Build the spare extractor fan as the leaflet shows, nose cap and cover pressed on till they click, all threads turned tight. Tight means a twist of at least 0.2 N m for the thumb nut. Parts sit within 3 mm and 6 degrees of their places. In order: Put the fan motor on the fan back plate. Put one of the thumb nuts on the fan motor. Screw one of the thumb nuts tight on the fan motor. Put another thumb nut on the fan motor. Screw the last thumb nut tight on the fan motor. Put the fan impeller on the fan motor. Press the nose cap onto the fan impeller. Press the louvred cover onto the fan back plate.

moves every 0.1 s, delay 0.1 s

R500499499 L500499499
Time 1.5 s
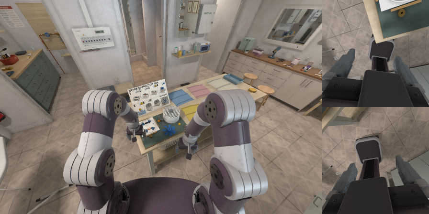C544 R539671325500600499600500499094e542548300 L461674349500600499600500499094e457557312

B501500505
B505500516
B511499531
B516499546
B519499557
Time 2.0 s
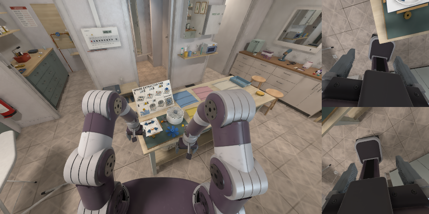C544 R538671326500600499600500499094e543548299 L461673349500600499600500499094e458557313

B521500564
B522500567
B522499567
B521499563
B518500555
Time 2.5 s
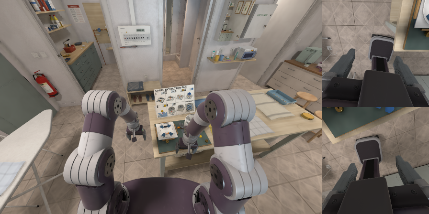C544 R539671325500600499600500499094e542548300 L461673349500600499600500499094e457556312

B514500543
B509499528
B504499512
hold
hold
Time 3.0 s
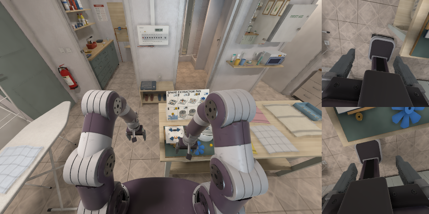C544 R539671325500600499600500499094e542548300 L461673349500600499600500499094e457556312

hold
hold
hold
hold
hold
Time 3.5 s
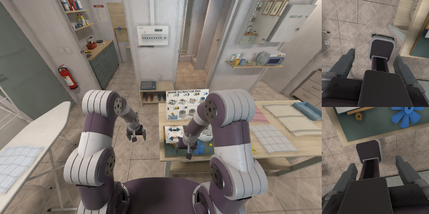C544 R539671325500600499600500499094e542548300 L461674349500600499600500499094e457557312

hold
hold
R505503510500504500466
R511506522500509500500
R518510533500518500500
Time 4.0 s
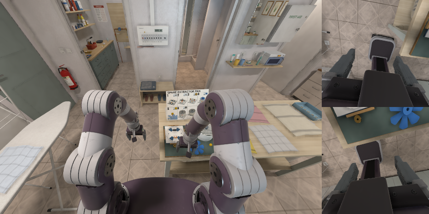C544 R542673332500600499599500489060e544550304 L461673349500600499600500499094e457557312

R522512541501527500500
R524513545501534499500
R524514546501537499500
R523514546501538499500
R524513546502539499500
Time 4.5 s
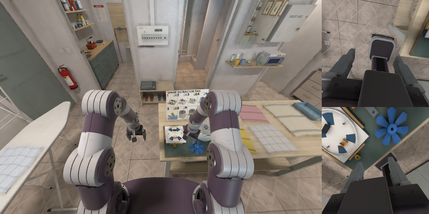C544 R553680354500600498576499435060e551563319 L461673349500600499600500499094e457556312

R524513546502539499500
R524513546501538500500
R523515546501535500500
R522516542502531499500
R516517532502523499500
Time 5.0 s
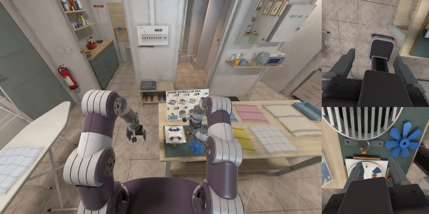C544 R566689379500600499518499402060e559581332 L461673349500600499600500499094e457556311

R510516520502515500500
R505509509502508500500
hold
R499498499501500499500
hold
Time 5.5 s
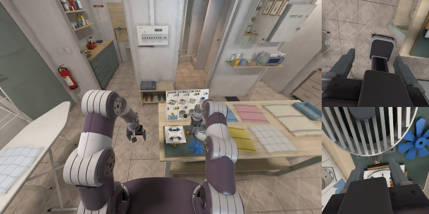C544 R569694385500600500503500400060e560588335 L461673349500600499600500499094e457556311

hold
hold
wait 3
R500498499
hold
hold
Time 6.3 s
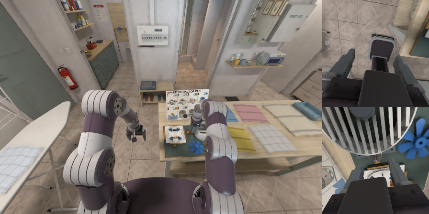C544 R569693385500600500503500400060e560588335 L461673349500600499600500499094e457556311

R499499499
R499504499
R499514498
R499523498
R499527499500499500500
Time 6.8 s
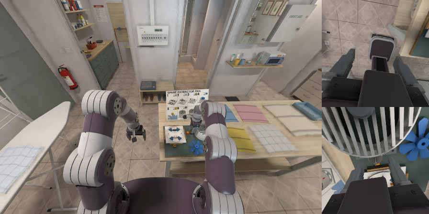C544 R569701385500600500503500400060e560593336 L461673349500600499600500499094e457556311

R499527499
R499522499
R500515499
hold
R500500499501500500460
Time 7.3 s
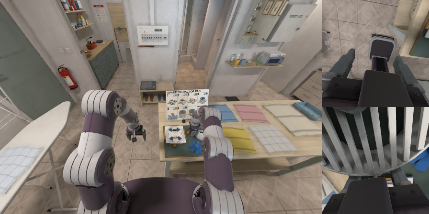C544 R569710385500600500504500400060e561601338 L461673349500600499600500499094e457556311

R499498499501500500460
R499499499500500500460
R500499499500500500490
R498491499500496500490
R496478498500488500490
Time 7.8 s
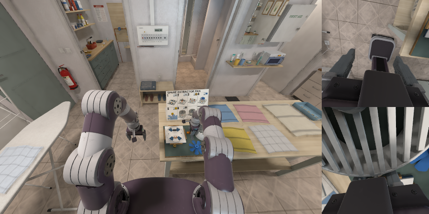C544 R568709385500600500507500400041e560600338 L461673349500600499600500499094e457556311

R485471497500475500500
R468472495500459500500
R456479494500450500500
R452487494499447500500
R452494494499447500500
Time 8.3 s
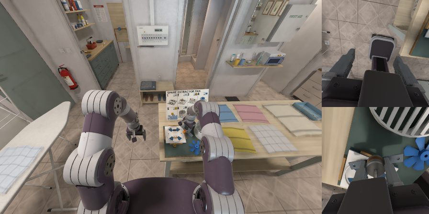C544 R551697383500600500575500433041e550588335 L461673349500600499600500499094e457556312

R451498493500448500500
R458505494500454500500
R471514495499466500500
R484514497500479501500
R494506499501491501500
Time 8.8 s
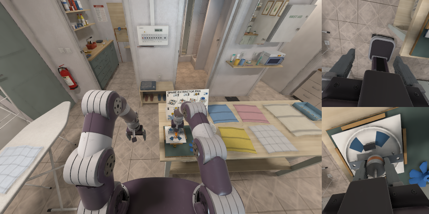C544 R532702381500600500600500502041e538591335 L461673349500600499600500499094e458556311

hold
hold
hold
hold
R500499499
R500500499
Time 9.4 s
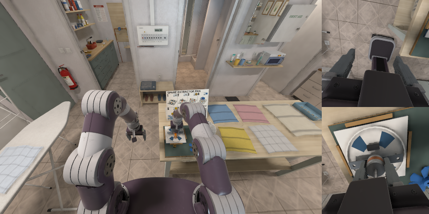C544 R532702381500600500600500503041e538591336 L461673349500600499600500499094e457556311

R501501499
R501502499
R500504499
R500504498
R500504498
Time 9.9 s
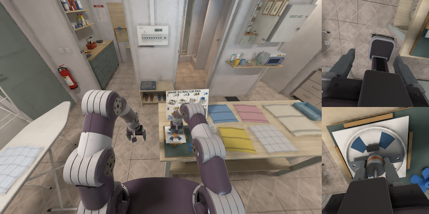C544 R532704381500600500600500503041e538593336 L461673349500600499600500499094e457556311

R500504499
R500504499
R500504499
R500504499
hold
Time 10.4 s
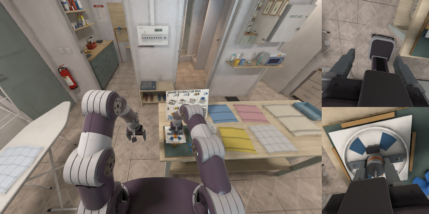C544 R532707381500600500600500503041e538596337 L461673349500600499600500499094e457556311

hold
hold
R500499499
hold
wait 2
R500499499500500500519
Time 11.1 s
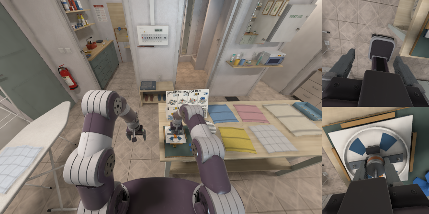C544 R532707381500600500600500503044e538596337 L461673349500600499600500499094e457556311

hold
hold
hold
R501495499
R501484498
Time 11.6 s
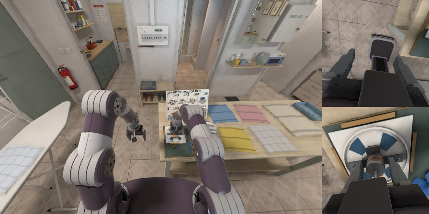C544 R532706381500600500600500503060e538595336 L461673349500600499600500499094e457556311

R500474492
R498469479500500499500
R497475468500500499480
R497492464
R497508463
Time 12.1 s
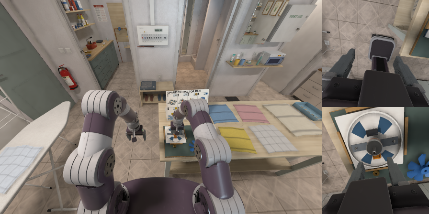C544 R531695369500600501600500503040e537580330 L461673349500600499600500499094e457556312

R496518461
R497522462
R498522471
R498518481
R499509490
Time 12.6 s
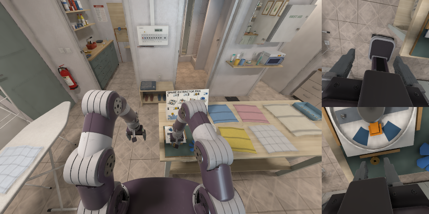C544 R529706353501600500600499503040e534583329 L461673349500600499600500499094e457556312

hold
hold
R500504499
R500509499
R500510499500500501500
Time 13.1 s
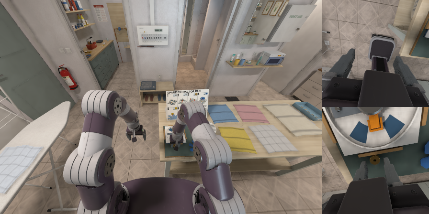C544 R529710352500600500600500503040e534585330 L461673349500600499600500499094e457556312

R500509499
R500505499
R500501499500500500460
hold
hold
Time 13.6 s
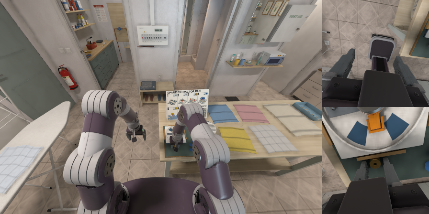C544 R529712352500600500600500503024e534588331 L461673349500600499600500499094e457556312

hold
R501497500500498500500
R500487500500490500500
R500477500500479500500
R498472504500466500500
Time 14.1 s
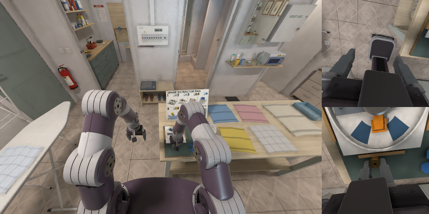C544 R529707352500600500598500520024e534583329 L461673349500600499600500499094e457556311

R496473508500457499500
R495477513500453499500
R494481517500452500500
R493485520500452500500
R492488520500452499500
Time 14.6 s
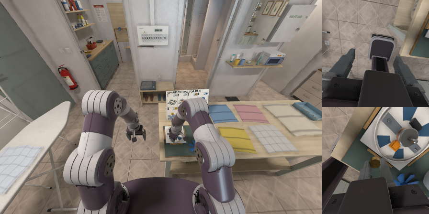C544 R526695361500600500546500589024e534577327 L461673349500600499600500499094e457556312

R492491520500452499500
R492492521501452500500
R493494521501452500500
R492495521501452500500
R492499522500452500500
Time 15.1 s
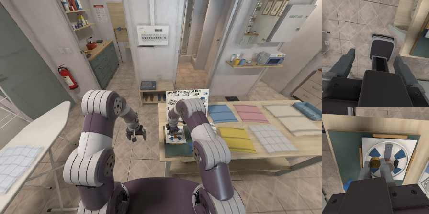C544 R522691373501600500457501590024e532580329 L461673349500600499600500499094e457556311

R492504522500451500500
R493512518501453500500
R494520514501453500500
R497524507501459501500
R500523501501469501500
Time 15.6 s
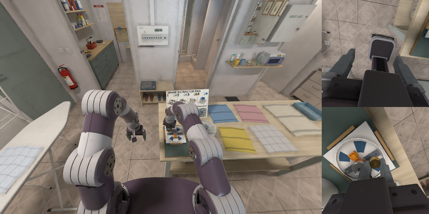C544 R518701382500600499402500517024e530593334 L461673349500600499600500499094e457556311

R501514499501482500500
hold
hold
hold
R500499499
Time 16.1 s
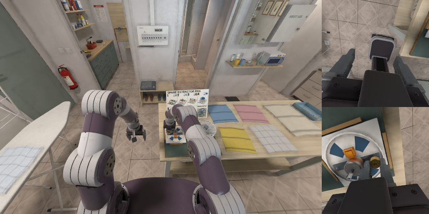C544 R518704382501600500400501507024e530595335 L461673349500600499600500499094e457556311

hold
R500501499
R500503499500500501500
R500504499
R500504499
R500504499
R500504499
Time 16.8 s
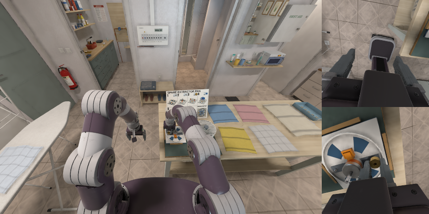C544 R518706382500600500400500507024e530598336 L461673349500600499600500499094e457556311

R501503499501513500500
R502501499500536500500
R503500498500551500500
R503500497500556500500
R502500497500556501500
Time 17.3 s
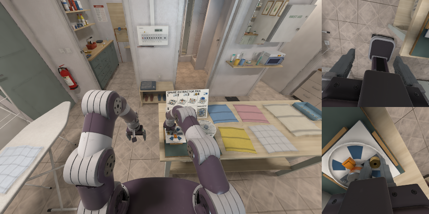C544 R519707382500600500428500569024e530598336 L461673349500600499600500499094e457556312

R502500496500556501500
R501500496500557500500
R501500496500557500500
R500500496500556501500
R499500496500556501500
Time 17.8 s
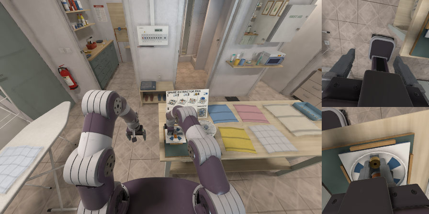C544 R520707380500600500517500598024e530597335 L461673349500600499600500499094e457556312

R498500496500556500500
R498500496500556500500
R497500497500556501500
R497500497500555501500
R497500498500556501500
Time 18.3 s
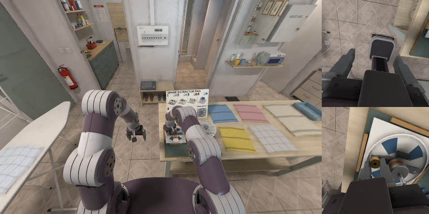C544 R519707379501600500595499531024e529597335 L461673349500600499600500499094e457556311

R497500499500557501500
R497500499500556501500
R497500500500556501500
R497500501500556501500
R498500501501555501500
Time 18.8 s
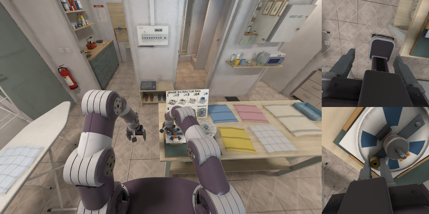C544 R517707379501600499571499430024e529598335 L461673349500600499600500499094e457556311

R498500502501556501500
R499500502501557501500
R500500502501556501500
R501500502501556501500
R501500502501556501500
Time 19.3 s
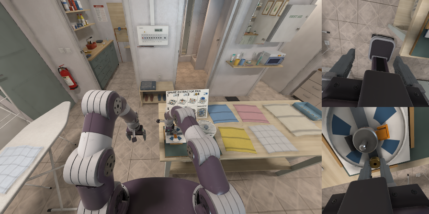C544 R517707381500600499461499408024e529599335 L461673349500600499600500499094e457556311

R502500502501556500500
R502500501500543500500
R501500500500521500500
hold
hold
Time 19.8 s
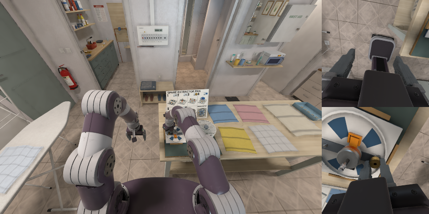C544 R517707382500600500415500448024e529599336 L461673349500600499600500499094e457556312

R499500498501475500511
R498500497501450500500e498498502 Le500501500
R499500497500442500500
R502499496500441500500
R504499496500442500500
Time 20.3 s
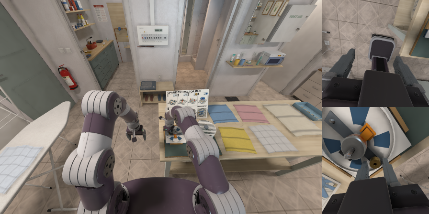C544 R517708381500600500470500405035e529598335 L461674349500600499600500499094e457557311

R504498497500442500500
R502498499500442500500
R501499499500443500500
R500499499500442500500
R500499499500442500500
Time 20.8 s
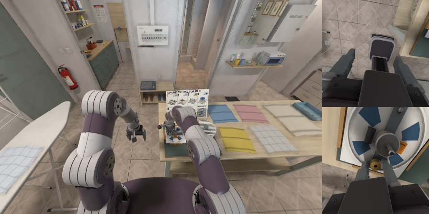C544 R518708380500600499573500432035e530598335 L461674349500600499600500499094e457557311

R500499499500442500500
R501499499500443500500
R501499499500443500500
R500498499500442500500
R500498499501442500500
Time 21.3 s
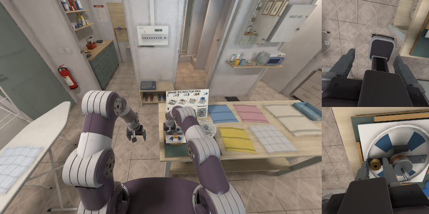C544 R518707380500600499589501547035e530598335 L461674349500600499600500499094e457557311

R500499499501442500500
R501499499500442500500
R501499499500442499500
R500499499500442499500
R500499499500442500500
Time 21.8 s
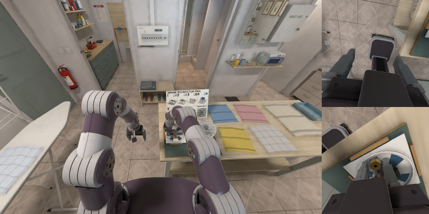C544 R518707380501600499508501600035e529598335 L461674349500600499600500499094e457557311

R501499499501442500500
R501499499501443500500
R500499499500442500500
R500499499500451500465
R500499499500492500500
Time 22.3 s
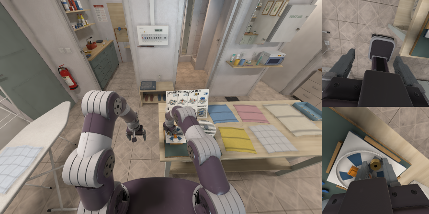C544 R518707381500600500414500552035e529598335 L461674349500600499600500499094e457557311

R500499499500536500500
R500499499500555500500
R500499499500558500500
R500499499500558500500
R500499499500558500500
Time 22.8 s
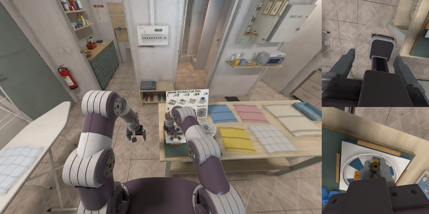C544 R518707381501600500482501598024e529598335 L461674349500600499600500499094e457557311

R500499499500559500500
R500499499500558500500
R500499498500557501500
R500499498500558501500
R500499498500558500500
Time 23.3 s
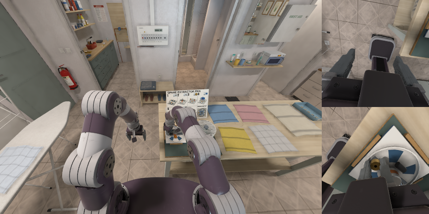C544 R518707380500600499581500558024e529598335 L461674349500600499600500499094e457557311

R500499498500558500500
R500499498500558501500
R500499498500558501500
R500499498500558501500e500499503 Le500501500
R500499498500558501500
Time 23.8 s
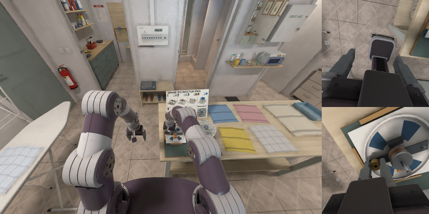C544 R518707380500600500593500463024e530598335 L461674348500600499600500499094e457557311

R500499498500558501500
R500499499500559501500
R499499499500559501500
R499499499501557501500
R500499499501558501500
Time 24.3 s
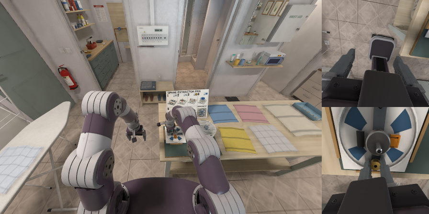C544 R518708381500600500506500400024e529598335 L461674349500600499600500499094e457557311

R500499499500558501500
R500499499500558500500
R500499499500554500500
R500499499500533500500
R500499499500511500500
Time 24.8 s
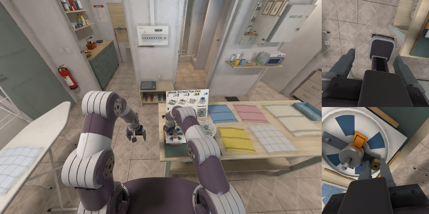C544 R518708381500600500417500444024e530598335 L461674349500600499600500499094e457557311

hold
hold
R500499499500475500511
R500499499500450500500
R500499499500443500500
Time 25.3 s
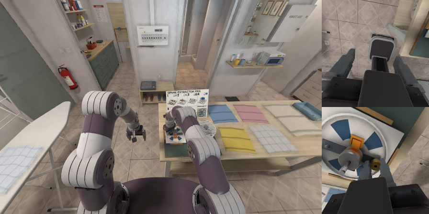C544 R518708381500600500432500427035e529598335 L461674349500600499600500499094e457557311

R500499499500442500500
R500499499500442500500
R500499498500442500500
R500499498500442500500
R500499499500442500500
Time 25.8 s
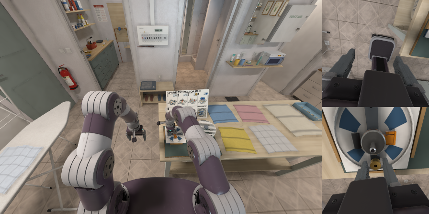C544 R518708380499600500536500407035e530598335 L461674349500600499600500499094e457557311

R501499499500442500500
R501499499500442500500
R500499499501442500500
R500499499501443499500
R500499499500441499500
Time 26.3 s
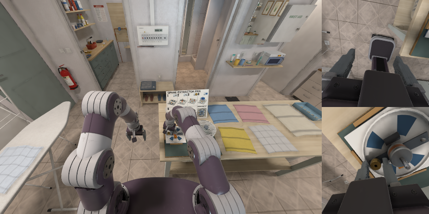C544 R518708380499600500600501492035e529598335 L461674349500600499600500499094e457557311

R500499499500442500500
R501499499500443500500
R501499499500443499500
R501500499500442499500
R500500498500442499500
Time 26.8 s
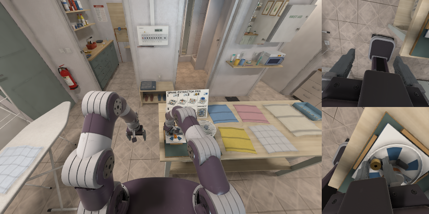C544 R518708381500600500540500592035e529598335 L461674349500600499600500499094e457557311

R500499498500442500500
R501499499500442500500
R501499499500443500500
R500499499501442500500
R500499499501441500500
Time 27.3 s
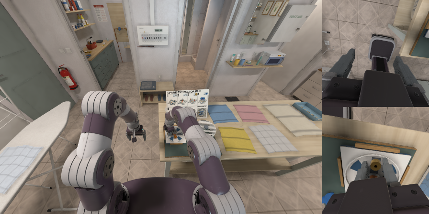C544 R518708380500600500444500583035e529598335 L461674349500600499600500499094e457557311

R500499499500450500465
R500499500500492500500
R501499499500536500500
R500499499501555500500
R500499499500559500500e499498503 Le500501500
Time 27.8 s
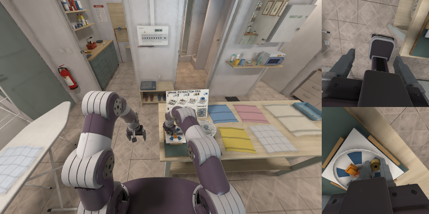C544 R518708380501600500441500581023e529598335 L461674349500600499600500499094e457557311

R501499499500558501500
R501499499500558500500
R501499499500558500500
R501499498500559500500
R501499498500557500500
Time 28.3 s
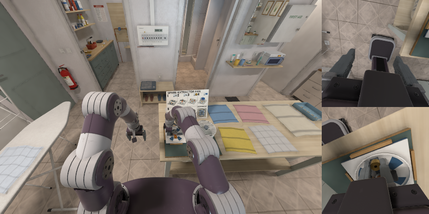C544 R518708380501600500537500593023e529598336 L461674349500600499600500499094e457558311

R500499498500558501500
R500499498500557501500
R500499498500557500500
R500499498500558500500
R500499498500559501500
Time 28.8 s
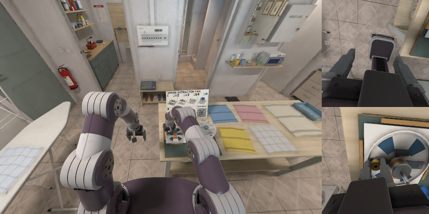C544 R518708381500600500600500496023e529599335 L461674348500600499600500499094e457557311

R500499498500558501500
R500499498500558501500
R499499498500558501500
R499499498500558501500
R499499498500558501500
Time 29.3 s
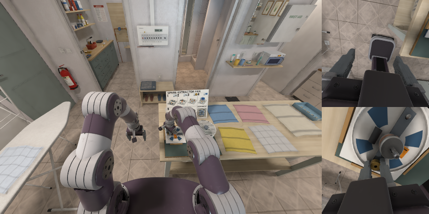C544 R518708381500600500549499413023e529599335 L461674348500600499600500499094e457558311

R499499498501558501500
R499499498501558501500
R499499499500558501500
R499499499500557501500
R499499499500553500500
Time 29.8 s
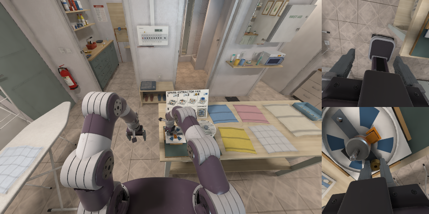C544 R518708381500600500435500424023e529598335 L461674349500600499600500499094e457558311

R499499499500534500500
hold
hold
hold
R499499500501475500512
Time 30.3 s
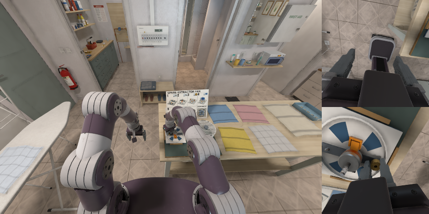C544 R518708380500600500415500447023e529598335 L461674349500600499600500499094e457558311

R499499500501450500500
R500499499500442500500
R500499499500441500500
R500499499500443500500
R500499499500442500500
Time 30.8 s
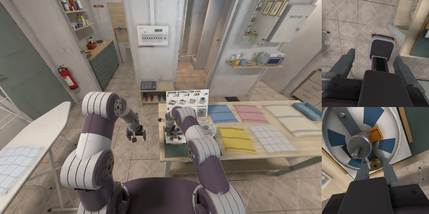C544 R518708381500600500492500400035e529599335 L461674349500600499600500499094e457558311

R500499499500442500500
R500499499500442500500
R500499499500442500500
R501499499500442500500
R501499498500442499500
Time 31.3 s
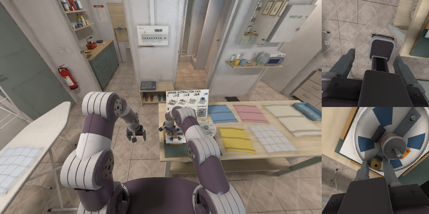C544 R518708381499600500586500449035e530599335 L461674349500600499600500499094e457558311

R501499498500442499500
R500499499500442500500
R500499499500442500500
R501499499500442499500
R501499499500442499500
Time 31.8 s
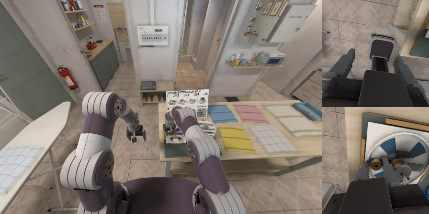C544 R518708381500600499576500566035e529599335 L461674349500600499600500499094e457558311

R500499499500443500500
R500499499500443500500
R501499499500442500500
R500499499500442500500
R500499499501442500500
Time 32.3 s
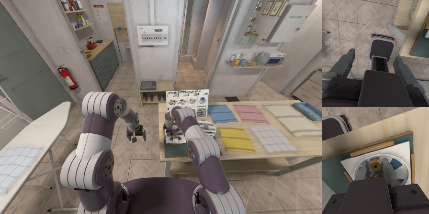C544 R518708381501600499474501596035e529599335 L461674349500600499600500499094e457558311

R500499499501443500500
R501499499500443499500
R501499499500450500465
R500499499501492500500
R500499500501535500500
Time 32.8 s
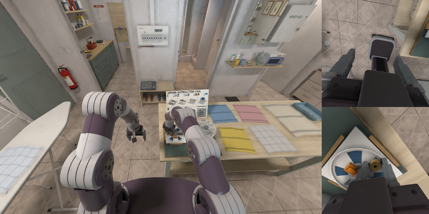C544 R518708380501600500411500545024e529599335 L461674349500600499600500499094e457558311

R500499500500555501500
R500499499500559501500
R500499499500559500500
R500499499500558500500
R500499499500557500500
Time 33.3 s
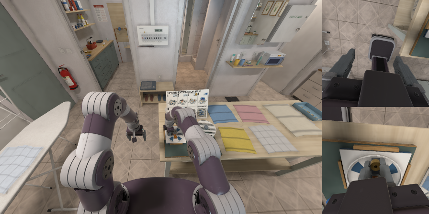C544 R518708380501600500504500600023e529599335 L461674349500600499600500499094e457558311

R500500498500558500500
R500500498500558500500
R500500498500558501500
R500500498500557501500
R500500498500559500500
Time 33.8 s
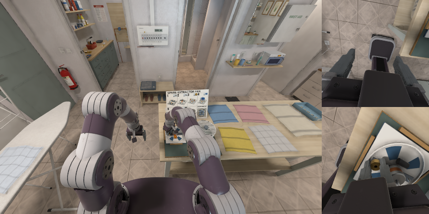C544 R518708381500600499587500549023e529600335 L461674349500600499600500499094e457558311

R500500498500558500500
R499500498500557501500
R499500498500558501500
R499500498500558501500
R499500498500557501500
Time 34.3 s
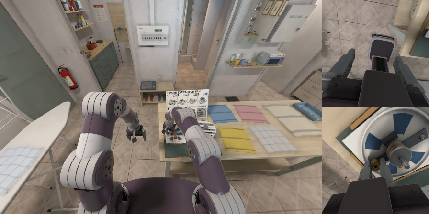C544 R518708381500600499582500443023e529600335 L461674349500600499600500499094e457558311

R498500498500557501500
R498500498501558501500
R498500498501558501500
R498500499500558501500
R498500499500557501500
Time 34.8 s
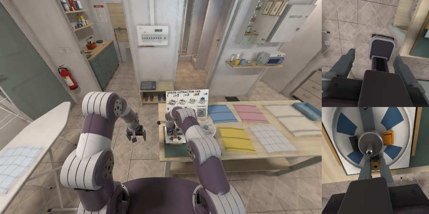C544 R518709381500600500484500401023e529599335 L461674349500600499600500499094e457558311

R498500499501559501500
R498500499501554501500
R498500499500532500500
R499500500500511500500
hold
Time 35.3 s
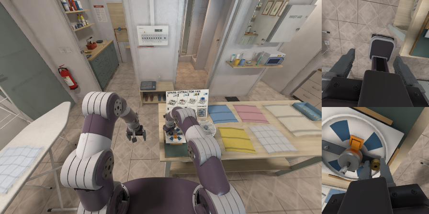C544 R518709381500600500415500447023e529599335 L461674349500600499600500499094e457558311

hold
R500499499500500500500
hold
hold
hold
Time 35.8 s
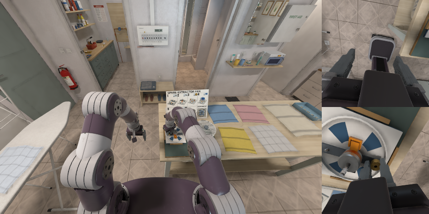C544 R518709380500600500415500448023e530599335 L461674349500600499600500499094e457558311

R499499500500474500512
R499500500500449500500
R499500500500442500500
R499499499500443500500
R499498499500442500500
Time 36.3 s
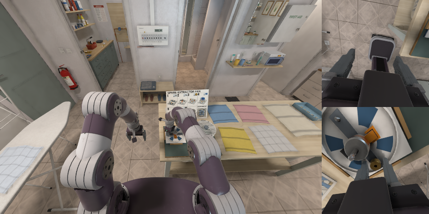C544 R518709381500600500492500400035e530600335 L461674349500600499600500499094e457558311

R500498498500442500500
R501499498500442500500
R501499499500442500500
R500499499500442500500
R500499499500442499500
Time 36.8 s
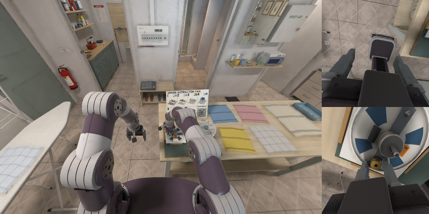C544 R518709381499600500581500441035e530600335 L461674349500600499600500499094e457558311

R501499499500443499500
R501499499500442500500
R500499499500442500500
R500499499500442499500
R500499499500442499500
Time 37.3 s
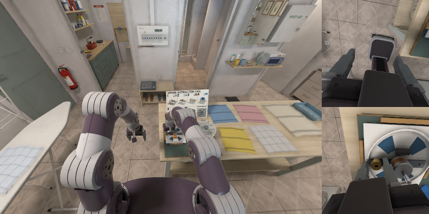C544 R518708381501600500588500547035e529600335 L461674349500600499600500499094e457558311

R501499499500443500500
R501499499500443500500
R501499499500442500500
R500498499500442499500
R500498499501442499500
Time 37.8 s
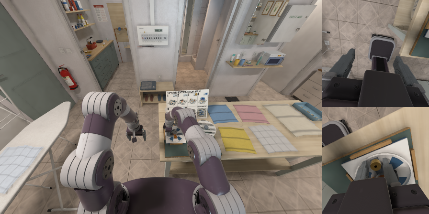C544 R518708381501600500485500599035e529600334 L461674349500600499600500499094e457558311

R500499499500442500500
R501499499500443500500
R501499499500443500500
R500499499500450500465
R500499499501491500500
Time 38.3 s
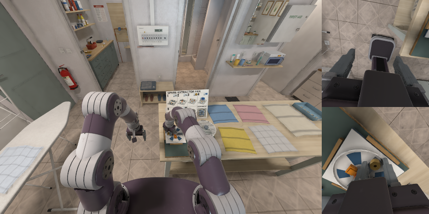C544 R518708380501600500411501545024e529599334 L461674349500600499600500499094e457558311

R499499500501536500500
R499499500500555501500
R499499500500559501500
R500499500500559500500
R500499499501558500500
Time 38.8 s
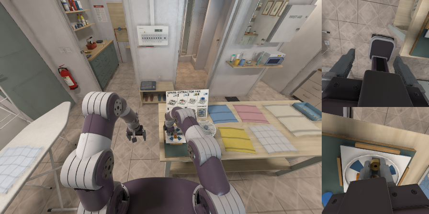C544 R518708381501600500482500598023e529600335 L461674349500600499600500499094e457558311

R500499499501558500500
R500499499500558501500
R500499499500558501500
R499499498500558500500
R499499498500558500500
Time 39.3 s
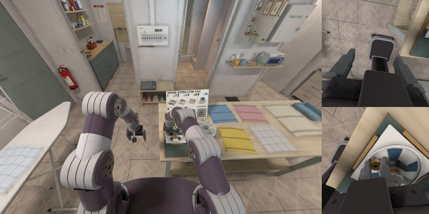C544 R518708381501600499581500559023e529600334 L461674349500600499600500499094e457558311

R499499498500558501500
R499499498500559501500
R499499498500558501500
R499499498500557501500
R498499498500557501500
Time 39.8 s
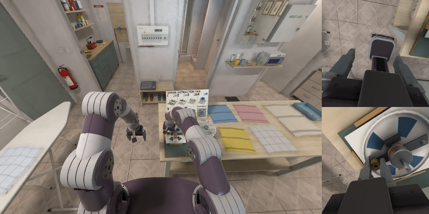C544 R518708381500600499582499443023e529600334 L461674348500600499600500499094e457558311

R498499498500557501500
R498499498500558501500
R498499498500556501500
R498499499501551501500
R498499499501530501500
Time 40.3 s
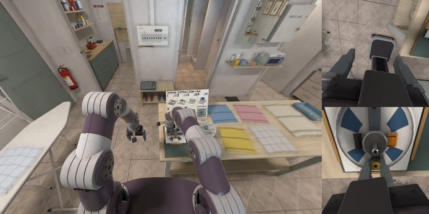C544 R518708381500600500496500400023e529600334 L461674349500600499600500499094e457558311

R498499499500510501500
hold
hold
R498499499501514501500
R498499499501526501500
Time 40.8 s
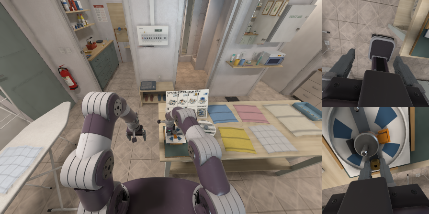C544 R518708381499600500484500401024e530600334 L461674349500600499600500499094e457558311

R498499499500518500500
R499499499500506500512
hold
R500497498
R500485498500494500500
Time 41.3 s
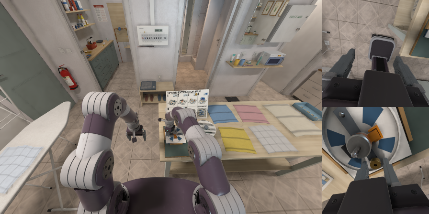C544 R518708381499600500469500405036e530599334 L461674349500600499600500499094e457558311

R502471498500485500500
R510457496500472500500
R520453491500460500500
R535467485500452500500
R549485480499447499504
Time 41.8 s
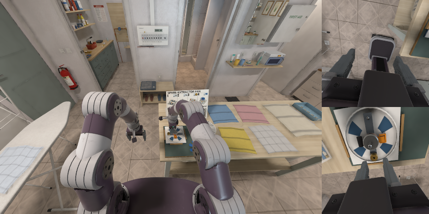C544 R529688376499600501537501407036e536581329 L461674349500600499600500499094e457558311

R555500478499446499500
R555508478499446499500
R554510477500445499500
R554509477500446499500
R555509477500448499500
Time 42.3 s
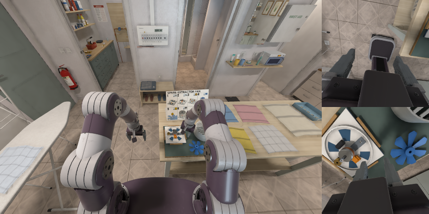C544 R556692365498600500597502475040e553577325 L461674349500600499600500499094e457558311

R556511476500451499500
R556511477500457499500
R556510477500465498500
R556510477500479498500
R556510476
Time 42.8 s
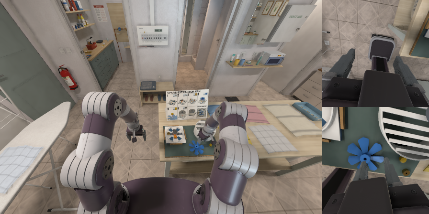C544 R586698353499600500590501544040e573580321 L461674349500600499600500499094e457558311

R556511476
R552512478
R541515482
R527516488
R514510494
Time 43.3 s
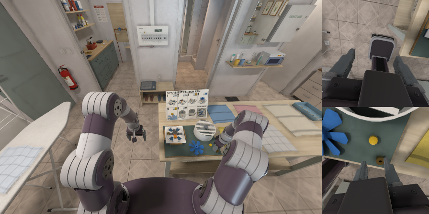C544 R610707343498600499589502545040e589588316 L461674349500600499600500499094e456558311

hold
hold
hold
hold
hold
R499505500
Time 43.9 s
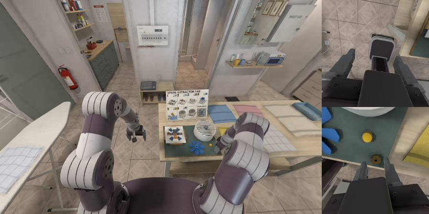C544 R611707343499600499589501545040e590589316 L461674349500600499600500499094e457558311

R499510500
R499511500500500499500
R500509500501500499500
R499505499
R499501499501500500460
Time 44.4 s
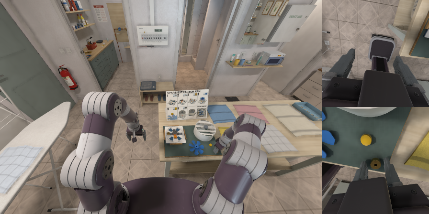C544 R611712344500600500589500545040e591593317 L461674349500600499600500499094e457558311

R499499499
hold
hold
R499496499500499499500
R499485499500495499500
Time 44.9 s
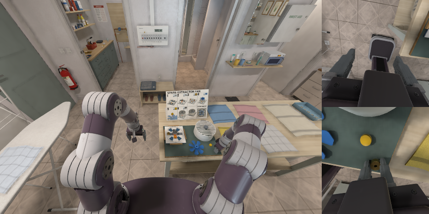C544 R611712344500600500589500545024e591593317 L461674349500600499600500499094e457558311

R498471500500489500500
R494457502499480500500
R487451506499470500500
R473458514499464500500
R459471521499461501500
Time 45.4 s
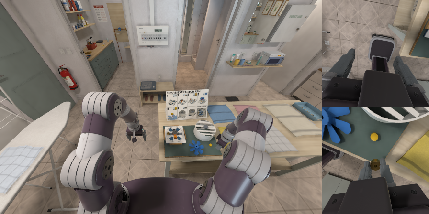C544 R607693346501600501566499575024e583576315 L461674349500600499600500499094e457558311

R452485526500458501500
R449495529500456501500
R448499529500455501500
R448500528500455501500
R447500528501455500500
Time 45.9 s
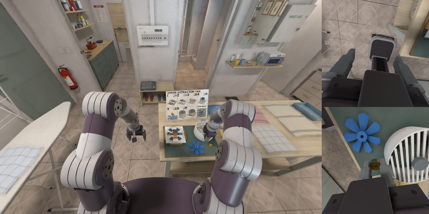C544 R581688361500600500490500600024e566575322 L461674349500600499600500499094e457558311

R448501527501456501500
R447502528501456501500
R449506527500459501500
R454517525500461501500
R462529520501465501500
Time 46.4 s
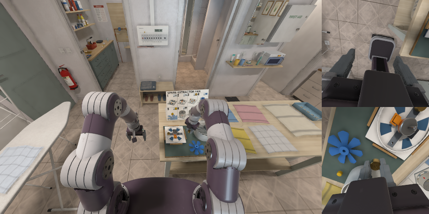C544 R554691377500600499421501561024e550584331 L461674349500600499600500499094e457558311

R478533512501474501500
R492529503501483500500
R498517499502491500500
hold
hold
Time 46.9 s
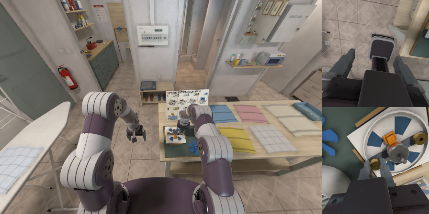C544 R546704381500600500404500529024e546594334 L461674348500600499600500499094e457557311

hold
R500502500499500500500
R500505500
R500505500
R500504500
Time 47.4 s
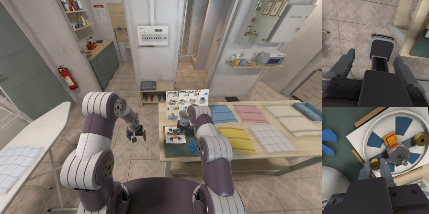C544 R546706381500600500404500529024e547596335 L461674349500600499600500499094e457558311

R500504499
R500504499500504500500
R500502499500524500500
R500500499500545500500
R500501499500555501500
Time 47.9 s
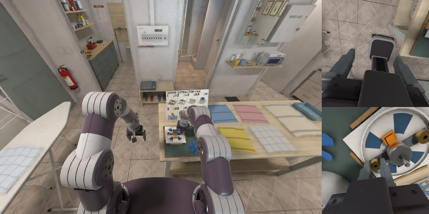C544 R546708382500600500415500552024e547598336 L461674349500600499600500499094e457558311

R500501499500557501500
R500501499500557500500
R500501499500557500500
R500501499500557501500
R500501499500557501500
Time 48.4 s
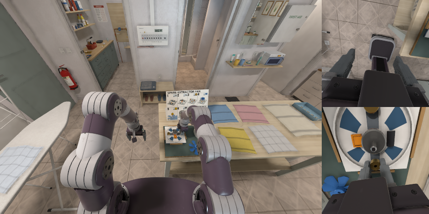C544 R546708382500600500506500600024e547598336 L461674349500600499600500499094e457558311

R500501498500557500500
R500501498500557500500
R499501499500557500500
R499501499500557500500
R499501499501556501500
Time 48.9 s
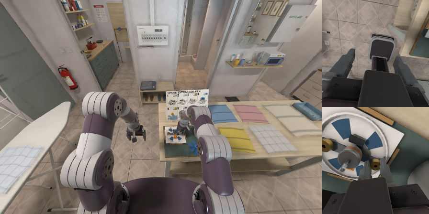C544 R546708382500600500591500540024e546598336 L461674349500600499600500499094e457558311

R499501499501557501500
R499501499500557501500
R499501499500556501500
R499501499500557501500
R499501499500557501500
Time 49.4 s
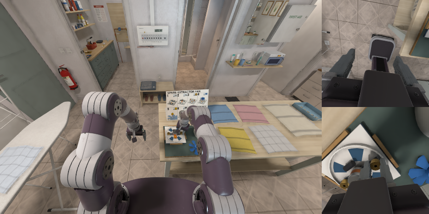C544 R546708382501600500579499438024e546598336 L461674349500600499600500499094e457558311

R499501499501557501500
R499501499501556501500
R499501499500557501500
R499501499500557501500
R499501499501557500500
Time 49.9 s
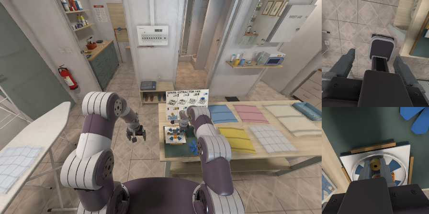C544 R546708382500600499481500402024e546598336 L461674349500600499600500499094e457558311

R500501499500556500500
R500501499500557501500
R500501499501553500500
R500501499500532500500
R500501499500512500500
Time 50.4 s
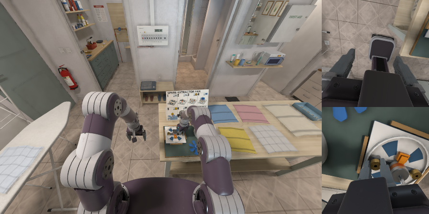C544 R546708382500600499406500466024e547598336 L461674349500600499600500499094e457558311

hold
hold
R500499499
hold
hold
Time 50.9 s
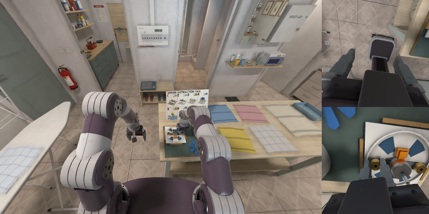C544 R546708381500600499405500468024e547598335 L461674349500600499600500499094e457558311

hold
R500500499500475500511
R499501499500450500500
R499500499500442500500
R500499499500442500500
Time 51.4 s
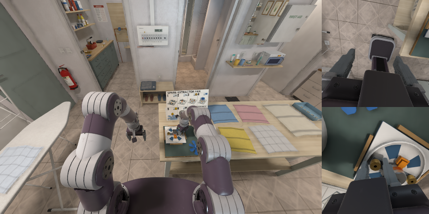C544 R545708382500600499450500413035e546598336 L461674349500600499600500499094e457558311

R500499498500443501500
R500499498500442501500
R500499499500442500500
R500499499500442500500
R500499499500442500500
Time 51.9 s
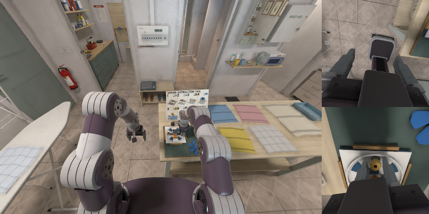C544 R545708381500600499556500417035e547598336 L461674349500600499600500499094e457558311

R501499499500442500500
R500499499500442500500
R500499499500442500500
R500499499500441500500
R500499498500442500500
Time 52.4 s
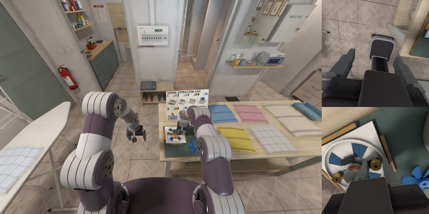C544 R546708381500600499600500504035e547598336 L461674349500600499600500499094e457558311

R500499498500442499500
R500499499500442499500
R500499499500442500500
R500499499500442500500
R500499499500442500500
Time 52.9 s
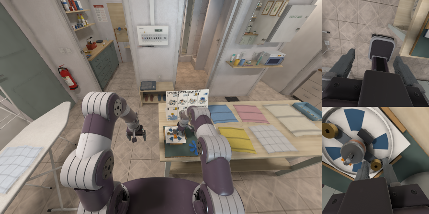C544 R546708381500600499540500592035e546598335 L461674349500600499600500499094e457558311

R500499499500442500500
R500499499501443500500
R500498499501442500500
R500498499500442500500
R500499499500451500465
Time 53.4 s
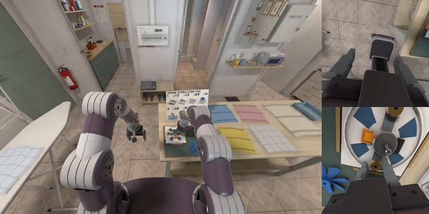C544 R546708381500600500428500569035e547598335 L461674349500600499600500499094e457558311

R500500499501492500500
R500499499500537500500
R500499499500555500500
R500499499500559500500
R500499499500558500500
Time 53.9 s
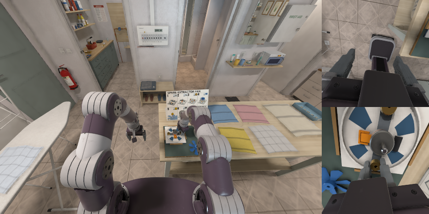C544 R546708381500600500483500599024e546598335 L461674349500600499600500499094e457558311

R500499499500558500500
R500499499500558501500
R500499499500558501500
R500499498500558500500
R500499498500557500500
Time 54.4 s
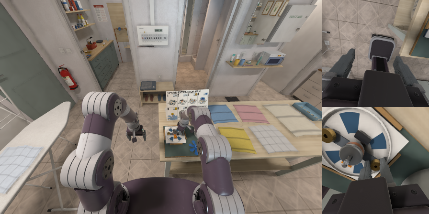C544 R546708381501600500587500549024e546598335 L461674349500600499600500499094e457558311

R500499498500558501500
R500499498500558501500
R500499498500558500500
R499499498500558500500
R499499498500558501500
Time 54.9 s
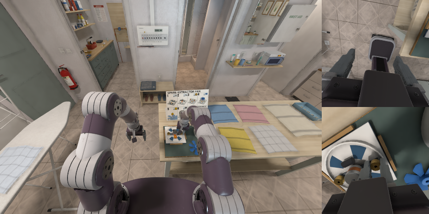C544 R546708381500600499582499443024e546598335 L461674348500600499600500499094e457557311

R499499498500558501500
R499499498500559501500
R499499498501558501500
R499499499501558501500
R499499499500558501500
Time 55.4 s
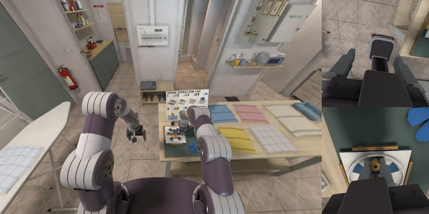C544 R546708381500600500484500401023e547598335 L461674349500600499600500499094e457558311

R499499499500557501500
R499499499500558500500
R499499499500558500500
R499499499500554500500
R499499499501533500500
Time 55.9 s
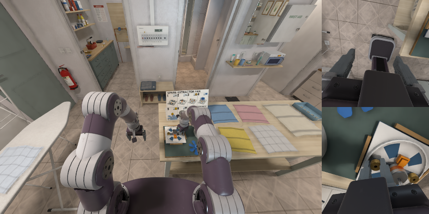C544 R546708381500600500409500459023e547598335 L461674349500600499600500499094e457558311

R499499499501511500500
hold
hold
R499499499500475500511
R499499499500450500500
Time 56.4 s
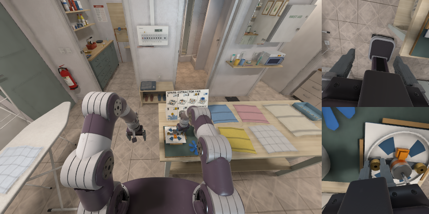C544 R546708381500600500411500454025e546598335 L461674349500600499600500499094e457558311

R499499499500442500500
R500499500500442499500
R500499500500442499500
R500499499500442500500
R500499498500442500500
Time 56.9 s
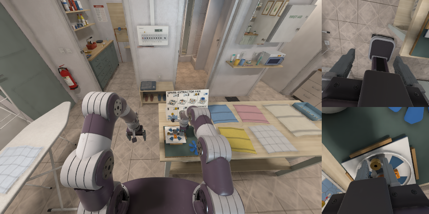C544 R545708382500600500504500400034e546598335 L461674349500600499600500499094e457558311

R500499498500442500500
R500499499500443500500
R500499499500443499500
R500499499500442499500
R500499499500442500500
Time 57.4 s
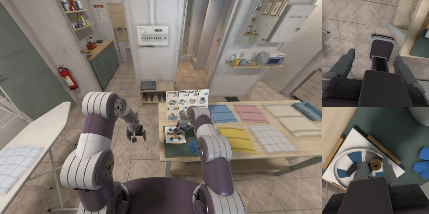C544 R545708381500600500591500460034e546598335 L461674349500600499600500499094e457558311

R500499499500442500500
R500499499500443499500
R500499499500442499500
R500499499500442499500
R500499499500442500500
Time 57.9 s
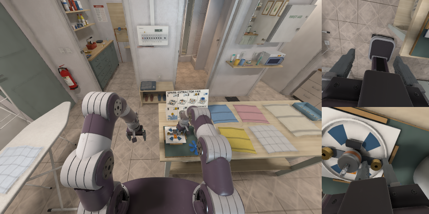C544 R546708381500600500576500565034e546598335 L461674349500600499600500499094e457558311

R500499499500442500500
R500499499500442499500
R500498499500442499500
R500498499500442500500
R500499499500442500500
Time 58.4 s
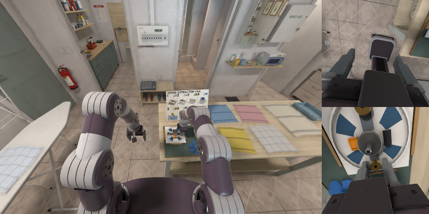C544 R546708381500600500474500597034e547598335 L461674349500600499600500499094e457558311

R500499499501442500500
R500499499501451500465
R500499499500492500500
R500499500500536500500
R500499499500555500500
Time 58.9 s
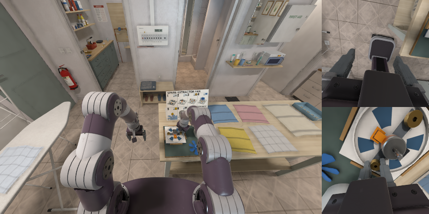C544 R545708381500600500441500581023e546598335 L461674349500600499600500499094e457558311

R500499499500559500500
R500499499500558500500
R500499499500557500500
R500499499500558500500
R500499499500558501500
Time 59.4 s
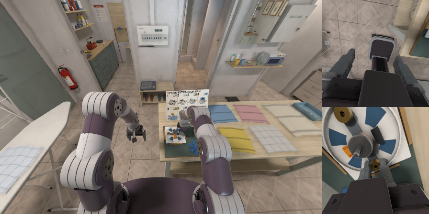C544 R546708381500600500548500588023e546598335 L461674349500600499600500499094e457558311

R500499499500557501500
R500499498500557500500
R500499498500558500500
R499499498500558501500
R499499498500558501500
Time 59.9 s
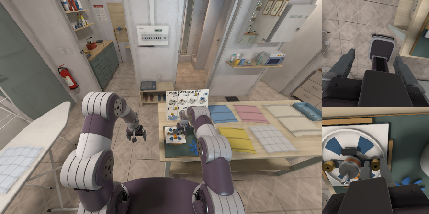C544 R546708381500600500600500496023e546598335 L461674348500600499600500499094e457558311

R499499498500558501500
R499499498500558501500
R499499498500558501500
R499499498501559501500
R498500498501558501500
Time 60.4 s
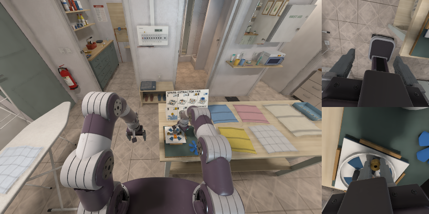C544 R546708381500600500539500408023e546598335 L461674348500600499600500499094e457558311

R498500499500558501500
R498500499500558501500
R498500499500559500500
R498500499500558500500
R498500499501558501500
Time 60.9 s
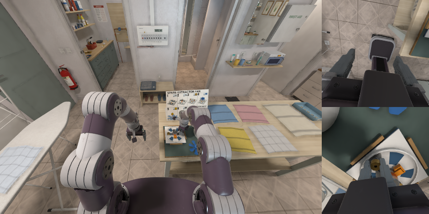C544 R546708381500600499434500425023e546599336 L461674349500600499600500499094e457558311

R499500499501554501500
R499500499500533500500
R499500500500510500500
hold
hold
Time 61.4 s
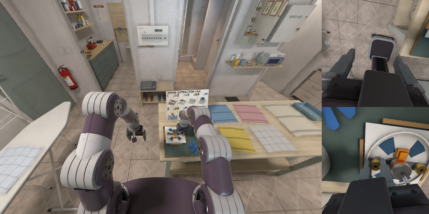C544 R546708382500600500405500468023e546598336 L461674349500600499600500499094e457558311

R500499499500500500500
hold
hold
hold
R499499500500475500512
R499499500500450500500
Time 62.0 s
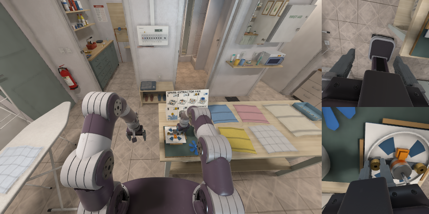C544 R546708381500600500407500462023e547598335 L461674349500600499600500499094e457558311

R499500500500443500500
R499500499500442500500
R499499499500441500500
R500498499500442501500
R500498498500442501500
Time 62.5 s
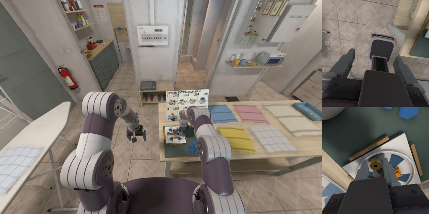C544 R545709382500600499492499400035e547599335 L461674349500600499600500499094e457558311

R500499498500442500500
R500499499500442500500
R500499499500443500500
R500499499500442500500
R500499499500442500500
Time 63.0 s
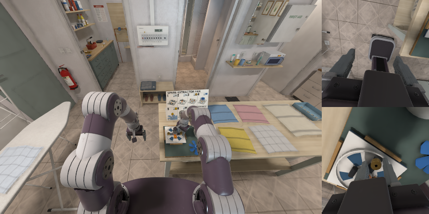C544 R545708381500600499592500460035e547599335 L461674349500600499600500499094e457558311

R500499499500443500500
R500499499500442500500
R500499499501442500500
R500499499501442499500
R500499499500442499500
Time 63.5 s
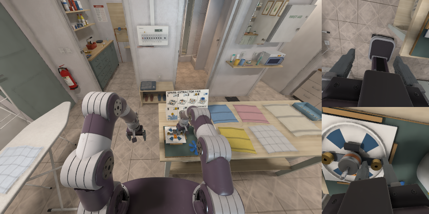C544 R545708381500600499583500556035e546598335 L461674349500600499600500499094e457558311

R500499499500441500500
R500499499500442500500
R500499499500443499500
R500499499500442500500
R500499499500442500500
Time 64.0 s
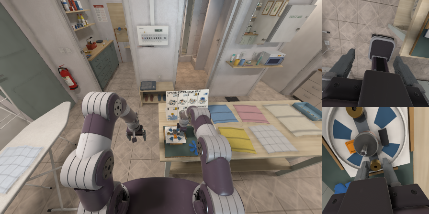C544 R545708381500600499475501597035e546598335 L461674349500600499600500499094e457558311

R500499499501442500500
R500499499501450500465
R500499499500492500500
R499498500500536500500
R499499500501555500500
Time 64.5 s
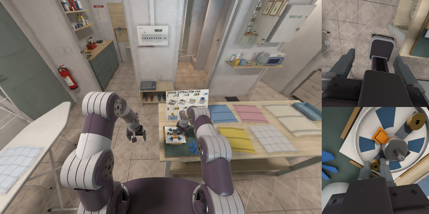C544 R545708381500600500433500574024e546598335 L461674349500600499600500499094e457558311

R500499500501559500500
R500499500500559500500
R500499499500558501500
R500499499500558501500
R500499499500557500500
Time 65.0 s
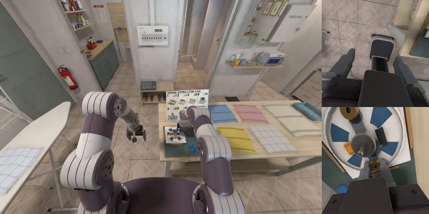C544 R545708381500600500547500588024e546598335 L461674349500600499600500499094e457558311

R499499499500558500500
R499499498500559500500
R499499498500559501500
R499499498500558501500
R499499498500558501500
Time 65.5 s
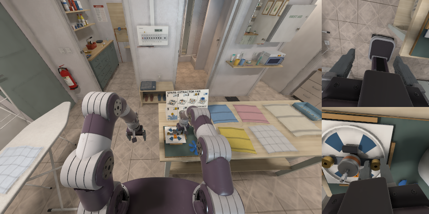C544 R545708381500600499600500507024e546599335 L461674348500600499600500499094e457558311

R498499498500558501500
R498499498500558501500
R498499498501558501500
R498499498501559501500
R498499499500558501500
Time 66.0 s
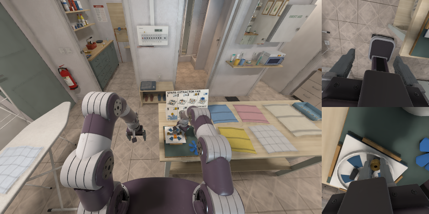C544 R546709381500600500549500413024e546599335 L461674349500600499600500499094e457558311

R498499499500558501500
R498499499501558501500
R497499499501558501500
R498499500501558501500
R498499500501557501500
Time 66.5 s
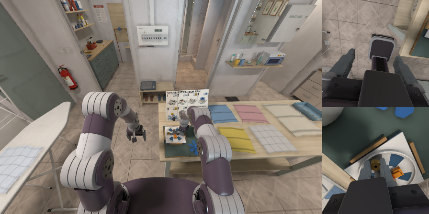C544 R546709381500600500434500425024e546598335 L461674349500600499600500499094e457558311

R498499500500553500500
R498499500500533500500
hold
hold
R498499500501500500500
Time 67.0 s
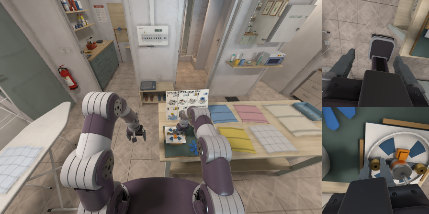C544 R545709381500600500405500467024e546599335 L461674349500600499600500499094e457558311

hold
hold
R499499499500500500500
hold
hold
hold
R500499499500500500500
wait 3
R499499499500495500511
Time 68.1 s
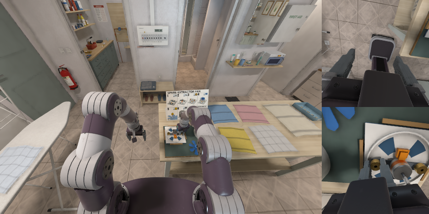C544 R546709381500600500405500468024e547598335 L461674349500600499600500499094e457558311

R499499500501474500500
R498499500501453500500
R499499499500444500500
R499499499499442500500
R500499499499442500500
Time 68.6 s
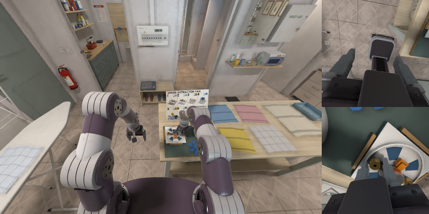C544 R545709382500600500449500414035e547599335 L461674349500600499600500499094e457558311

R500499499500442500500
R500499499500442500500
R500499499500441500500
R500498499500443500500
R500498499500442500500
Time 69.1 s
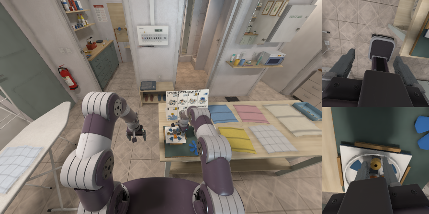C544 R545709381500600499556500417035e546599335 L461674349500600499600500499094e457558311

R500499499500442500500
R500499499500442500500
R500499499500442500500
R500499499500442499500
R500499499500442499500
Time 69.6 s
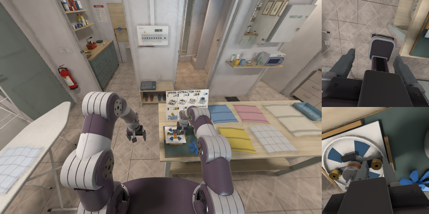C544 R545708382500600499599500514035e546599335 L461674349500600499600500499094e457558311

R500499499500442500500
R500499499500442500500
R500499499500443499500
R500499499500443499500
R500499499500442500500
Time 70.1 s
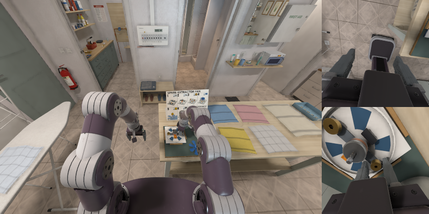C544 R545708382501600500530500595035e546599335 L461674349500600499600500499094e457558311

R500499499500442500500
R500499499501443500500
R500499499501442500500
R500499499500450500465
R500499499500491500500
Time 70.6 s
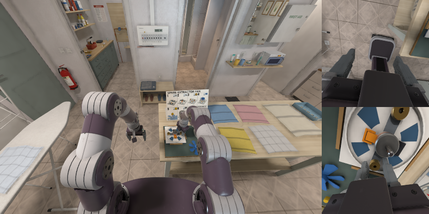C544 R545708382500600501428500569035e546598335 L461674349500600499600500499094e457558311

R500499499500537500500
R500499498500555500500
R500499498500557500500
R500499499500558500500
R500499500500558500500
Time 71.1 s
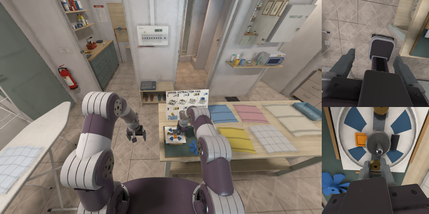C544 R545708381501600500493500600024e546598335 L461674349500600499600500499094e457558311

R500499499500558501500
R500499499500558501500
R500499499500558500500
R499499498500559500500
R499499498500558501500
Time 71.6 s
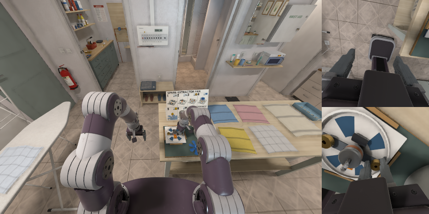C544 R545708382501600499592500538024e546599335 L461674349500600499600500499094e457558311

R499499498500557501500
R498499498500558501500
R498499498500558501500
R498499498500557501500
R497499498500558501500
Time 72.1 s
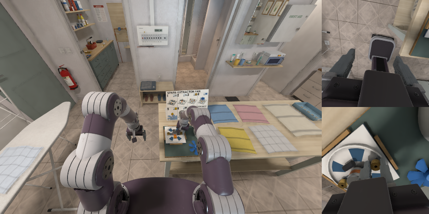C544 R545708382500600499582499443024e546599335 L461674348500600499600500499094e457558311

R497499498501559501500
R497499499501557501500
R496499499501555501500
R496499499501550501500
R496499500501531501500
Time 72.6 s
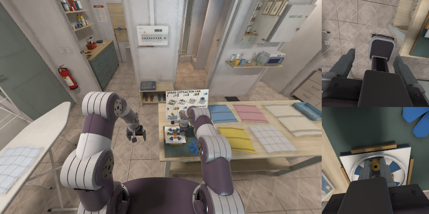C544 R545708381500600500478500402024e546599335 L461674349500600499600500499094e456558311

R496499500501510501500
hold
hold
R496499500501506501500
R496499500501512501500
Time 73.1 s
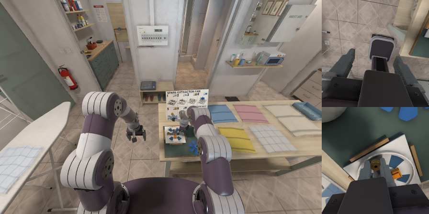C544 R545708381500600500468500405024e546598335 L461674349500600499600500499094e457558311

R496499500501514501500
R496499500501514501500
R496499500501515501500
R496499501501515501500
R497499501501514500500
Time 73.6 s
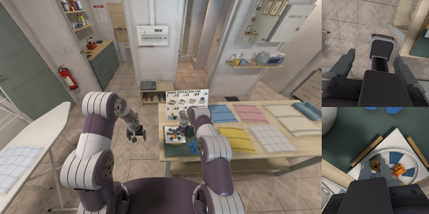C544 R545709381500600500441500419024e546598335 L461674349500600499600500499094e457558311

R497499501501514500500
R497499501501515501500
R497499501501514501500
R497499501501511500500
R497499501501507500500
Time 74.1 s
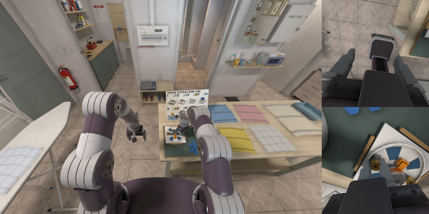C544 R546709382500600500424500435024e546598335 L461674349500600499600500499094e457558311

R497499501501506501500
R498499500501505501500
R498499500501505500500
R498499500500506500500
R498499500500509501500
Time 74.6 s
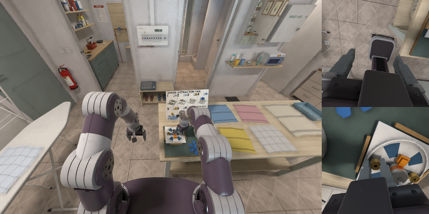C544 R545709382500600501417501444024e546598335 L461674349500600499600500499094e457558311

R498499500501512501500
R498499499501508500500
hold
hold
R498499498500476500512
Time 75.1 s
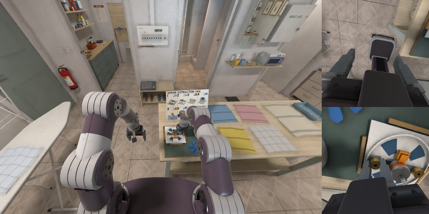C544 R545709382500600501410501456023e546598335 L461674349500600499600500499094e457558311

R498499498500453500500
R499499498499445499500
R500499498499445499500
R501499498500446500500
R501499498500445500500
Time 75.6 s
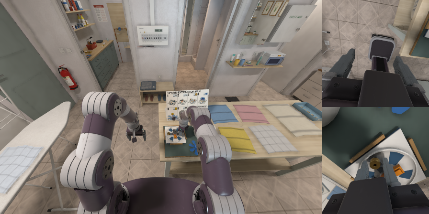C544 R545708381500600500478500403035e547598335 L461674349500600499600500499094e457558311

R501499498500446500500
R500499499499453500465
R500499499499494500500
R500499499500533500500
R500499499500531500500
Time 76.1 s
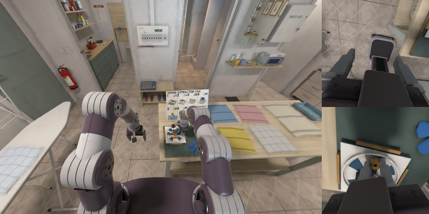C544 R545708381500600499532500405023e547598335 L461674349500600499600500499094e457558311

R500499498500513500500
hold
hold
R500499498500514500500
R500499498500526500500
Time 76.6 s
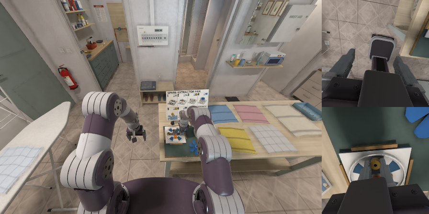C544 R545708381500600500510500401024e547598335 L461674348500600499600500499094e457558311

R501499498500519500500
R501499498500506500512
hold
hold
R500499499
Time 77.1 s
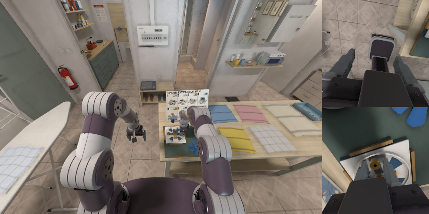C544 R545708381500600500489500401036e547598335 L461674349500600499600500499094e457558311

R500497499
R501488497
R505478493
R517478481
R529484467500501500510
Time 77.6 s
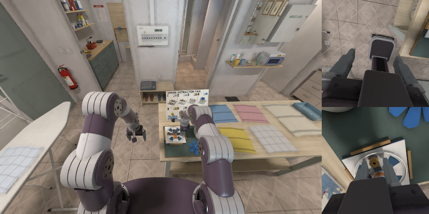C544 R547702379500600500489500401036e549590332 L461674348500600499600500499094e457558311

R535493460
R537500459500500499500
R536505460
R534507461
R525509470
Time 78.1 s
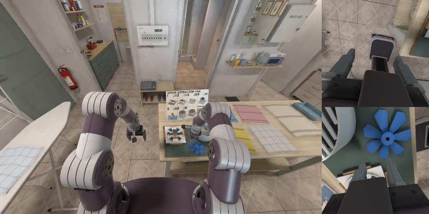C544 R566701358500600501488501401046e561582324 L461674349500600499600500499094e457558311

R516511480
R508508489
hold
R500500499
hold
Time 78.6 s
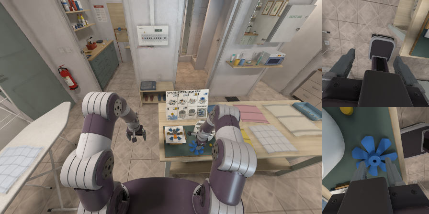C544 R572705351500600500488500401046e565583324 L461674349500600499600500499094e457558311

R500500499
R500504500
R500509500
R500511500
R500510500
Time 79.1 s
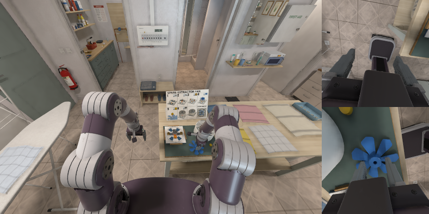C544 R573708351500600500488500401046e565587325 L461674349500600499600500499094e457558311

R500505500
R500501499500500500460
R500499498500500500460
R500499499500500500460
R499499499500500500490
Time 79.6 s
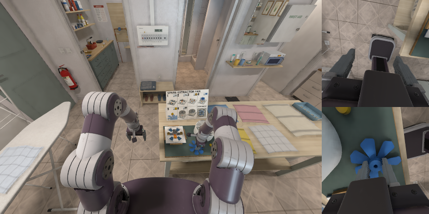C544 R573710351500600500488500401030e566588326 L461674349500600499600500499094e457558311

R499497499500500500490
R498485501501500500490
R494472504
R481465511
R468463521499500500500
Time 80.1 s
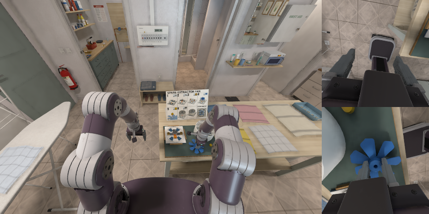C544 R570702353500600501488501401030e562580323 L461674349500600499600500499094e457558311

R459468527
R455473531
R454476533
R454478532
R453483532
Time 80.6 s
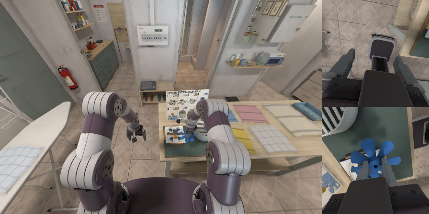C544 R546686371501600500488500401030e546575325 L461674349500600499600500499094e457558311

R455490531
R469506521
R484519510
R495516503
R500505500
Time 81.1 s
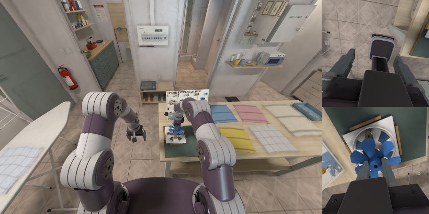C544 R532689381501600500488500401030e539584330 L461674349500600499600500499094e457558311

hold
hold
R500500499
R500501499
R500502499
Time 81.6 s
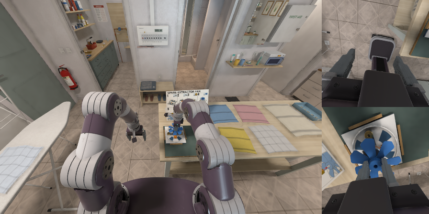C544 R532689381500600500488500401030e539584330 L461674349500600499600500499094e457558311

R500503499
R500504499
R500504499
R500504499
R500504499
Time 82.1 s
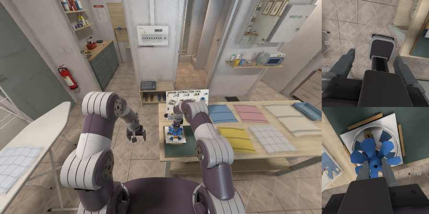C544 R532691381501600500488500401030e538586331 L461674349500600499600500499094e457558311

R500506498500500501500
R500506499
R500505499
R499504499
R499503498
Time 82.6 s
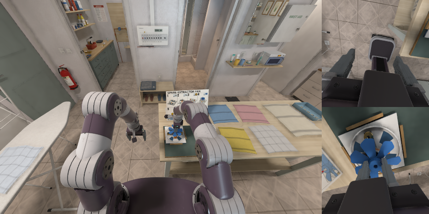C544 R532695381500600500488500401030e538588332 L461674349500600499600500499094e457558311

R499504498
R499505499
R500505499
R500504498
R499504499
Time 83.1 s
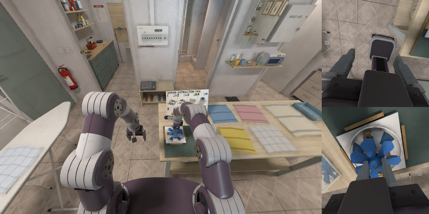C544 R532698381500600500488500401030e538590332 L461674349500600499600500499094e457558311

R499504499
hold
hold
hold
R500499499
hold
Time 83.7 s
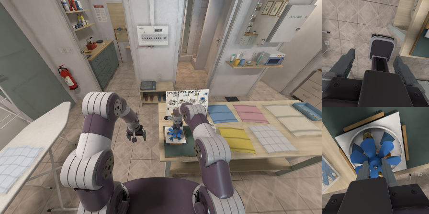C544 R532699381500600500488500401030e538591333 L461674349500600499600500499094e457558311

hold
hold
R500499499500500500516
hold
hold
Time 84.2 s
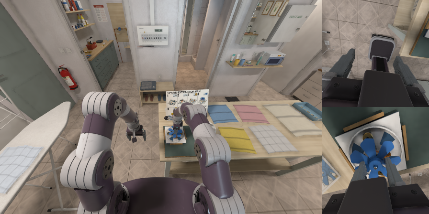C544 R532699381500600500488500401046e538591333 L461674349500600499600500499094e457558311

hold
R500495499500498500500
R501483498501493500500
R509472495501485500500
R526468489500474500500
R540472484499464500492
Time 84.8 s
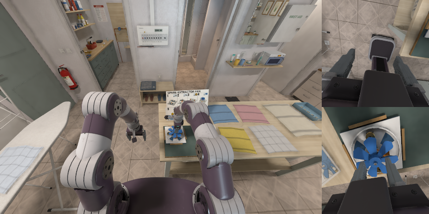C544 R535690380500600501506501400046e542582329 L461674349500600499600500499094e457558311

R550482481499458499500
R555491479499455499500
R556494479499454499500
R556494479499453499500
R555495478499455499500
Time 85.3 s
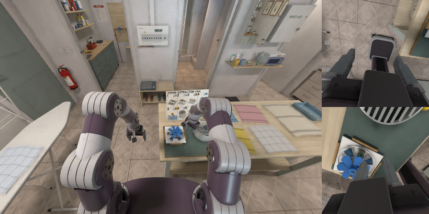C544 R563683370499600501577501437038e558573322 L461674349500600499600500499094e457558311

R556496477500457499500
R557496478500460499500
R554502479499468499500
R550514481499482499500
R542529484500493498500
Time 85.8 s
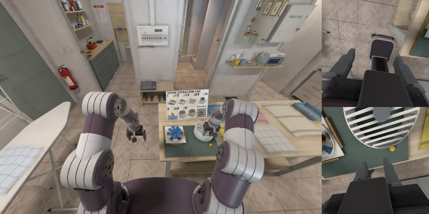C544 R593683359498600500600502503038e576574317 L461674349500600499600500499094e457558311

R526544491
R512550495500500499500
R503542497
R500529498
R499513498
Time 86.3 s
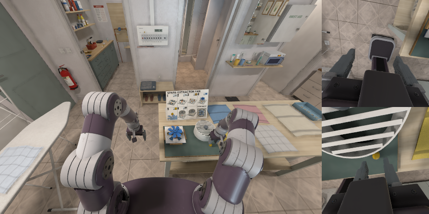C544 R602705355499600499600501506038e583591321 L461674349500600499600500499094e457558311

R499503498
hold
hold
R500505501
R500511502
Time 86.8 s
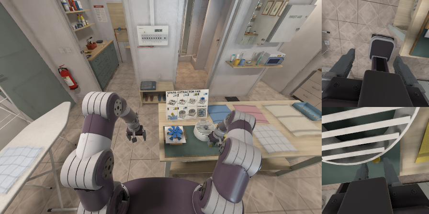C544 R603707355499600500600501506038e583592322 L461674349500600499600500499094e457558311

R500513501500500499500
R500511500
R500505499
R499501499501500500462
hold
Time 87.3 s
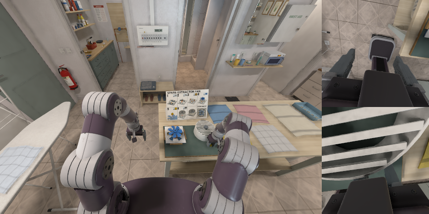C544 R603713356500600500600500506038e584597323 L461674349500600499600500499094e457558311

hold
hold
R500497499
R500486499
R499472499
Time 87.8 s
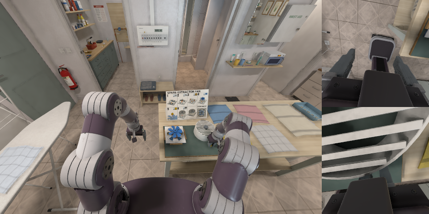C544 R603711356500600500600500506021e584594323 L461674349500600499600500499094e457558311

R498457499
R495448500
R484450504
R471456509
R458473513
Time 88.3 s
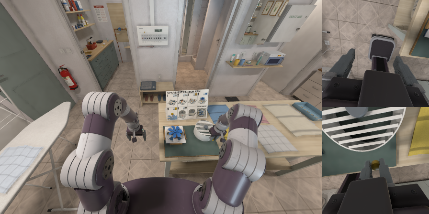C544 R594685360501600501600499505021e576575318 L461674349500600499600500499094e457558311

R449490516
R445499518
R445503518
R445504518
R445504518
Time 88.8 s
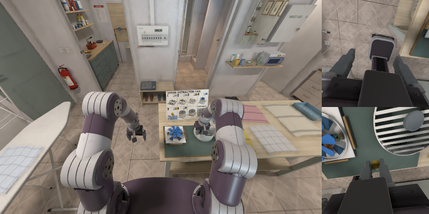C544 R568685368501600500600499506021e559575323 L461674349500600499600500499094e457558311

R445505517
R445505518
R445505518
R448506517
R459510513
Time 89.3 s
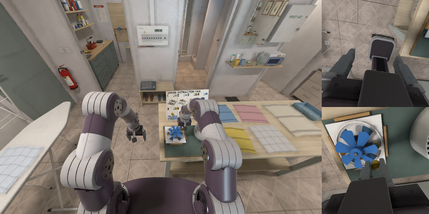C544 R537689379501600500600499506021e542582329 L461674349500600499600500499094e457558311

R472511508
R486507503
R496502500
hold
hold
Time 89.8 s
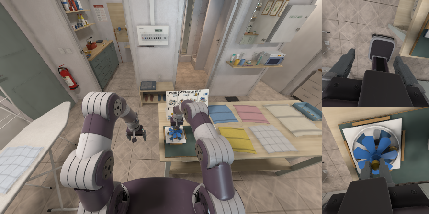C544 R531692381500600500600500506021e538586331 L461674349500600499600500499094e457558311

hold
R501501499
R501502499500500501500
R501503499
R501504499
R500505499
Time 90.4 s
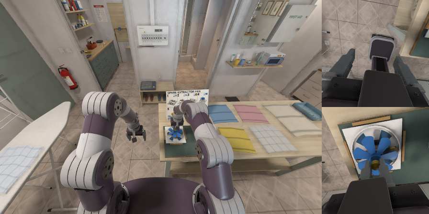C544 R532693381500600500600500506021e539587331 L461674349500600499600500499094e457558311

R500505499
R500505499
R500505498
R500505498
R500506498
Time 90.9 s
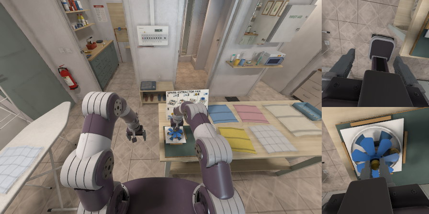C544 R532696381500600500600500506021e539589332 L461674349500600499600500499094e457558311

R500508498
R500499499500500500500
hold
hold
hold
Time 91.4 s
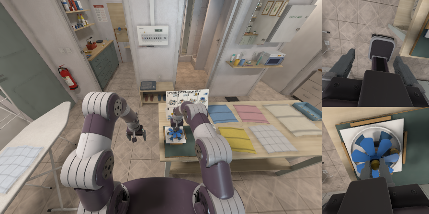C544 R532696381500600500600500506021e538589332 L461674349500600499600500499094e457558311

hold
hold
R500498498
R500497498
hold
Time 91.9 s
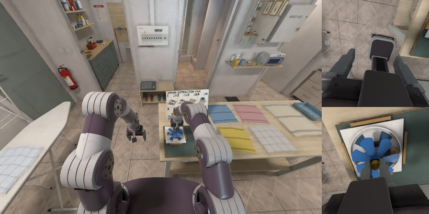C544 R532696381500600500600500506021e538589331 L461674348500600499600500499094e457558311

hold
hold
R500499498
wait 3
R500499499
hold
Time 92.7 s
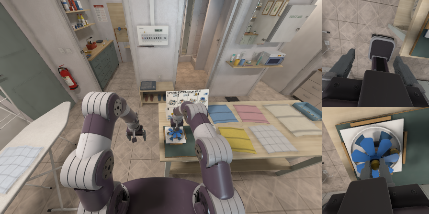C544 R532696381500600500600500506021e538589332 L461674349500600499600500499094e457558311

hold
hold
R500499499500500500517
hold
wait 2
R501496499
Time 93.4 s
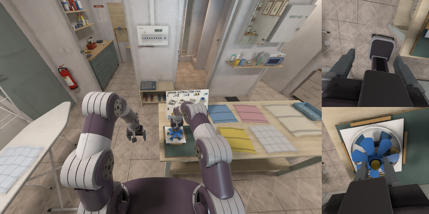C544 R532696381500600500600500506038e538589332 L461674349500600499600500499094e457558311

R501484498
R506472498
R522468499
R539472501499500500514
R550483503
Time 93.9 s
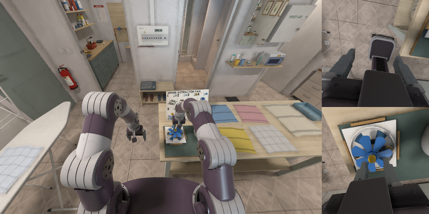C544 R539684381500600501600500506043e545580329 L461674349500600499600500499094e458558311

R555493503
R557498503
R557499503
R557499502
R557499502
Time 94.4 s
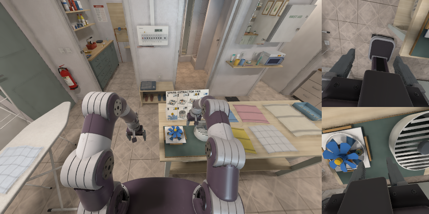C544 R568681383499600500600501506052e561582329 L461674349500600499600500499094e457558311

R556500502
R553503502
R541508502
R525510501
R512506500
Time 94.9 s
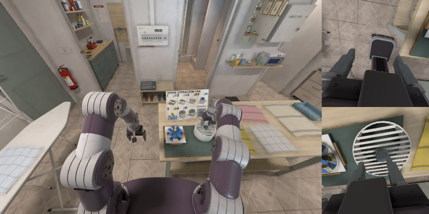C544 R594684385499600499600501506052e574590330 L461674349500600499600500499094e457558311

hold
hold
hold
R499499499
hold
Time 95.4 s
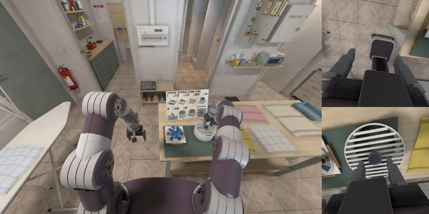C544 R597685385500600500600500506052e575591330 L461674349500600499600500499094e457558311

R499504499
R498511500
R498514501
R499514500501500499500
R499510499
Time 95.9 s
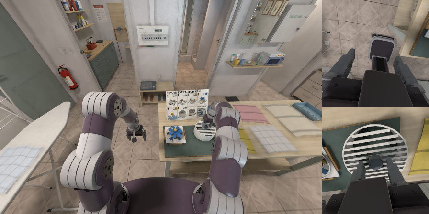C544 R596691386500600500600500506052e575595331 L461674349500600499600500499094e457558311

R499503499500500500460
R499499499500500500460
R499499499500500500463
hold
hold
R497491498
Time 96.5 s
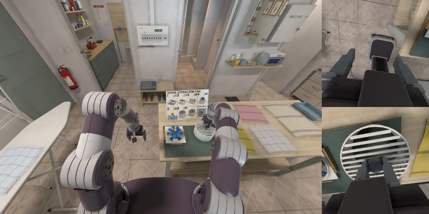C544 R596692386500600500600500506035e575596331 L461674349500600499600500499094e457558311

R493479498
R481469498
R465466496
R454466495
R449469495
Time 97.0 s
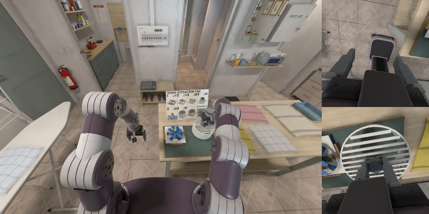C544 R585679385501600501600499506035e566582328 L461674349500600499600500499094e457558311

R448471495
R448471495
R448472495
R449473495
R447474495
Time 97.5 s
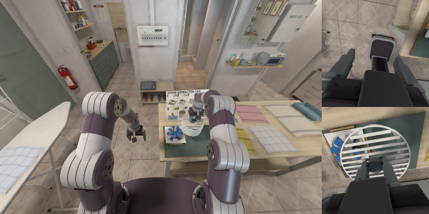C544 R557664383501600500600499506035e551569323 L461674349500600499600500499094e457558311

R446477495
R452495495
R462521496
R475541498
R490551499
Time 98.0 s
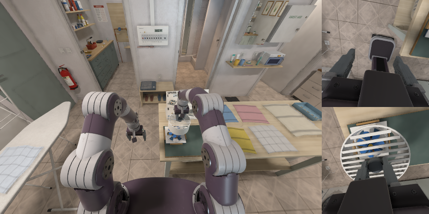C544 R532667381501600499600499506035e540571324 L461674349500600499600500499094e457558311

R498548499
R500538499
R500523499
R500509498501500500500
hold
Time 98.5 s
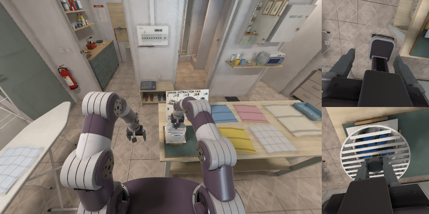C544 R531685381500600500600500506035e538581329 L461674348500600499600500499094e457557311

hold
hold
R501500500
R502501500
R502502499
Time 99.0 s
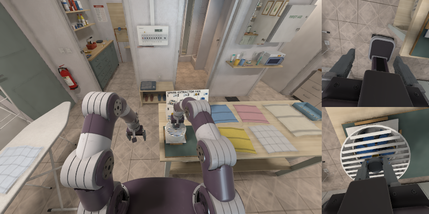C544 R532685381500600500600500506035e539582329 L461674349500600499600500499094e457558311

R501504499
R500504499
R500504499
R500504498
R500504498
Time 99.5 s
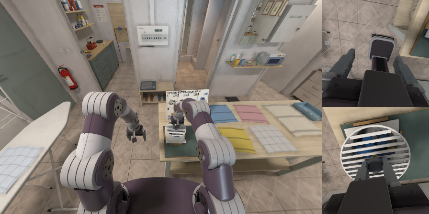C544 R532688381500600500600500506035e539584330 L461674349500600499600500499094e457558311

R500504499
R501505499
R501507499
R501510499
R501512499
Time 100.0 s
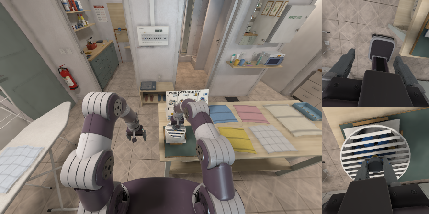C544 R532689382500600500600500506035e539585331 L461674349500600499600500499094e457558312

R501500501
R501499500
hold
hold
hold
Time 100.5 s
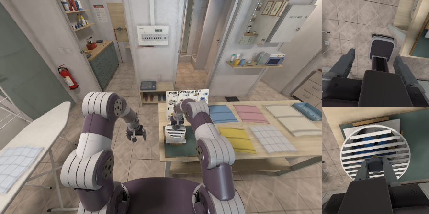C544 R532689381500600500600500506035e539584330 L461674349500600499600500499094e457558311

hold
R501499499
R501498499
R501497499
hold
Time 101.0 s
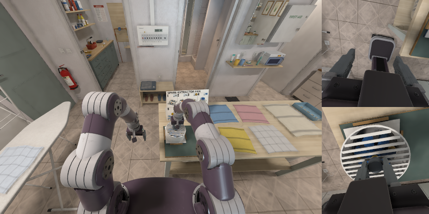C544 R532689381500600500600500506035e539584330 L461674349500600499600500499094e457558311

R501496499
hold
hold
R500498498
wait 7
R500499499500500500517
hold
hold
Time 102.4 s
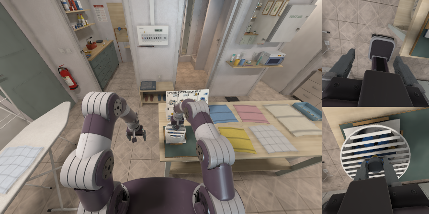C544 R532689381500600500600500506052e539584330 L461674348500600499600500499094e457558311

hold
R500496499500500500518
R501485498
R501472497501500501500
R502461491
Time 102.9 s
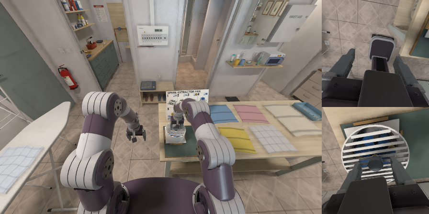C544 R532683381500600501600500506070e539579328 L461674349500600499600500499094e457558311

R503456482
R504459472
R504465466
R504475468
R504484475
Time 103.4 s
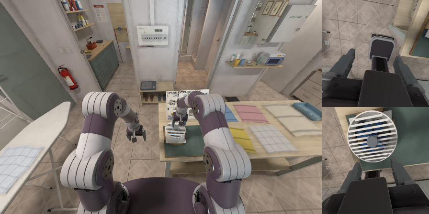C544 R534664369499600502600501506070e541561313 L461674349500600499600500499094e457558311

R502492486
hold
R500500499
hold
hold
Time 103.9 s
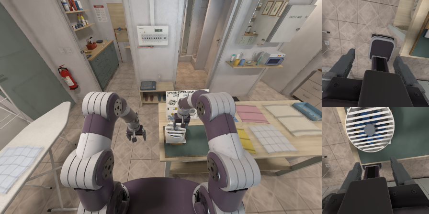C544 R534661364499600501600501506070e542558311 L461674349500600499600500499094e457558311

hold
hold
R501499498
hold
hold
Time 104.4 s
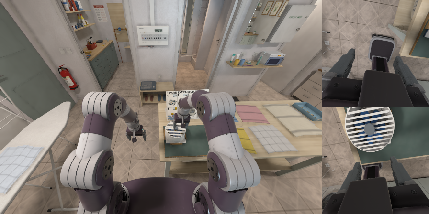C544 R535661364499600501600501506070e542558311 L461674349500600499600500499094e457558311

hold
hold
hold
hold
hold
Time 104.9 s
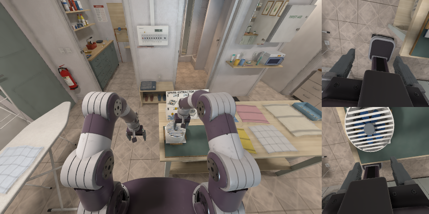C544 R535661364499600501600501506070e542558311 L461674349500600499600500499094e457558311

hold
hold
hold
hold
hold
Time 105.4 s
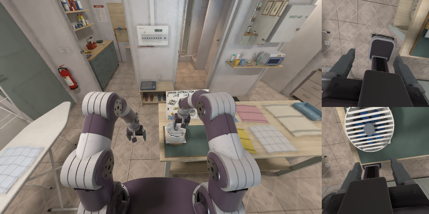C544 R535661364499600501600501506070e542558311 L461674349500600499600500499094e457558311

done
